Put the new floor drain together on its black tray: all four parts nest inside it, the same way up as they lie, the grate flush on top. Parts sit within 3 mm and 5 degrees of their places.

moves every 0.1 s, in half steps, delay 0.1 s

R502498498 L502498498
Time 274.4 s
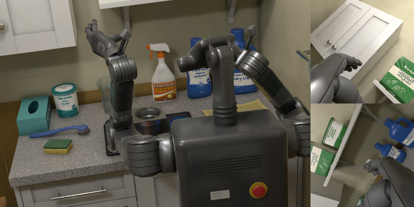C524 R531630651411484542540515591096t515488623i521606624m504606625r487607622l472604602e602696636 L456610646525489596591535480096t515512623i521394624m504394625r487393622l472396602e455696625

Lm500502500
Li498500500m500519499r500511501l500502501
Li496500500m500544485r500542494l502524507
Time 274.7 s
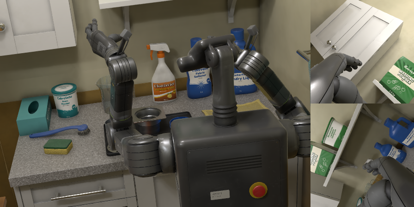C524 R531630651411484542540515591096t515488623i521606624m504606625r487607622l472604602e602696636 L456610646525489596591535480096t515512623i521394624m504395625r487393622l472396602e455696625

Li495500500m502556462r502564467l506554496
Lm502543456r503553448l507562468
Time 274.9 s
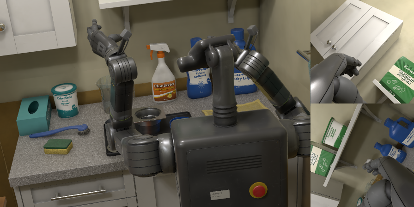C524 R531630651411484542540515591096t515488623i521606624m504606625r487607622l472604602e602696636 L456610646525489596591535480086t515512623i518395624m504426618r487420621l473409608e455696625

Li498500500m502519467r502525453l504539454
Ll501513464
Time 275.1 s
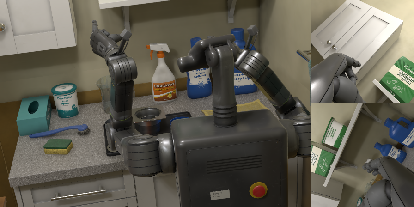C524 R531630651411484542540515591096t515488623i521606624m504606625r487607622l472604602e602696636 L456610646525489596591535480072t515512623i516396624m506455586r490460582l478458588e455696625

Lm500501493r500500492l501500483
Li499501500m500500496r500500497l501500495
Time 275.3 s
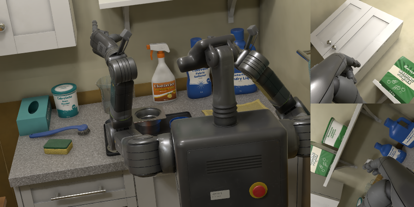C524 R531630651411484542540515591096t515488623i521606624m504606625r487607622l472604602e602696636 L456610646525489596591535480071t515512623i516395624m506456578r490460569l478461564e455696625

L498506502496502504500t500494501i499506501l501500496
L497520510491504509500t500489501i500511501
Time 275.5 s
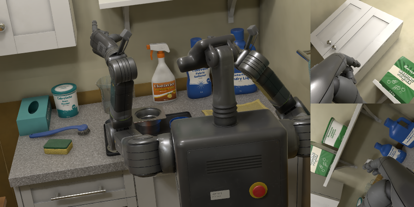C524 R531630651411484542540515591096t515488623i521606624m504606625r487607622l472604602e602696636 L456610646525489596591536480071t515512623i515396624m506456575r490460567l479461561e455696625

L492538521483506514500t500488501i500514501
L491550529478510519500t500487500i500513500
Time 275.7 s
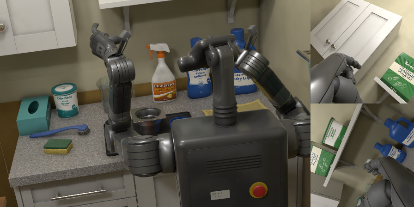C524 R531630651411484542540515591096t515488623i521606624m504606625r487607622l472604602e602696636 L455613648527494596590538477059t515504624i515404625m506456575r490460566l479461560e454697624

L488558534474512521500t500487500i500513500
L490562533474512521500t500487500i500512500
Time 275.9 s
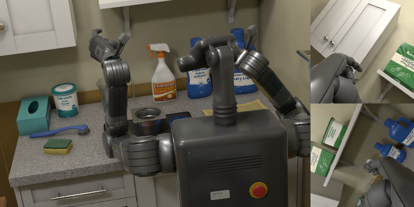C524 R531630651411484542540515591096t515488623i521606624m504606625r487607622l472604602e602696636 L454619652531505595586542470048t515497624i515412625m506456575r490460566l479461560e452701622

L490562535474510523500t500486500i500513500
L490562537472512523500t500488500i500512500
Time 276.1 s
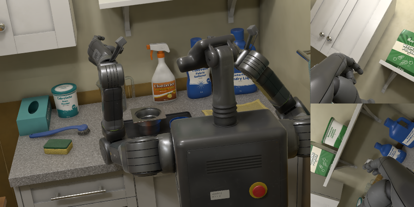C524 R531630651411484542540515591096t515488623i521606624m504606625r487607622l472604602e602696636 L453627655534516593581545462036t515489624i515420625m506456575r490460566l479461560e449705620

L490562537472512523500t500490500i500511500
L492564537472512523500t500492500i500505500
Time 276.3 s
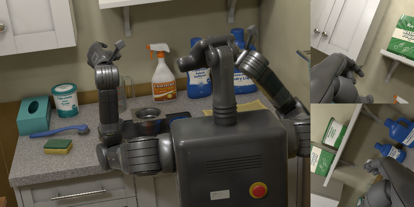C524 R531630651411484542540515591096t515488623i521606624m504606625r487607622l472604602e602696636 L452634660536529589575548454025t515482624i515427625m506456575r490460566l479461560e447709617

L490562537472510523500t500493500i500504500
L490562537472512523500t501488497i502514496m500500498r500500498l500500499
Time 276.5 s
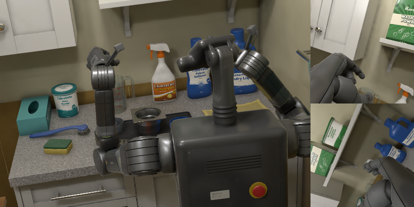C524 R531630651411484542540515591096t515488623i521606624m504606625r487607622l472604602e602696636 L451641664537540584569549446018t515477624i515431625m506456575r490460566l479461560e444712614

L492562537472512523500t500499500i500502500m500500499r500499500l501500500
L492564539472512523500t500493499i500507499r500500499l501500500
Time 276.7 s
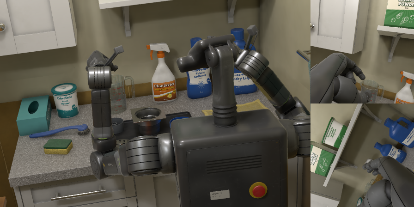C524 R531630651411484542540515591096t515488623i521606624m504606625r487607622l472604602e602696636 L450647667536549579564549440013t515473624i516434625m506456574r490460566l479461559e442714612

L492562539472512523500t501480494i502517494m500500498r500499498l500499498
L492564539472512523500t500496499i500503499m500500501r501500500l499500500
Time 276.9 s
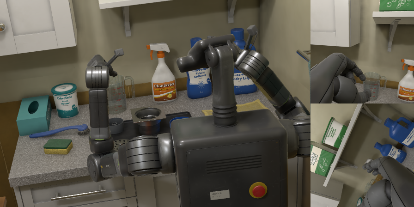C524 R531630651411484542540515591096t515488623i521606624m504606625r487607622l472604602e602696636 L448656672535562570555546431008t515470624i516438624m506456573r490460566l479461559e440715609

L494562539474510523500t500507502i499491502r500500501l500500501
L494562539474510523500
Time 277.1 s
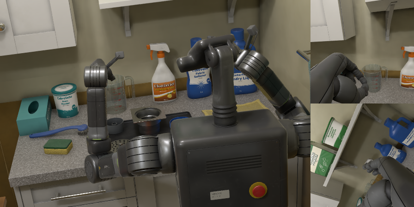C524 R531630651411484542540515591096t515488623i521606624m504606625r487607622l472604602e602696636 L447663676532572562548543424000t516461621i517445622m506456573r490460565l478461558e437715608

L494564539472512523500
L492564539472512523500
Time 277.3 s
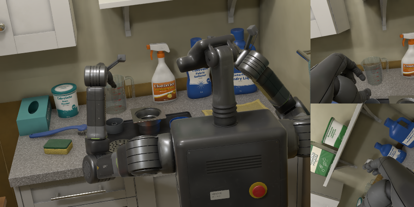C524 R531630651411484542540515591096t515488623i521606624m504606625r487607622l472604602e602696636 L446671680528580553542539418011t515471624i515434625m506456574r490460566l479461560e436715607

L492564539472512523500
L494564541475512525500
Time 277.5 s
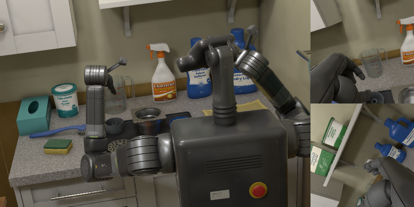C524 R531630651411484542540515591096t515488623i521606624m504606625r487607622l472604602e602696636 L445678684523587543535534413013t515473625i515433625m506456574r490460566l479461560e434714606

L494564541475510525500
L494566539472510523500
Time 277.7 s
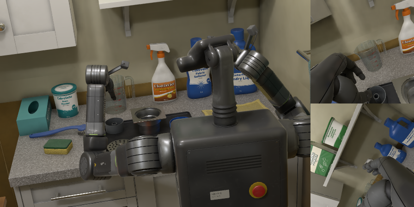C524 R531630651411484542540515591096t515488623i521606624m504606625r487607622l472604602e602696636 L444686688517593533528528408013t515473625i515433625m506456574r490460566l479461560e434713606

L496566539472510523500
L496568539474512523500
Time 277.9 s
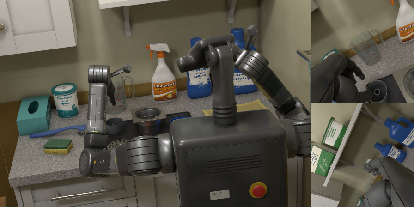C524 R531630651411484542540515591096t515488623i521606624m504606625r487607622l472604602e602696636 L443693692510597523523520405013t515473625i515433625m506456574r490460566l479461560e434711608

L496570535476512523500
L497568530476510521500
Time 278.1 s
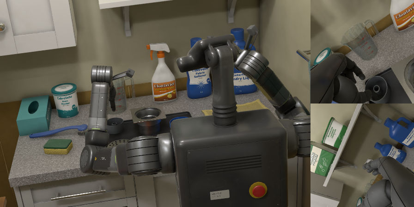C524 R531630651411484542540515591096t515488623i521606624m504606625r487607622l472604602e602696636 L442701696503599513517512402013t515473625i515433625m506456574r490460566l479461560e434709609

L499558524480508518500
L500540518487506513500
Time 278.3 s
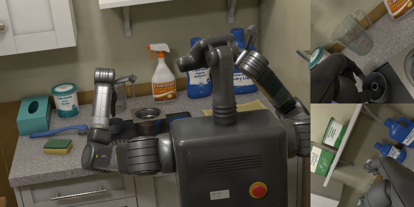C524 R531630651411484542540515591096t515488623i521606624m504606625r487607622l472604602e602696636 L441708699496600504513504401013t515473625i515433625m506456574r490460566l479461560e436708611

L501524508493504507500
hold
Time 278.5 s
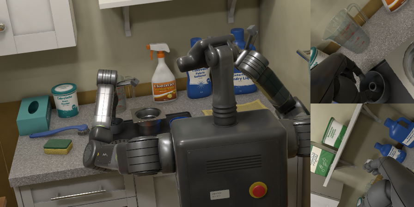C524 R531630651411484542540515591096t515488623i521606624m504606625r487607622l472604602e602696636 L441712700492600500511501401013t515473625i515433625m506456574r490460566l479461560e437707612

L502498498
hold
hold
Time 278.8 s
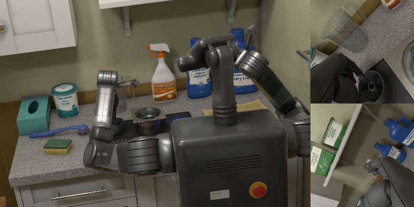C524 R531630651411484542540515591096t515488623i521606624m504606625r487607622l472604602e602696636 L441713700492600499510500401013t515473625i515433625m506456574r490460566l479461560e437707612

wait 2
L502494498
L504494498
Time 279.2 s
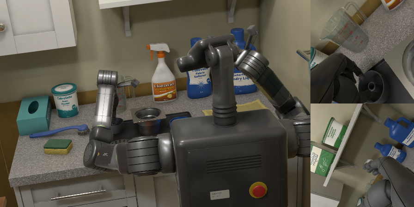C524 R531630651411484542540515591096t515488623i521606624m504606625r487607622l472604602e602696636 L441713700492600499510500401013t515473625i515433625m506456574r490460566l479461560e437707612

hold
hold
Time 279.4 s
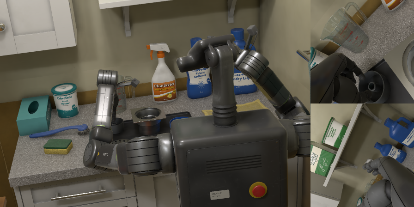C524 R531630651411484542540515591096t515488623i521606624m504606625r487607622l472604602e602696636 L441713700492600499511500401013t515473625i515433625m506456574r490460566l479461560e437707612

L502498498
L502510498
L502524498
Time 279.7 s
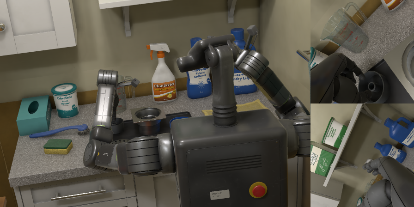C524 R531630651411484542540515591096t515488623i521606624m504606625r487607622l472604602e602696636 L441713700492600499511500401013t515473625i515433625m506456574r490460566l479461560e437707612

L500528496500500502500
L500524498
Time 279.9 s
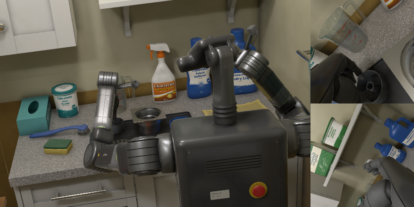C524 R531630651411484542540515591096t515488623i521606624m504606625r487607622l472604602e602696636 L441715700492600499511500401013t515473625i515433625m506456574r490460566l479461560e437709612

L502518498
L504516498
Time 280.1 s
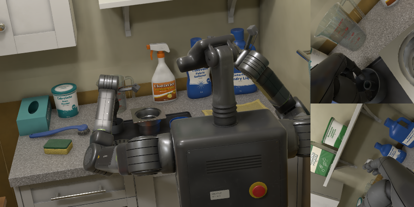C524 R531630651411484542540515591096t515488623i521606624m504606625r487607622l472604602e602696636 L441718700491600499510500401013t515473625i515433625m506456574r490460566l479461560e437710611

L502506498500500500500
L502500498
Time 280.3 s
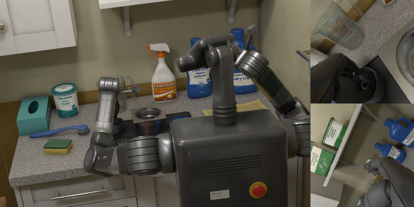C524 R531630651411484542540515591096t515488623i521606624m504606625r487607622l472604602e602696636 L441720700491600499511500401013t515473625i515433625m506456574r490460566l479461560e437711610

hold
hold
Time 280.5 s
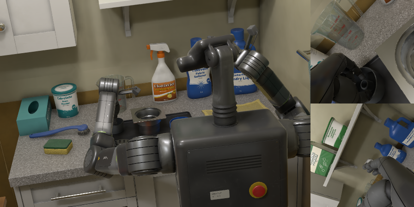C524 R531630651411484542540515591096t515488623i521606624m504606625r487607622l472604602e602696636 L441721700491600499511500401013t515473625i515433625m506456574r490460566l479461560e437712610

L502498498t500493500i500504500
L502500498
Li500505500
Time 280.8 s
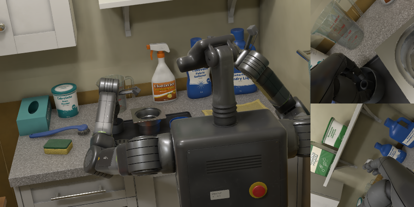C524 R531630651411484542540515591096t515488623i521606624m504606625r487607622l472604602e602696636 L441721700491600499511500401012t516472625i515434625m506456574r490460566l479461560e437712610

Lt500498499i500502499
Lt500494498i501506498m500500498r500500498l500500499
Lt500492498i501508498m500500497r500500497l500500497
Lt500492498l501500497
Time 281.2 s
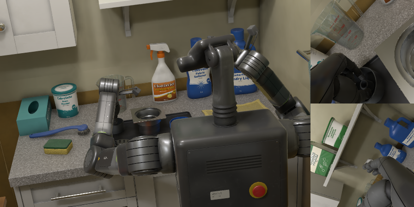C524 R531630651411484542540515591096t515488623i521606624m504606625r487607622l472604602e602696636 L441721700491600499511500401008t515469625i515435625m506456574r490460566l479461560e437712610

L502496498m500500497r500500497
L502480498m500500497r500500497l501499498
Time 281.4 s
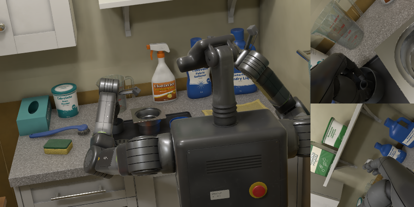C524 R531630651411484542540515591096t515488623i521606624m504606625r487607622l472604602e602696636 L441721700491600499511500401007t515469625i515436625m506456572r490460564l479461557e437712610

L502458498m500500497l500500498
L504428500m500500497r500500497l500500498
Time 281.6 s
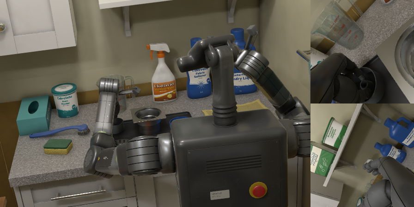C524 R531630651411484542540515591096t515488623i521606624m504606625r487607622l472604602e602696636 L441720700491600499511500401007t515468625i515436626m506456570r490460562l479461556e437711610

L514410496500500498500i501507498m500500497r500500497l500500498
L539408490500500496500
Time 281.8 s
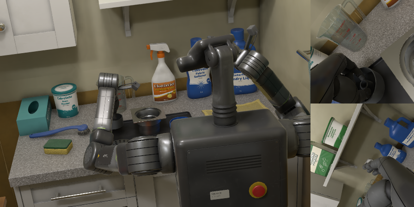C524 R531630651411484542540515591096t515488623i521606624m504606625r487607622l472604602e602696636 L441713700491600499511500401007t515468625i515436626m506456569r490460561l479461555e437708612

L568420482501500494500m500500497r500499498l500499498
L592450478501500494500
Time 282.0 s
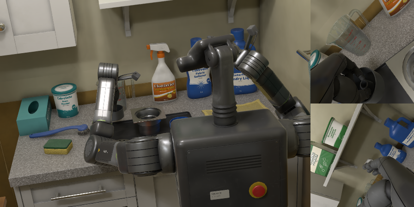C524 R531630651411484542540515591096t515488623i521606624m504606625r487607622l472604602e602696636 L444704699493600499511500401007t515468625i515436625m506456567r490460559l479460554e439703615

L604478476499500494500
L606494476499500494500t501493498r500498499l500499499
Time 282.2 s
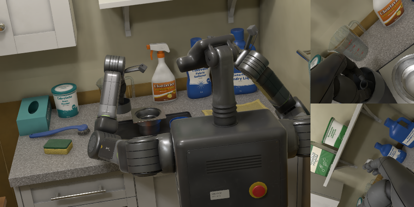C524 R531630651411484542540515591096t515488623i521606624m504606625r487607622l472604602e602696636 L453698697495600500511500401007t515468625i515436625m506456565r490459558l478460553e442702618

L598498477501500494500
L572504482501500494500
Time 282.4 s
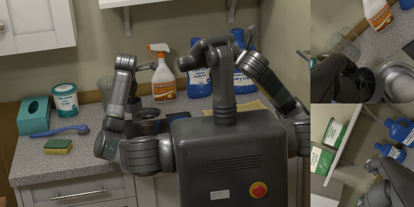C524 R531630651411484542540515591096t515488623i521606624m504606625r487607622l472604602e602696636 L464698695497600500511500401007t515468625i515436625m506456565r490459558l478459552e447703619

L545510487499500492500
L521506492
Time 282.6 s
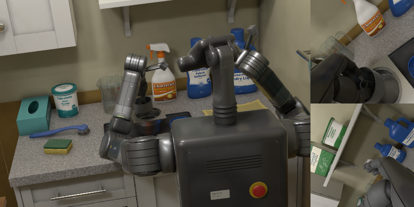C524 R532630651411484542540515591096t515488623i521606624m504606625r487607622l472604602e602696636 L473698693499600500511501401007t515468625i515436625m506456565r490458557l478459552e450705620

hold
hold
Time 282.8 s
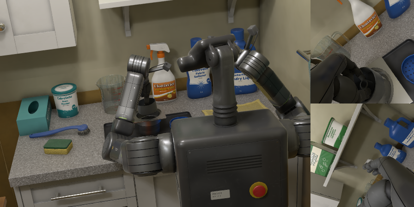C524 R532630651411484542540515591096t515488623i521606624m504606625r487607622l472604602e602696636 L476699693502600500511500401007t515469625i515436625m506456565r490458557l478459552e452706620

hold
hold
L500516500
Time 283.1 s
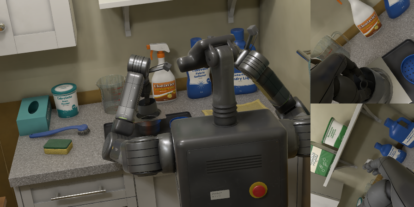C524 R531630651411484542540515591096t515488623i521606624m504606625r487607622l472604602e602696636 L476699693502600500511500401007t515469625i515436625m506456565r490458557l478459552e452706620

L500534500502500502500
L498544498
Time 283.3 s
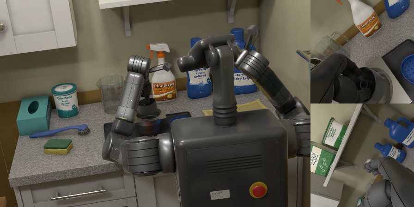C524 R531630651411484542540515591096t515488623i521606624m504606625r487607622l472604602e602696636 L476700693502600500511500401007t515468625i515436625m506456565r490458557l478459552e452707620

L498538498502500502500
L500526498
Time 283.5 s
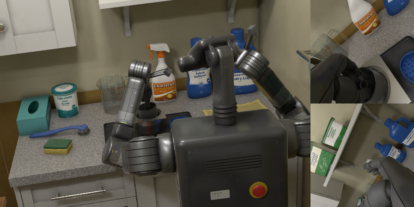C524 R531630651411484542540515591096t515488623i521606624m504606625r487607622l472604602e602696636 L475705693501600501511500401007t515469625i515436625m506456565r490458557l478459552e451710618

L500516498
L500508498
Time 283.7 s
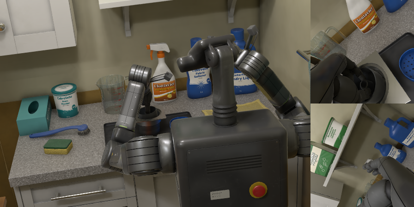C524 R531630651411484542540515591096t515488623i521606624m504606625r487607622l472604602e602696636 L475709693501600501511501401007t515469625i515436625m506456565r490458557l478459552e451713617

L498506498
L498504498500500502500
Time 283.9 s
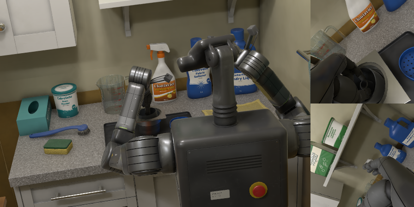C524 R531630651411484542540515591096t515488623i521606624m504606625r487607622l472604602e602696636 L475710693501600501511501401007t515469625i515436625m506456565r490458557l478459552e450713616

L498506498
L502508498501500506500
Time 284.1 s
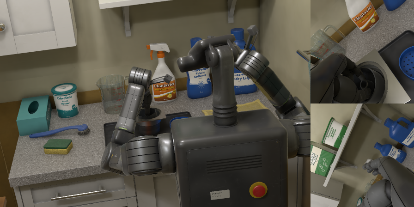C524 R531630651411484542540515591096t515488623i521606624m504606625r487607622l472604602e602696636 L475711693500600501511501401007t515469625i516436625m506456565r490458557l478459552e450714616

L504510498499500510500
L506512497498500514500
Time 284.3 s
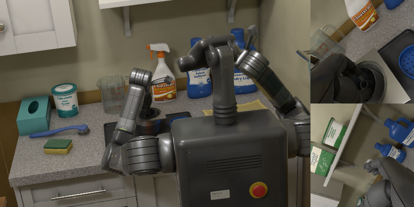C524 R532630651411484542540515591096t515488623i521606624m504606625r487607622l472604602e602696636 L475712693499600501511501401007t516469625i516436625m506456565r490458557l478459552e450714615

L508516499498500514500
L506520499
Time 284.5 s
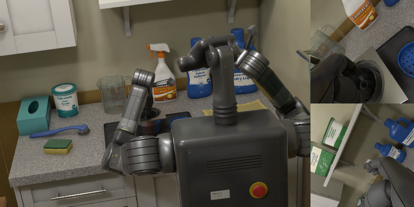C524 R532630651411484542540515591096t515488623i521606624m504606625r487607622l472604602e602696636 L475713693495600500511501401007t516469625i516436625m506456565r490458557l478459552e451714616

L504524498
L500524498
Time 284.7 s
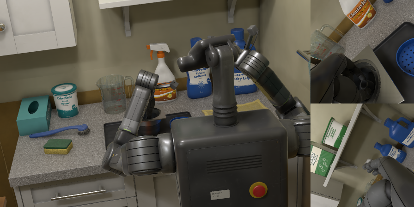C524 R532630651411484542540515591096t515488623i521606624m504606625r487607622l472604602e602696636 L476715693490600499511500401007t516469625i516436625m506456565r490458557l478459552e451715615

L500524498e491510489
L500514498
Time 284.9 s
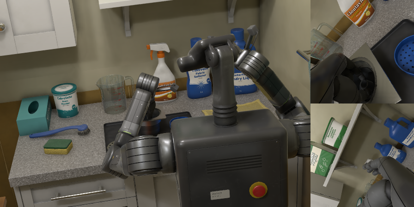C524 R531630651411484542540515591096t515488623i521606624m504606625r487607622l472604602e602696636 L476718693490600499511501401007t516469625i516436625m506456565r490458557l478459552e451716614

hold
hold
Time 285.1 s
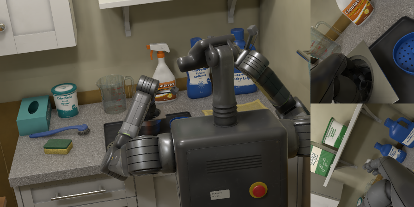C524 R531630651411484542540515591096t515488623i521606624m504606625r487607622l472604602e602696636 L475720693490600500511501401007t515469625i516436625m506456565r490458557l478459552e450717614

hold
Lt501496499i500503499
Lt501500500i500500501
Lt500501500i500499500
Lt500502500i500499500
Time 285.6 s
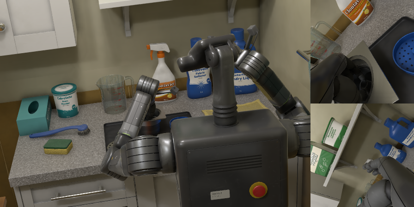C524 R531630651411484542540515591096t515488623i521606624m504606625r487607622l472604602e602696636 L475720693490600500511501401008t515469624i515436625m506456565r490458557l478459552e450717614

Lt500502500i500498499
Lt500502500
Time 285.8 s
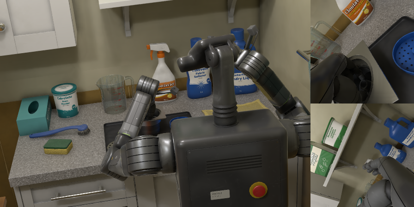C524 R531630651411484542540515591096t515488623i521606624m504606625r487607622l472604602e602696636 L475720693490600499511501401009t516470625i515435626m506456565r490458557l478459552e450717614

hold
hold
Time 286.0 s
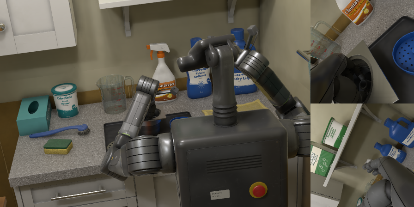C524 R531630651411484542540515591096t515488623i521606624m504606625r487607622l472604602e602696636 L475720693490600499511501401010t516471624i515434625m506456565r490458557l478459552e450717614

L502484498t500502500i500498501
L502460498
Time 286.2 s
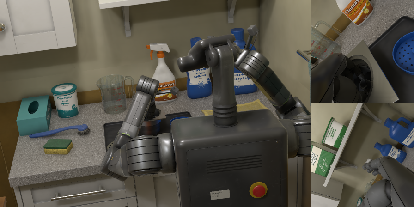C524 R531630651411484542540515591096t515488623i521606624m504606625r487607622l472604602e602696636 L475720693490600499511500401011t516471624i515434625m506456565r490458557l478459552e450717614

L501430494502502500500t500502500m500500502r500501502l500501501
L501406488500504500500i500501500m500501505r500501504l500500503
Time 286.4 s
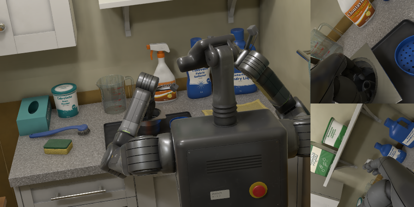C524 R531630651411484542540515591096t515488623i521606624m504606625r487607622l472604602e602696636 L475715693490600500511501401013t516472624i515432626m506456565r490458557l478459552e450715615

L500412462500508496500m500501507l500501504
L498444424499512494500
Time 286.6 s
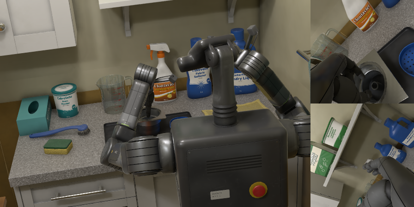C524 R531630651411484542540515591096t515488623i521606624m504606625r487607622l472604602e602696636 L475705691490600500509501400013t515473624i515432626m506457568r490459560l478459554e450710618

L492478396499514492500m500500505r500500502e444514466
L491496386499516492500m500500502l501502503e416508451
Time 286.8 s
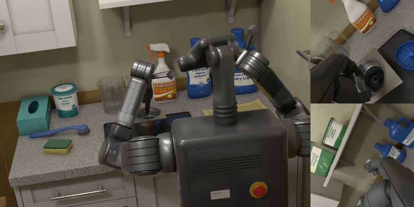C524 R532630651411484542540515591096t515488623i521606624m504606625r487607622l472604602e602696636 L475701682493600501504501400013t515473624i516433626m506457571r490459561l478460556e448710617

L492518394499516492500m500500502r500500502e405506438
L494546412497516492500m500499501r499500502l501501503e407508426
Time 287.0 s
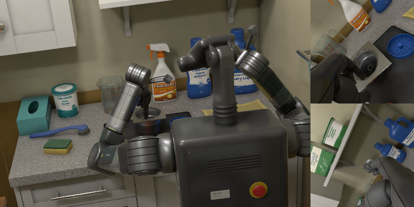C524 R531630651411484542539515591096t515488623i521606624m504606625r487607622l472604602e602696636 L475701671496600501498501400013t515473624i516433626m506457573r490459562l478461557e440711612

L497560440497514494500e419506426
L500558468497510494500r500500502e447506441
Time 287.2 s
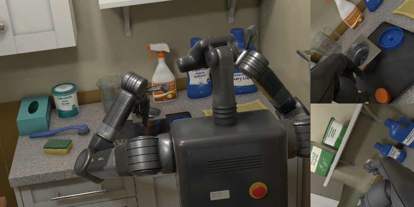C524 R531630651411484542540515591096t515488623i521606624m504606625r487607622l472604602e602696636 L474707663498600501493501400013t515473624i516433626m506457574r490459564l479461559e430712605

L503540488e476508466
hold
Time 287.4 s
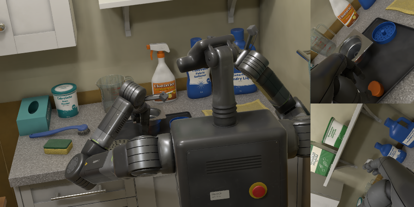C524 R531630651411484542540515591096t515488623i521606624m504606625r487607622l472604602e602696636 L474712661500600501490500401013t515473624i516433626m506456574r490459565l479461559e424712598

L502502498r500501501
L502498498
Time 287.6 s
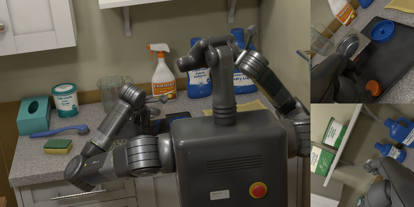C524 R531630651411484542540515591096t515488623i521606624m504606625r487607622l472604602e602696636 L474714661500600500490500401013t515473624i516433626m506456574r490459565l479461559e423713597

hold
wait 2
L502506500t499502500i499498500
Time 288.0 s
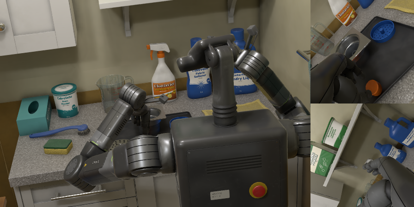C524 R531630651411484542540515591096t515488623i521606624m504606625r487607622l472604602e602696636 L474714660500600500490500401013t515473624i516433626m506456574r490460566l479461559e423713596

L502512500t499508500i499493500
L502516498t500510500i500491500
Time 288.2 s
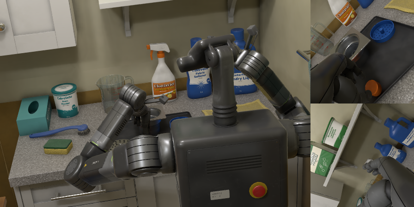C524 R531630651411484542540515591096t515488623i521606624m504606625r487607622l472604602e602696636 L474715661500600500490500401015t515474624i515432626m506456574r490460566l479461559e423713596

L502516498t500508500
L502518498
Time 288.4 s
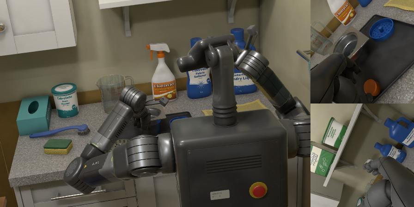C524 R531630651411484542540515591096t515488623i521606624m504606625r487607622l472604602e602696636 L474717661500600500490500401024t515481625i515426626m506456574r490460566l479461559e423714595

L502518498
L502518498
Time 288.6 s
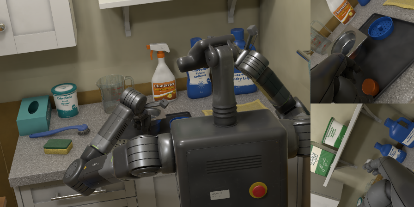C524 R531630651411484542540515591096t515488623i521606624m504606625r487607622l472604602e602696636 L474719661500600500490500401028t515483625i515424626m506456574r490460566l479461559e423715594

L502516498
L502510498
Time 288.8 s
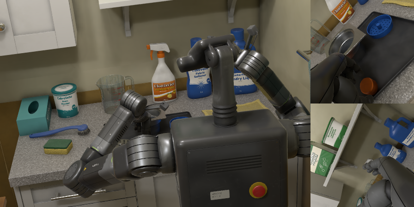C524 R531630651411484542540515591096t515488623i521606624m504606625r487607622l472604602e602696636 L474721661500600500490500401028t515483625i515424626m506456574r490460566l479461559e423716593

hold
hold
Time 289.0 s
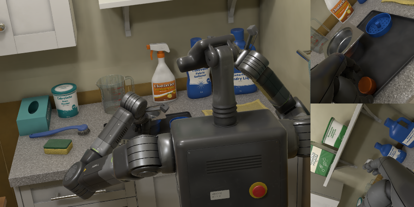C524 R531630651411484542540515591096t515488623i521606624m504606625r487607622l472604602e602696636 L474722660500600500490500401028t515483625i515424626m506456574r490460566l479461559e423717592

Lt500496500i500504500
Lt500493500i500506500
Li500506500
Lt500495500i500507500
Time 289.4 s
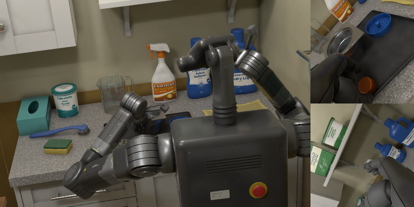C524 R531630651411484542540515591096t515488623i521606624m504606625r487607622l472604602e602696636 L474722660500600500490500401025t515482625i515425626m506456574r490460566l479461559e423717592

Lt500495500i500507500
Lt500497499i500505499
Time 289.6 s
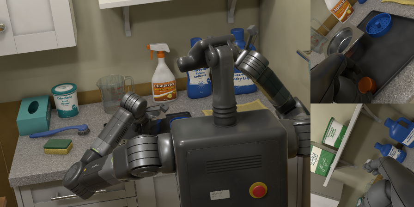C524 R531630651411484542540515591096t515488623i521606624m504606625r487607622l472604602e602696636 L474722660500600500490500401020t515478625i515429626m506456574r490460566l479461559e423717592

L502494498t500494498i500506498m500500497r500500497l500499498
L502480498l501500497
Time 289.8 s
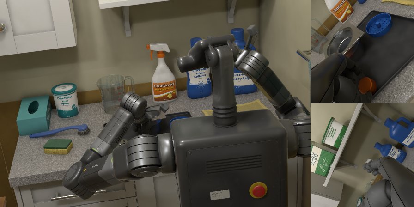C524 R531630651411484542540515591096t515488623i521606624m504606625r487607622l472604602e602696636 L474722660500600500490500401019t515477625i515430626m506456574r490460566l479461559e423717592

L502462500t501490499i501508499m500500497r500500497
L503436506t501491499i501508499m500500497r500500497l500500498
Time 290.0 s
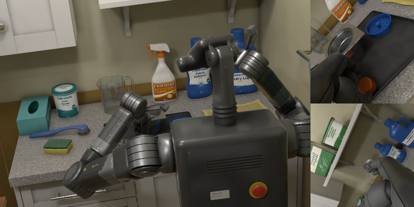C524 R531630651411484542540515591096t515488623i521606624m504606625r487607622l472604602e602696636 L474721660500600500490500401018t515477624i515431625m507456572r490460564l479461558e423716593

L504418516e499440544
L504412538i501509498m500500497r500499497l500499498e496418551
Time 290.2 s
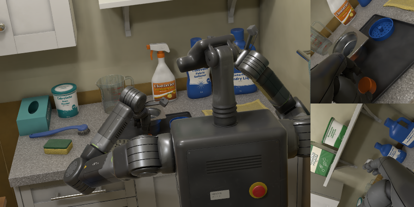C524 R531630651411484542540515591096t515488623i521606624m504606625r487607622l472604602e602696636 L474715661500600500490500401018t515476624i515431626m507456570r490460562l479461556e424713596

L503420560e506420552
L505442582
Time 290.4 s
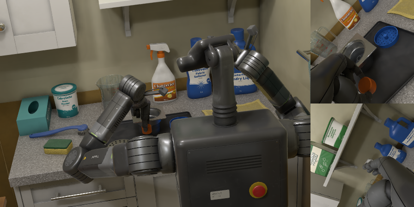C524 R531630651411484542540515591096t515488623i521606624m504606625r487607622l472604602e602696636 L474706665500600500490500401018t515476625i515431626m507456569r490459561l479461555e423705602

L505466596
L505486598
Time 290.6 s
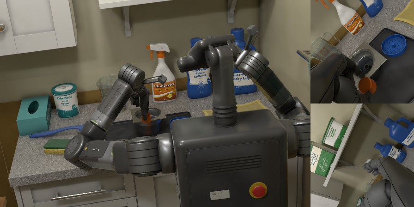C524 R531630651411484542540515591096t515488623i521606624m504606625r487607622l472604602e602696636 L474700671500600500490500401018t515477625i515431626m507456568r490459560l479460554e426698607

L506496588
L505510562m500500499l500499499
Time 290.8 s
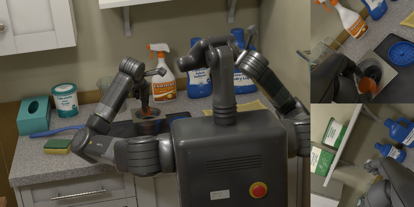C524 R531630651411484542540515590096t515488623i521606624m504606625r487607622l472604602e602696636 L475698684500600499490499401018t515477625i515431626m507456568r490459560l479460554e430695613

L502520534
L499516512
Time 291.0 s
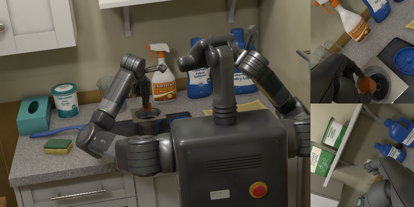C524 R531630651411484542540515591096t515488623i521606624m504606625r487607622l472604602e602696636 L475698691500600499490499401018t515477625i515431626m507456567r490459560l479460554e434694615

L500506502
hold
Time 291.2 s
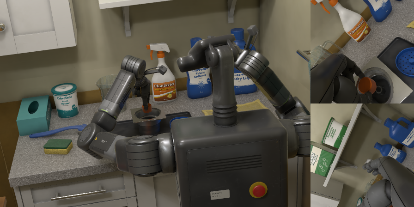C524 R531630651411484542540515591096t515488623i521606624m504606625r487607622l472604602e602696636 L475700693500600500490500401018t515477625i515431626m507456567r490459559l479459554e434695616

hold
hold
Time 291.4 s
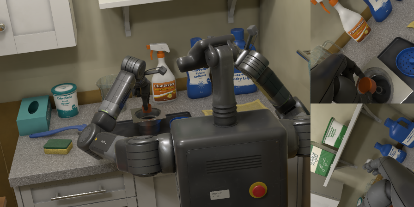C524 R531630651411484542540515591096t515488623i521606624m504606625r487607622l472604602e602696636 L475701693500600500490500401018t515477625i515431626m507456567r490459559l479459554e434695615

hold
L504518498500500502500
L504540498498500502500
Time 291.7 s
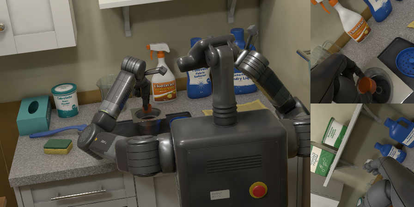C524 R531630651411484542540515591096t515488623i521606624m504606625r487607622l472604602e602696636 L475701693500600500490500401018t515477625i515431626m507456567r490459559l479459554e434695615

L504554498498500502500
L502552498498500504500
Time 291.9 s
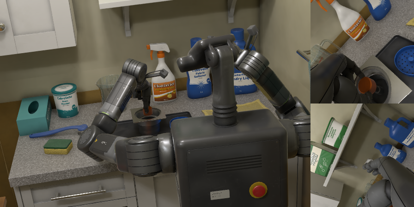C524 R531630651411484542540515591096t515488623i521606624m504606625r487607622l472604602e602696636 L476705693499600500490500401018t515477625i515431626m507456567r490459559l479459554e434697615

L502542498
L502528498
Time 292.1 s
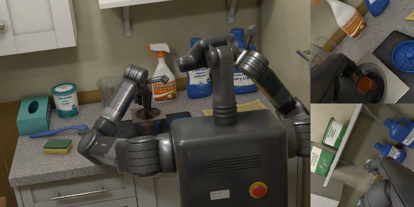C524 R531630651411484542540515591096t515488623i521606624m504606625r487607622l472604602e602696636 L476709693499600499490499401018t515477625i515431626m507456567r490459559l479459554e434700613

L502520498
L502518498
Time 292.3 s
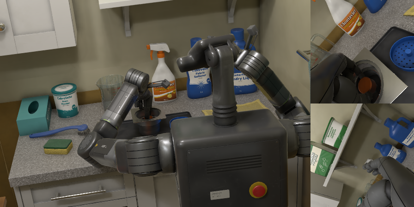C524 R531630651411484542540515591096t515488623i521606624m504606625r487607622l472604602e602696636 L476714693497600499490499401018t515477625i515431626m507456567r490459559l479459554e434702613

L500512498
hold
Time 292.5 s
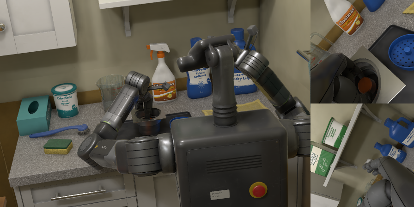C524 R531630651411484542540515591096t515488623i521606624m504606625r487607622l472604602e602696636 L476717693497600499490498401018t515477625i515431626m507456567r490459559l479459554e434703612

hold
hold
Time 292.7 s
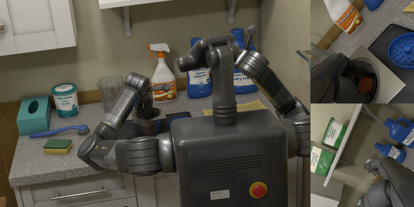C524 R531630651411484542540515591096t515488623i521606624m504606625r487607622l472604602e602696636 L475717693497600499490498401018t515477625i515431626m507456567r490459559l479459554e434704612

Lt500496499i500504499
Lt499500500i500501500
Lt500501500i500499500
Lt500501500i500498500
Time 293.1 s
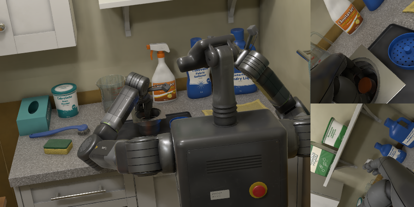C524 R531630651411484542540515591096t515488623i521606624m504606625r487607622l472604602e602696636 L475717693497600499490499401019t514478625i515430626m507456567r490459559l479459554e434703612

Lt500502500i500498500
Lt500503500i500497500
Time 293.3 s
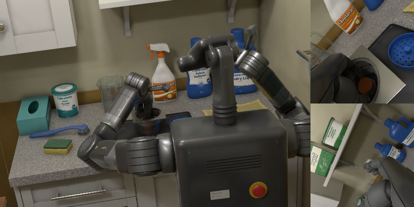C524 R531630651411484542540515591096t515488623i521606624m504606625r487607622l472604602e602696636 L475717693497600499490499401021t514478625i515429626m507456567r490459559l479459553e434703612

hold
hold
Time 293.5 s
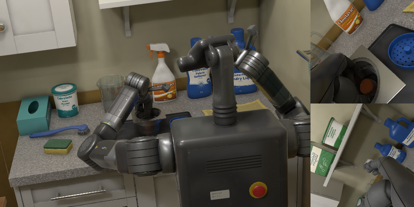C524 R531630651411484542540515591096t515488623i521606624m504606625r487607622l472604602e602696636 L475717693497600499490499401022t514480625i515428626m507456567r490459559l479459553e434703612

Lt500503500i500498500
Lt501503500
L502496498i501497500
L502492498t501503500
L502480498t500504500i500496500
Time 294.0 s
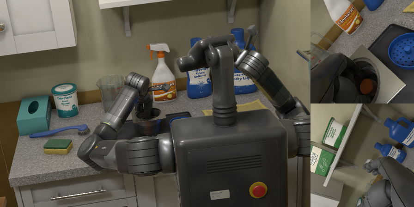C524 R531630651411484542540515591096t515488623i521606624m504606625r487607622l472604602e602696636 L475717693497600499490499401023t515480624i515428626m507456567r490459559l479459553e434703612

L502462498
L510442499500506496500i499499500
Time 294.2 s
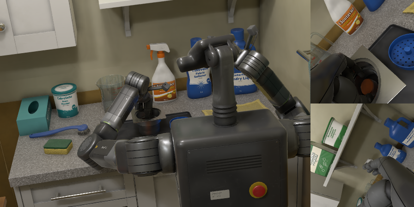C524 R531630651411484542540515591096t515488623i521606624m504606625r487607622l472604602e602696636 L476716693498600499490499401025t515481624i516426626m507456567r490459559l479459554e434703612

L522428502497518490500t500499500m500500502r500500502l500500501
L541434504494526485500t500497500i500502500m500500505r500500503l500500502
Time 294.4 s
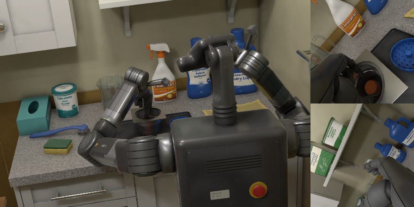C524 R531630651411484542540515591096t515488623i521606624m504606625r487607622l472604602e602696636 L476710693499600499488499401028t515483624i515424626m507456567r490459559l479459554e435700614

L559458508492530481500m500500506r500500504l500500503
L573484508492532481500l500500502
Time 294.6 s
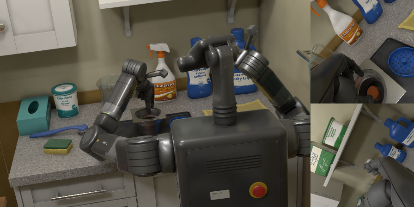C524 R531630651411484542540515591096t515488623i521606624m504606625r487607622l472604602e602696636 L480703694504600497479498402026t515482624i515425626m507456569r490459561l478459554e437696617

L578496509494534481500t500499500i500501500m500500503l500500502
L575506508494532481500t500499500r500500502l500500502
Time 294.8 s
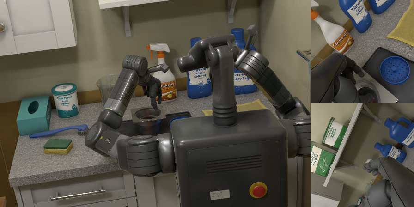C524 R531630651411484542540515591096t515488623i521606624m504606625r487607622l472604602e602696636 L488701695510599492468496405024t515481624i515426626m507456572r490459563l478459556e441695620

L569520506494532481500
L559538506494532483500
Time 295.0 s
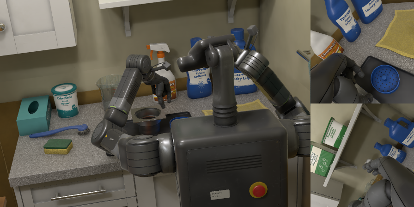C524 R531630651411484542540515591096t515488623i521606624m504606625r487607622l472604602e602696636 L496702696516598489456497410024t515480624i515426626m507456573r490459564l478459557e446695622

L543556505494530483500r500501501l500501501
L529562505494524485500l501502502
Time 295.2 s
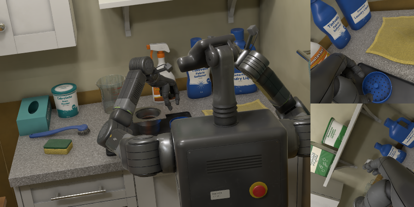C524 R532630651411484542540515591096t515488623i521606624m504606625r487607622l472604602e602696636 L502705696520597484446498416023t515480624i515426626m507456574r490459565l478459558e450697623

L512554501497516490500
L504534498499510494500
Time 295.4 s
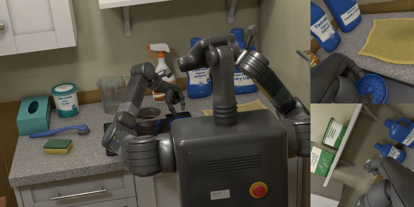C524 R532630651411484542540515591096t515488623i521606624m504606625r487607622l472604602e602696636 L506712697524595480438499422023t515480624i515426626m507456574r490460566l478460559e453700623

hold
L500500498
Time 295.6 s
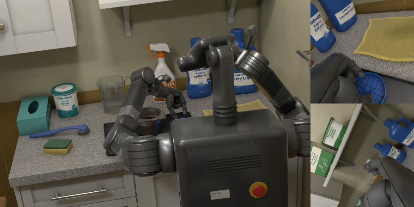C524 R532630651411484542540515591096t515488623i521606624m504606625r487607622l472604602e602696636 L506717697526594478435500424023t515480624i515426626m507456574r490460566l479461560e454702623

hold
hold
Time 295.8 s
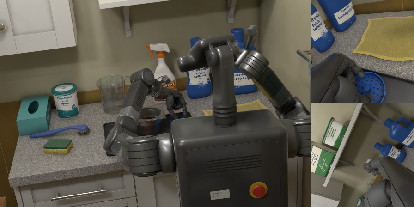C524 R531630651411484542540515591096t515488623i521606624m504606625r487607622l472604602e602696636 L506717697526594478434501425023t515480624i515426626m507456574r490460566l479461560e454702623

hold
hold
L500498498
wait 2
L500514498t500495500i500506500
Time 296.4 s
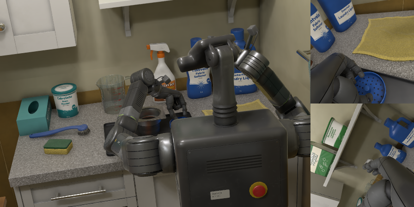C524 R531630651411484542540515591096t515488623i521606624m504606625r487607622l472604602e602696636 L506717697526594478434501425023t515480624i515426626m507456574r490460566l479461560e454702623

L500528498
L500532498498500500500e495510494
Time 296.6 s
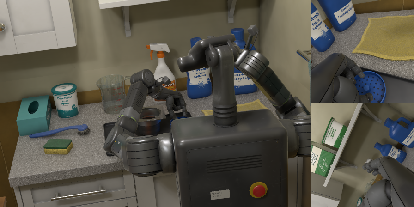C524 R532630651411484542540515591096t515488623i521606624m504606625r487607622l472604602e602696636 L506719697526594478434501425020t515478624i515429626m507456574r490460566l479461560e454702623

L500524498i500504499
L500510498t500495499i500507498m500500498r500500498l500500498
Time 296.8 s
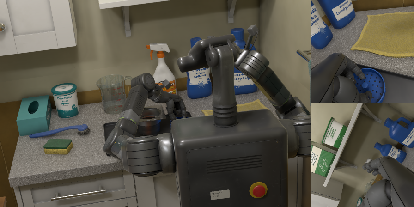C524 R532630651411484542540515591096t515488623i521606624m504606625r487607622l472604602e602696636 L506723697526594477434500425016t515475624i515432626m507456574r490460566l479461560e454704622

Lt500499500i500502500m500500501r499500500l500500499
Lt500496499i500504499m500500499r500500499l500500499
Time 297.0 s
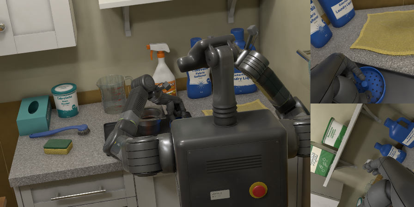C524 R531630651411484542540515591096t515488623i521606624m504606625r487607622l472604602e602696636 L506724697526594477434500425012t515473624i515436625m507456573r490460565l479461559e454704622

Lt500501501i500496501m499500502r500500501l500500501
L500498498t500501500r500500501
Lt500497501i500502501
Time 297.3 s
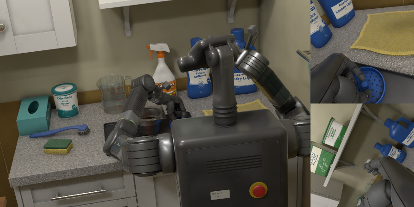C524 R532630651411484542540515591096t515488623i521606624m504606625r487607622l472604602e602696636 L506723697526594477434500425012t515473624i515435625m506457574r490460565l479461559e453704622

Lt500495500
Li500505500
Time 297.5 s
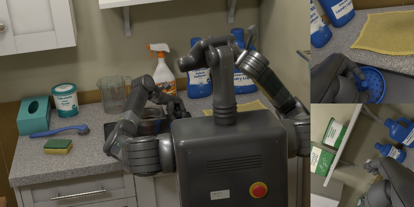C524 R531630651411484542540515591096t515488623i521606624m504606625r487607622l472604602e602696636 L506724697526594477434500425011t515472625i515435626m506457575r490460566l479461560e453704622

Lt499494500i500506500
Lt500495500i501506500
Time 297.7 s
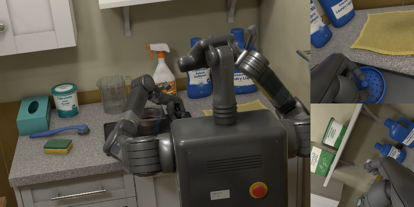C524 R531630651411484542540515591096t515488623i521606624m504606625r487607622l472604602e602696636 L506724697526594477434500425006t515469624i516438626m506457575r490460566l479461560e453704622

Lt500495500i501506500
Lt500498499i500504499
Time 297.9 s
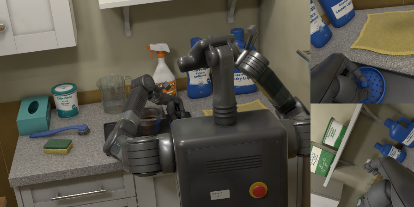C524 R531630651411484542540515591096t515488623i521606624m504606625r487607622l472604602e602696636 L506724697526594477434500425003t515467625i516440626m506457575r490460566l479461560e453704622

Lt501494498i501507497m500500498r500500499l500500499
Lt501492497i501508497m501500497r500500497l501500497
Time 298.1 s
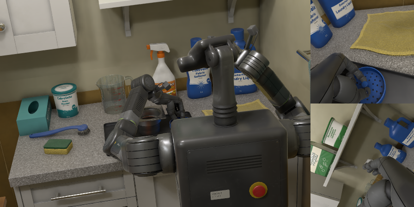C524 R531630651411484542540515591096t515488623i521606624m504606625r487607622l472604602e602696636 L506723697526594477434500425003t515467625i516441626m506457575r490460566l479461560e453704622

Lt501490497i501508497
L502488498i501508498m500500497r500500497
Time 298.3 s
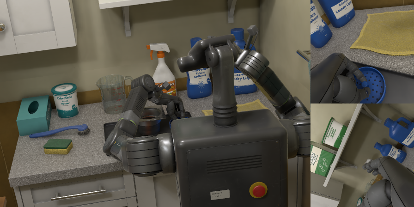C524 R531630651411484542540515591096t515488623i521606624m504606625r487607622l472604602e602696636 L506724697526594477434500425002t515466624i516442626m506456573r490460564l479461558e453704622

L502472498t500492498m500500497r500500497l501500497
L500446498502498500500t501492498m500500497
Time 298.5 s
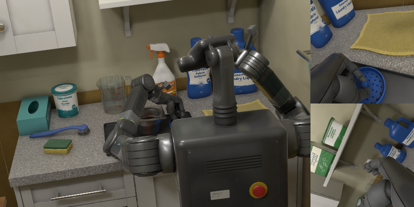C524 R531630651411484542540515591096t515488623i521606624m504606625r487607622l472604602e602696636 L506722697526594477434500424002t515466624i516442626m506456571r490460563l479461557e453704622

L500422498500494500500m500500497r500500497
L489408495500490500500m500500497l500499498
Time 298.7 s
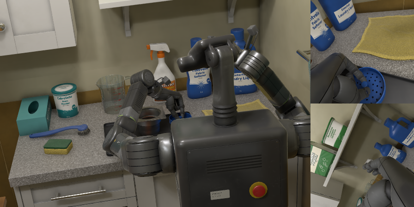C524 R531630651411484542540515591096t515488623i521606624m504606625r487607622l472604602e602696636 L506716697526594478435500424002t515466624i516442626m507456569r490460561l479461555e453702623

L473404493500484498500
L445424490498476496500m500500497r500499498
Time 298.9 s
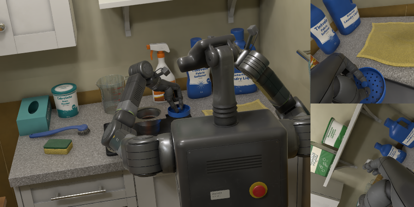C524 R532630651411484542540515591096t515488623i521606624m504606625r487607622l472604602e602696636 L505707697527594479439500421002t515466624i516442626m506456568r490460560l479460554e453698624

L418456487497468494500
L400484485497462494500m500499498r500499499l500499499
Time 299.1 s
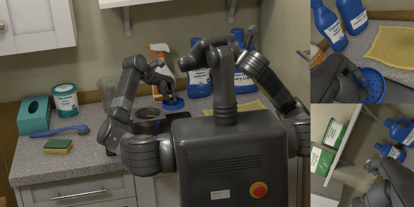C524 R532630651411484542540515591096t515488623i521606624m504606625r487607622l472604602e602696636 L501700696530593480444500417002t515466624i516442626m507456567r490460559l479460553e449695623

L394496486498462496500
L406500486498464496500r499498499
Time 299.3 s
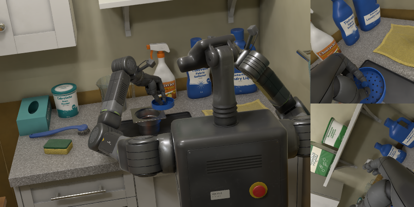C524 R531630651411484542540515591096t515488623i521606624m504606625r487607622l472604602e602696636 L488699695535592485459501409002t515466624i516442626m507455565r490459558l479460553e442697620

L432508487498466496500
L463512492498472496500
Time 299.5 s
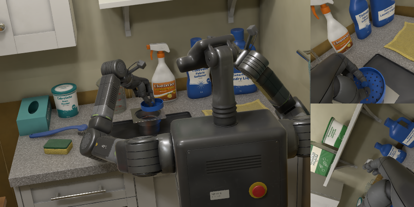C524 R531630651411484542540515591096t515488623i521606624m504606625r487607622l472604602e602696636 L478699693538592489471501404002t515466624i516442626m507455565r490458558l479459552e436699615

L485512496498480498500
L498508498500486498500
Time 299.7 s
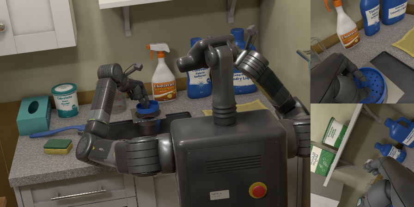C524 R531630651411484542540515591096t515488623i521606624m504606625r487607622l472604602e602696636 L475701693541591492481500402002t515466624i516442626m507455565r490458557l479459552e433701612

L502504498500494500500
hold
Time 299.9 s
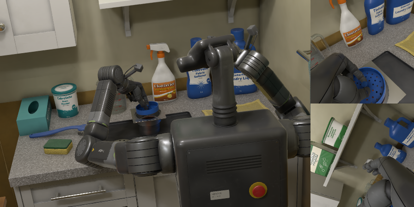C524 R531630651411484542540515591096t515488623i521606624m504606625r487607622l472604602e602696636 L475702693542591494485500401002t515466624i516442626m507455565r490458557l479459552e432703611

hold
hold
L504496498
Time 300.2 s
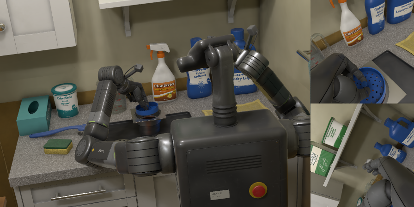C524 R531630651411484542540515591096t515488623i521606624m504606625r487607622l472604602e602696636 L474702693541591494485500401002t515466624i516442626m507455565r490458557l479459552e432703611

L504498498502500500500
L504510498506500497500
L502520498508500495500
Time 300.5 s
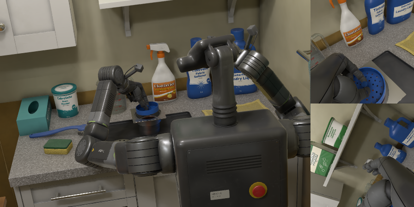C524 R531630651411484542540515591096t515488623i521606624m504606625r487607622l472604602e602696636 L475702693541591494485500401002t515466624i516442626m507455565r490458557l479459552e432703611

L500518498506500495500
L498510498
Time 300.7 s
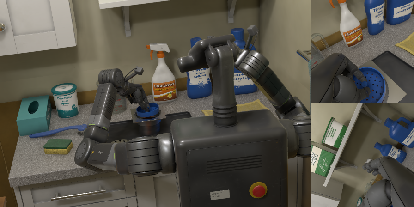C524 R531630651411484542540515591096t515488623i521606624m504606625r487607622l472604602e602696636 L475704693543590496485503401002t515466624i516442626m507455565r490458557l479459552e431705609

L498506498
L500506498
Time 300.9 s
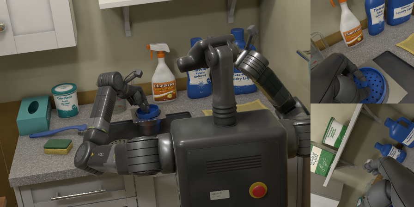C524 R531630651411484542540515591096t515488623i521606624m504606625r487607622l472604602e602696636 L475706693543590497485504401002t515466624i516442626m507455565r490458557l479459552e431707608

L500506498
L500506498500500504500
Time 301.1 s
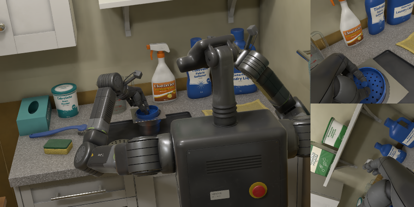C524 R531630651411484542540515591096t515488623i521606624m504606625r487607622l472604602e602696636 L474707693544590497485504401002t515466624i516442626m507455565r490458557l479459552e431707608

L504508498501500508500
L506512497503500512500
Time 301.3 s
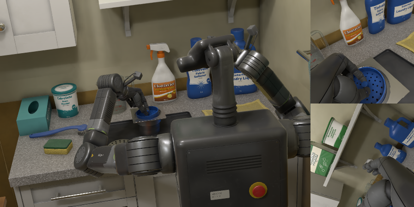C524 R531630651411484542540515591096t515488623i521606624m504606625r487607622l472604602e602696636 L474707693543590497485504401002t515466624i516442626m507455565r490458557l479459552e431707607

L506518497503500510500
L504520498501500506500
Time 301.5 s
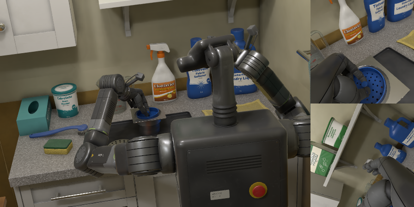C524 R531630651411484542540515591096t515488623i521606624m504606625r487607622l472604602e602696636 L474709693539592498485504401002t515466624i516442626m507455565r490458557l479459552e431708607

L504512498
hold
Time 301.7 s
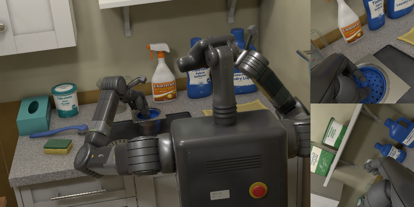C524 R531630651411484542540515591096t515488623i521606624m504606625r487607622l472604602e602696636 L475712693537593498485504401002t515466624i516442626m507455565r490458557l479459552e431709607

hold
hold
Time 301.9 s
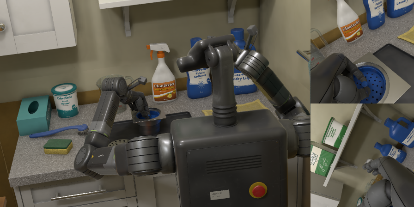C524 R531630651411484542540515591096t515488623i521606624m504606625r487607622l472604602e602696636 L475712693537593498485504401002t515466624i516442626m507455565r490458557l479459552e431709607

hold
L502498500
L504498500
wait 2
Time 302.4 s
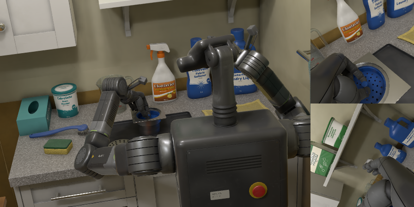C524 R531630651411484542540515591096t515488623i521606624m504606625r487607622l472604602e602696636 L475712693537593498485504401002t515466624i516442626m507455565r490458557l479459552e431709607

hold
Lt501496499i501504499
L502496498t501500500i500501500
L502494498t500501500i500499500
L502490498t500502500i500498500
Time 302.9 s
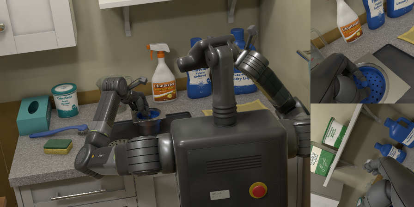C524 R531630651411484542540515591096t515488623i521606624m504606625r487607622l472604602e602696636 L475712693537593498485504401003t515466625i516441626m507455565r490458557l479459552e431709607

L500476496500496500500t500502500i500498500e494486503
L497458492500492498500t500503500i499497500
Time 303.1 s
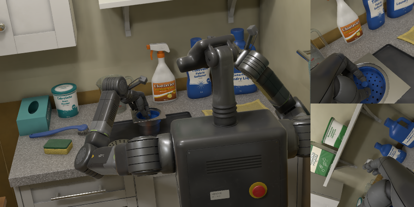C524 R531630651411484542540515591096t515488623i521606624m504606625r487607622l472604602e602696636 L475712693537593498485504401005t515468625i516440626m507455565r490458557l479459552e431708607

L481446478501484494500t500507500i499492500m500500502r500501502l500501502
L463446458501474490500t500505500i499493499m500499504r500501504l501502503
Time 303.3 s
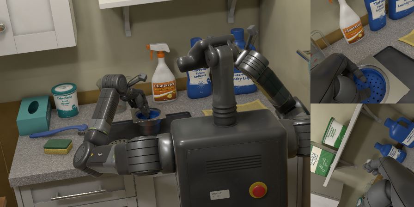C524 R531630651411484542540515591096t515488623i521606624m504606625r487607622l472604602e602696636 L475708693537593499487504401007t515469625i516439626m507455565r490458557l479459552e430706607

L443462438499468490500m500501506l500502505
L434484427499468488500m500500504
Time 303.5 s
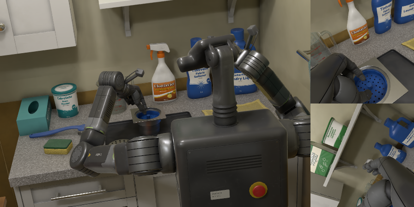C524 R531630651411484542540515591096t515488623i521606624m504606625r487607622l472604602e602696636 L471702689540591503497505400013t515473625i515434626m507455567r490459559l478460554e426706604

L429500421499468488500r500500502l500500503
L431508423499468488500m500500502r500500502
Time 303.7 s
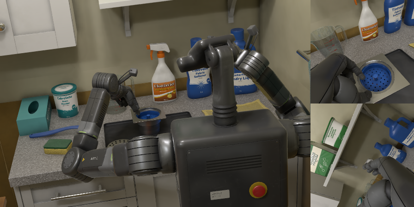C524 R531630651411484542539515591096t515488623i521606624m504606625r487607622l472604602e602696636 L464700682543590508509505400015t515474625i515432625m507456570r490459561l478461557e420707597

L438522428499468488500i500501500r500500502l501500502
L447540438499468488500r500500502
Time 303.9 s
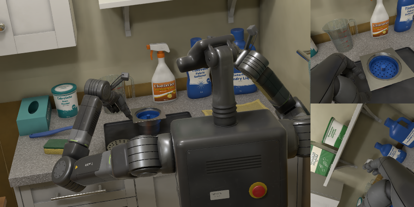C524 R531630651411484542539515591096t515488623i521606624m504606625r487607622l472604602e602696636 L457701674546588513521504402015t515474625i515432625m507455571r490459563l478461558e414709587

L461560454499470488500m499500502r500500502
L477568470499476490500
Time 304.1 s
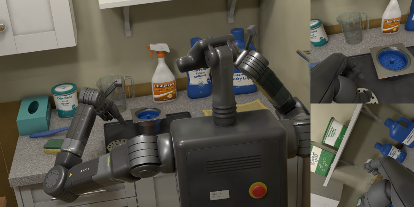C524 R531630651411484542540515591096t515488623i521606624m504606625r487607622l472604602e602696636 L451705668548586519532502405015t515474625i515432625m507456572r490459564l479461559e410711576

L490562483499482494500
L497544492500488498500m500501501r500501501
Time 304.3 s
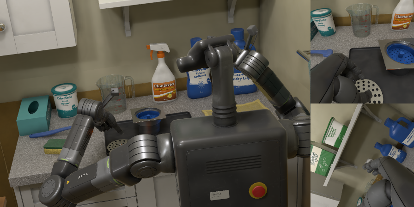C524 R531630651411484542540515591096t515488623i521606624m504606625r487607622l472604602e602696636 L448712664550584523541501409015t515474625i515433625m506456573r490459565l479461559e409714568

L502522498
L502506500
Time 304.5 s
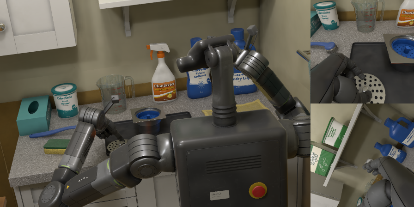C524 R531630651411484542540515591096t515488623i521606624m504606625r487607622l472604602e602696636 L447718664549583526546500411015t515474625i515433625m506456573r490459565l479461559e410716565

L502498500500500500500
hold
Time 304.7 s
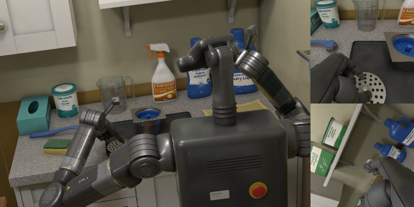C524 R531630651411484542540515591096t515488623i521606624m504606625r487607622l472604602e602696636 L447719664549583526546500411014t515474625i515433625m506457574r490460566l479461559e410717564

hold
L500512500
L500524500
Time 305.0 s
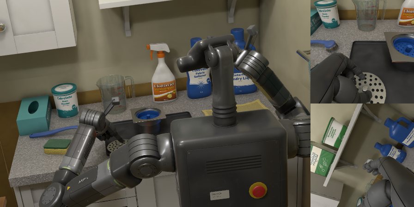C524 R531630651411484542540515591096t515488623i521606624m504606625r487607622l472604602e602696636 L447719664550583526546500411014t515474625i515433625m506457574r490460566l479461559e410717564

L502528498
L502522498
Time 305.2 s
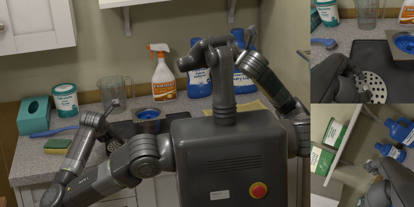C524 R531630651411484542540515591096t515488623i521606624m504606625r487607622l472604602e602696636 L447721664549583526546500411014t515474625i515433625m506457574r490460566l479461559e410718563

hold
hold
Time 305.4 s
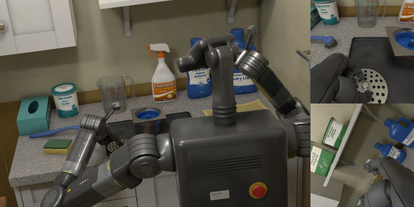C524 R531630651411484542540515591096t515488623i521606624m504606625r487607622l472604602e602696636 L447724664550583526546500411014t515474625i515433625m506457574r490460566l479461559e411719562

hold
Lt499500500
Lt498500500
Lt499494500i500505500
hold
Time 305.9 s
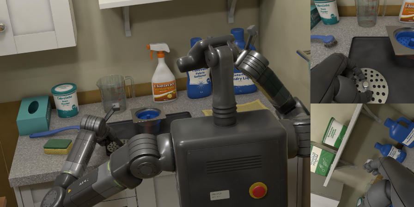C524 R531630651411484542540515591096t515488623i521606624m504606625r487607622l472604602e602696636 L447724664550583526546500411014t516474625i515433625m506457574r490460566l479461559e411719562

Li500505500
Lt499494500i501505500
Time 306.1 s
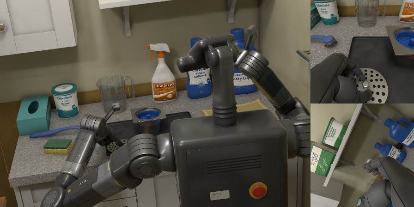C524 R531630651411484542540515591096t515488623i521606624m504606625r487607622l472604602e602696636 L447724664550583526546500411009t516471625i515436626m506457574r490460566l479461559e411719562

Lt499495500i501505500
Lt498494500i500505500
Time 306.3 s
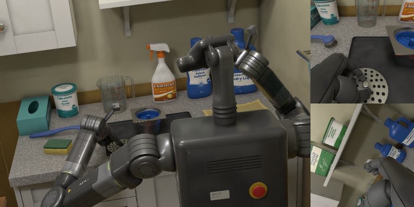C524 R531630651411484542540515591096t515488623i521606624m504606625r487607622l472604602e602696636 L447724664550583526546500411006t516469625i515438626m506457574r490460566l479461559e411719562

Lt498494499i499500499
Lt498495498i500504498
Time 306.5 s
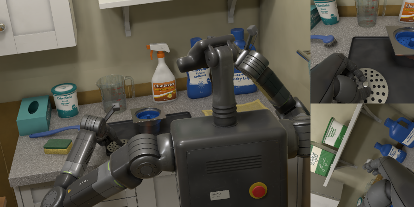C524 R531630651411484542540515591096t515488623i521606624m504606625r487607622l472604602e602696636 L447724664550583526546500411003t517467625i516440626m506457574r490460566l479461559e411719562

L504502500t499492497i501509497m500500498r500500498l500499499
Lt500488496i502513496m500500497r500500497l501500497
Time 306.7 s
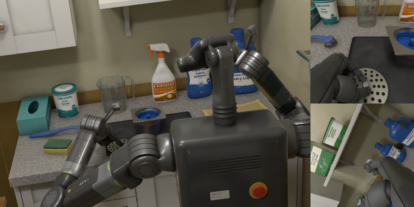C524 R531630651411484542540515591096t515488623i521606624m504606625r487607622l472604602e602696636 L447724664550583526546500411002t516466625i515439626m506457574r490460566l479461559e411719562

L502496500m500500497
L502490500m500500497r500500497l501500497
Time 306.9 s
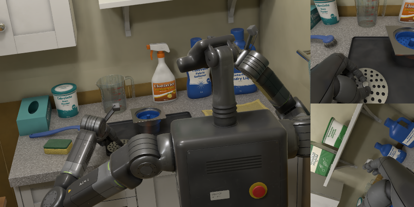C524 R531630651411484542540515591096t515488623i521606624m504606625r487607622l472604602e602696636 L447724664550583526546500411001t517465625i516441625m506456572r490460564l479461558e411719562

L502478500t500490497i502510497m500500497r500500497l501500497
L504462498t500493498i501506498m500500497
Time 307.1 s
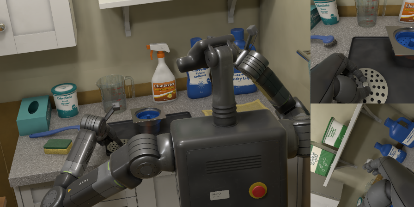C524 R531630651411484542540515591096t515488623i521606624m504606625r487607622l472604602e602696636 L447724664550583526546500411001t516465625i516441625m506456570r490460562l479461556e411719562

L504446498t500494499i501505499m500500497r500499497l500499498
L502432498t501494498i501506498m500500497
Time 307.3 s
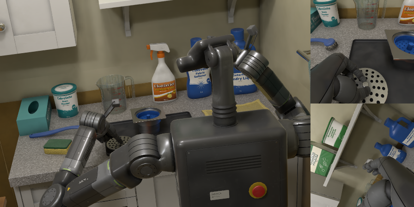C524 R531630651411484542540515591096t515488623i521606624m504606625r487607622l472604602e602696636 L447719664550583526546500411002t515465625i516440625m506456569r490460561l480461555e410718564

L506422503t501492498i501508498
L515416512500500498500t501491497i501509497m500499498r500499499l500499499
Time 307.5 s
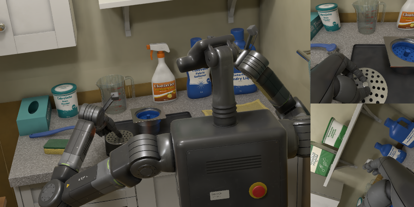C524 R531630651411484542540515591096t515488623i521606624m504606625r487607622l472604602e602696636 L447712664549583526546500411002t515465625i516440626m506456567r490459559l479460554e409715566

L532428531t501490497i501510497m500499498r500499498l500499498
L552452551502500498500t502489496i502511496m500499497
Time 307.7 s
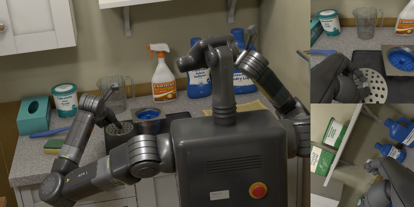C524 R531630651411484542540515591096t515488623i521606624m504606625r487607622l472604602e602696636 L449704666550583526546500411002t515465625i516441625m506456566r490459559l479459553e409712572

L568476567t502488496i502512496
L572490570502500498500r499499499l500499499
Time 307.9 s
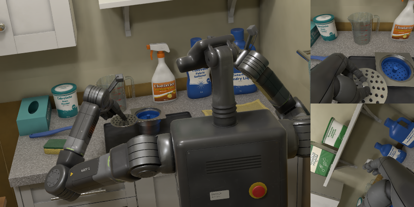C524 R531630651411484542540515591096t515488623i521606624m504606625r487607622l472604602e602696636 L455700672551582526546500411002t515465624i516441625m506455564r490458557l479459552e412710581

L570496569502500498500
L565498561r500499499
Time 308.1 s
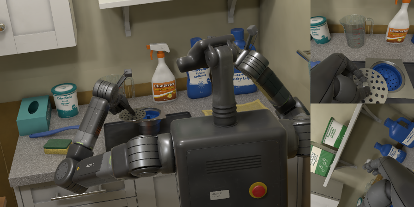C524 R531630651411484542540515590096t515488623i521606624m504606625r487607622l472604602e602696636 L462700680551582526546499411002t516465624i516441625m506455563r490458557l478458551e417711590

L558498554502500498500
L549498545
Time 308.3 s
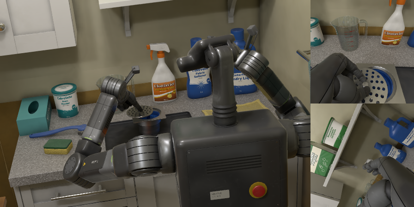C524 R531630651411484542540515591096t515488623i521606624m504606625r487607622l472604602e602696636 L469700687552582526546499411002t516465624i516441625m506455563r490458556l478458551e423711597

L536506530
L520514518504500498500
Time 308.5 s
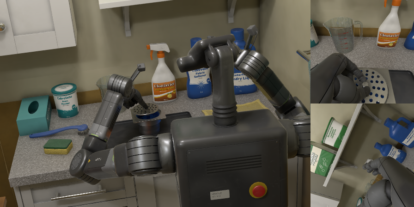C524 R531630651411484542540515591096t515488623i521606624m504606625r487607622l472604602e602696636 L473700691552581526546499411002t516465624i516441625m506455563r490457556l478458551e427711602

L509516507
hold
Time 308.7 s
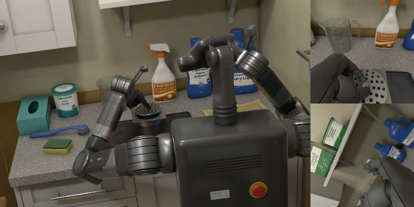C524 R531630651411484542540515591096t515488623i521606624m504606625r487607622l472604602e602696636 L475702693553580527546500411002t516465624i516441625m506455563r490457556l478458551e429712604

hold
hold
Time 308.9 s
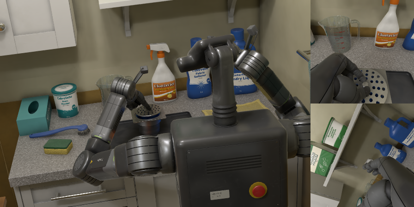C524 R531630651411484542540515591096t515488623i521606624m504606625r487607622l472604602e602696636 L475703693553580527546500411002t516465624i516441625m506455563r490457556l478458551e429713603

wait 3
L500504496t503488496
L500510496500498498500
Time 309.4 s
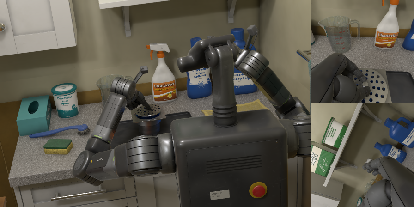C524 R531630651411484542540515591096t515488623i521606624m504606625r487607622l472604602e602696636 L475703693553580527546500411002t516465624i516441625m506455563r490457556l478458551e429713603

L500510496
L502506498
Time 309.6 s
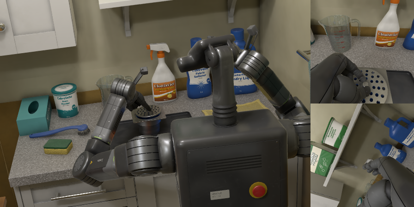C524 R531630651411484542540515591096t515488623i521606624m504606625r487607622l472604602e602696636 L475704693553580527546500411002t516465624i516441625m506455563r490457556l478458551e429713602

L500502496
L498500496
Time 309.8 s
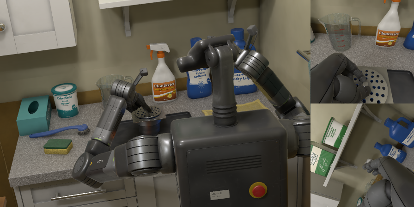C524 R531630651411484542540515591096t515488623i521606624m504606625r487607622l472604602e602696636 L475705693554580528546499411002t517465624i516441625m506455563r490457556l478458551e429714602

L496500496
L498500496498500502500
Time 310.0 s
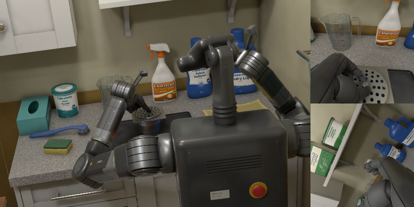C524 R531630651411484542540515591096t515488623i521606624m504606625r487607622l472604602e602696636 L474706693554580528546499411002t517465624i516441625m506455563r490457556l478458551e429714601

L502500498498500504500
L504498500497500506500
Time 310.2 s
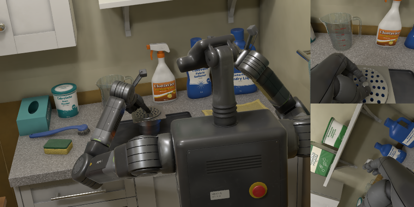C524 R531630651411484542540515591096t515488623i521606624m504606625r487607622l472604602e602696636 L474706692553580527546499411002t517465624i516441625m506455563r490457556l478458551e429714601

L504498500
hold
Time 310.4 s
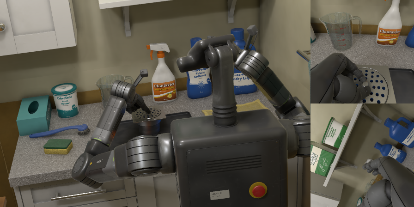C524 R531630651411484542540515591096t515488623i521606624m504606625r487607622l472604602e602696636 L474706693552581526546499411002t517465624i516441625m506455563r490457556l478458551e429714602

hold
hold
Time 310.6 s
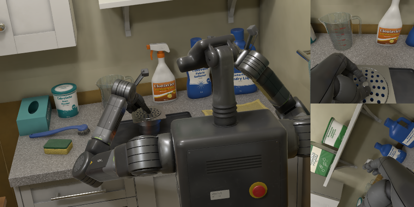C524 R531630651411484542540515591096t515488623i521606624m504606625r487607622l472604602e602696636 L474706693551582526547499411002t517465624i516441625m506455563r490457556l478458551e429713602

Lt501494498i501506498
L502496498t501500500i500501500
L502494498t500501500i500499500
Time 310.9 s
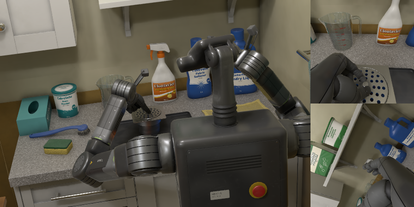C524 R531630651411484542540515591096t515488623i521606624m504606625r487607622l472604602e602696636 L474706693551582526547499411002t517465624i516441625m506455563r490457556l478458551e429713602

L502490498t500501500i500498500
L502474498t500502500i500498500
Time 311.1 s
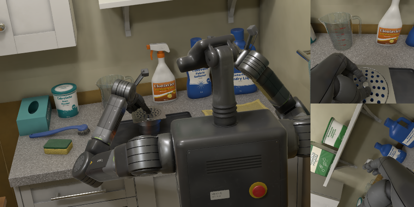C524 R531630651411484542540515591096t515488623i521606624m504606625r487607622l472604602e602696636 L474706693551582526547499411004t517467625i516440626m506455563r490457556l478458551e429713602

L501454494t500503500i500497500
L502434484t499509500i499492500m500500503r500501504l500500502
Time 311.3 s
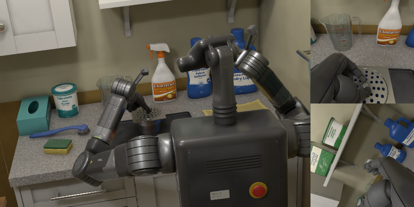C524 R531630651411484542540515591096t515488623i521606624m504606625r487607622l472604602e602696636 L474704693551582526546499411005t517467625i516439625m506455563r490457556l478458551e429712603

L504424467t499513500i499487500m500501507l501502505
L504432441i499490500m500501504r500503505l500501503
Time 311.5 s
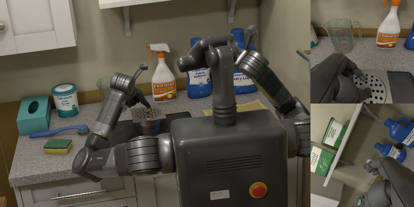C524 R531630651411484542540515591096t515488623i521606624m504606625r487607622l472604602e602696636 L474698691551582526547499412009t516470625i516436626m506455564r490458557l478458551e429709605

L503450419i500494500m500502505r500501505l501502505
L502462405m500500505r500501505l500501504
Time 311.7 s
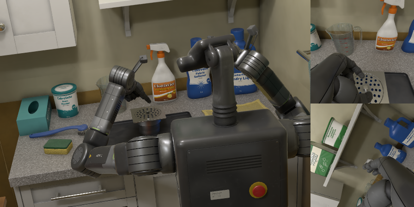C524 R531630651411484542540515591096t515488623i521606624m504606625r487607622l472604602e602696636 L475691686551582526547499412021t516479625i515427626m506456568r490459560l479459555e428707606

L504470405m500500505e467490472
L504474411500502500500e456474467
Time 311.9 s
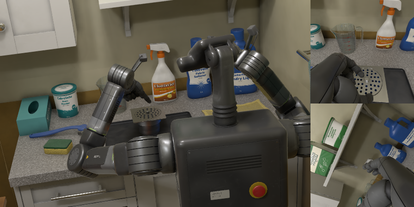C524 R531630651411484542540515591096t515488623i521606624m504606625r487607622l472604602e602696636 L475687677551582527547500412024t516481625i515426626m506457571r490460564l479460557e425706603

L503476421m500500502r500500501l500500501e447462462
L503482435e454460465
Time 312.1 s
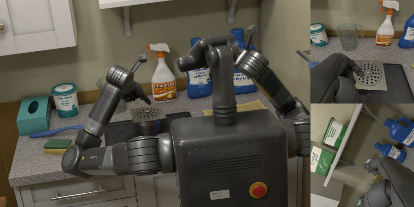C524 R531630651411484542539515591096t515488623i521606624m504606625r487607622l472604602e602696636 L475684667551582527547500412025t516481625i515426626m506456573r490460565l478460559e421704600

L503486453e471472477
L503492475
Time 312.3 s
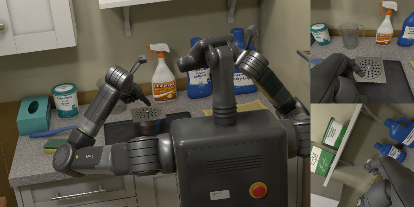C524 R531630651411484542540515591096t515488623i521606624m504606625r487607622l472604602e602696636 L475682660551582527547500411025t516481625i515426626m506457574r490460566l478461559e416700596

hold
hold
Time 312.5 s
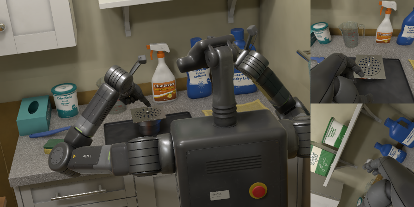C524 R531630651411484542540515591096t515488623i521606624m504606625r487607622l472604602e602696636 L475681657551582526546500411025t516481625i515426626m506457574r490460566l478461559e414698595

hold
hold
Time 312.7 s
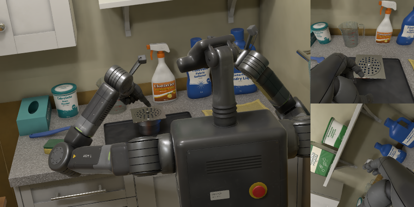C524 R531630651411484542540515591096t515488623i521606624m504606625r487607622l472604602e602696636 L475681657551582526546500411025t516481625i515426626m506457574r490460566l478461559e414698595

hold
hold
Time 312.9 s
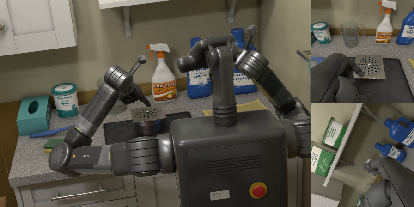C524 R531630651411484542540515591096t515488623i521606624m504606625r487607622l472604602e602696636 L475681658551582526546500411025t516481625i515426626m506457574r490460566l478461559e414698595

hold
hold
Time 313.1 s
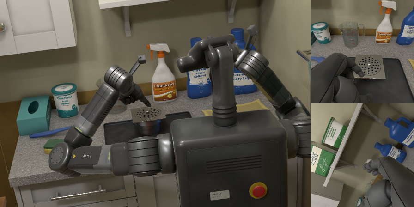C524 R531630651411484542540515591096t515488623i521606624m504606625r487607622l472604602e602696636 L475681657551582526546500411025t516481625i515426626m506457574r490460566l478461559e414698595

hold
hold
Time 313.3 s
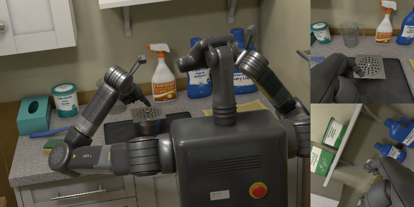C524 R531630651411484542540515591096t515488623i521606624m504606625r487607622l472604602e602696636 L475681658551582526546499411025t516481625i515426626m506457574r490460566l478461559e414698595

hold
hold
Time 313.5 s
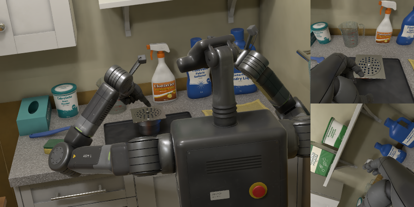C524 R531630651411484542540515591096t515488623i521606624m504606625r487607622l472604602e602696636 L475681658551582526546499411025t516481625i515426626m506457574r490460566l478461559e414698595

done
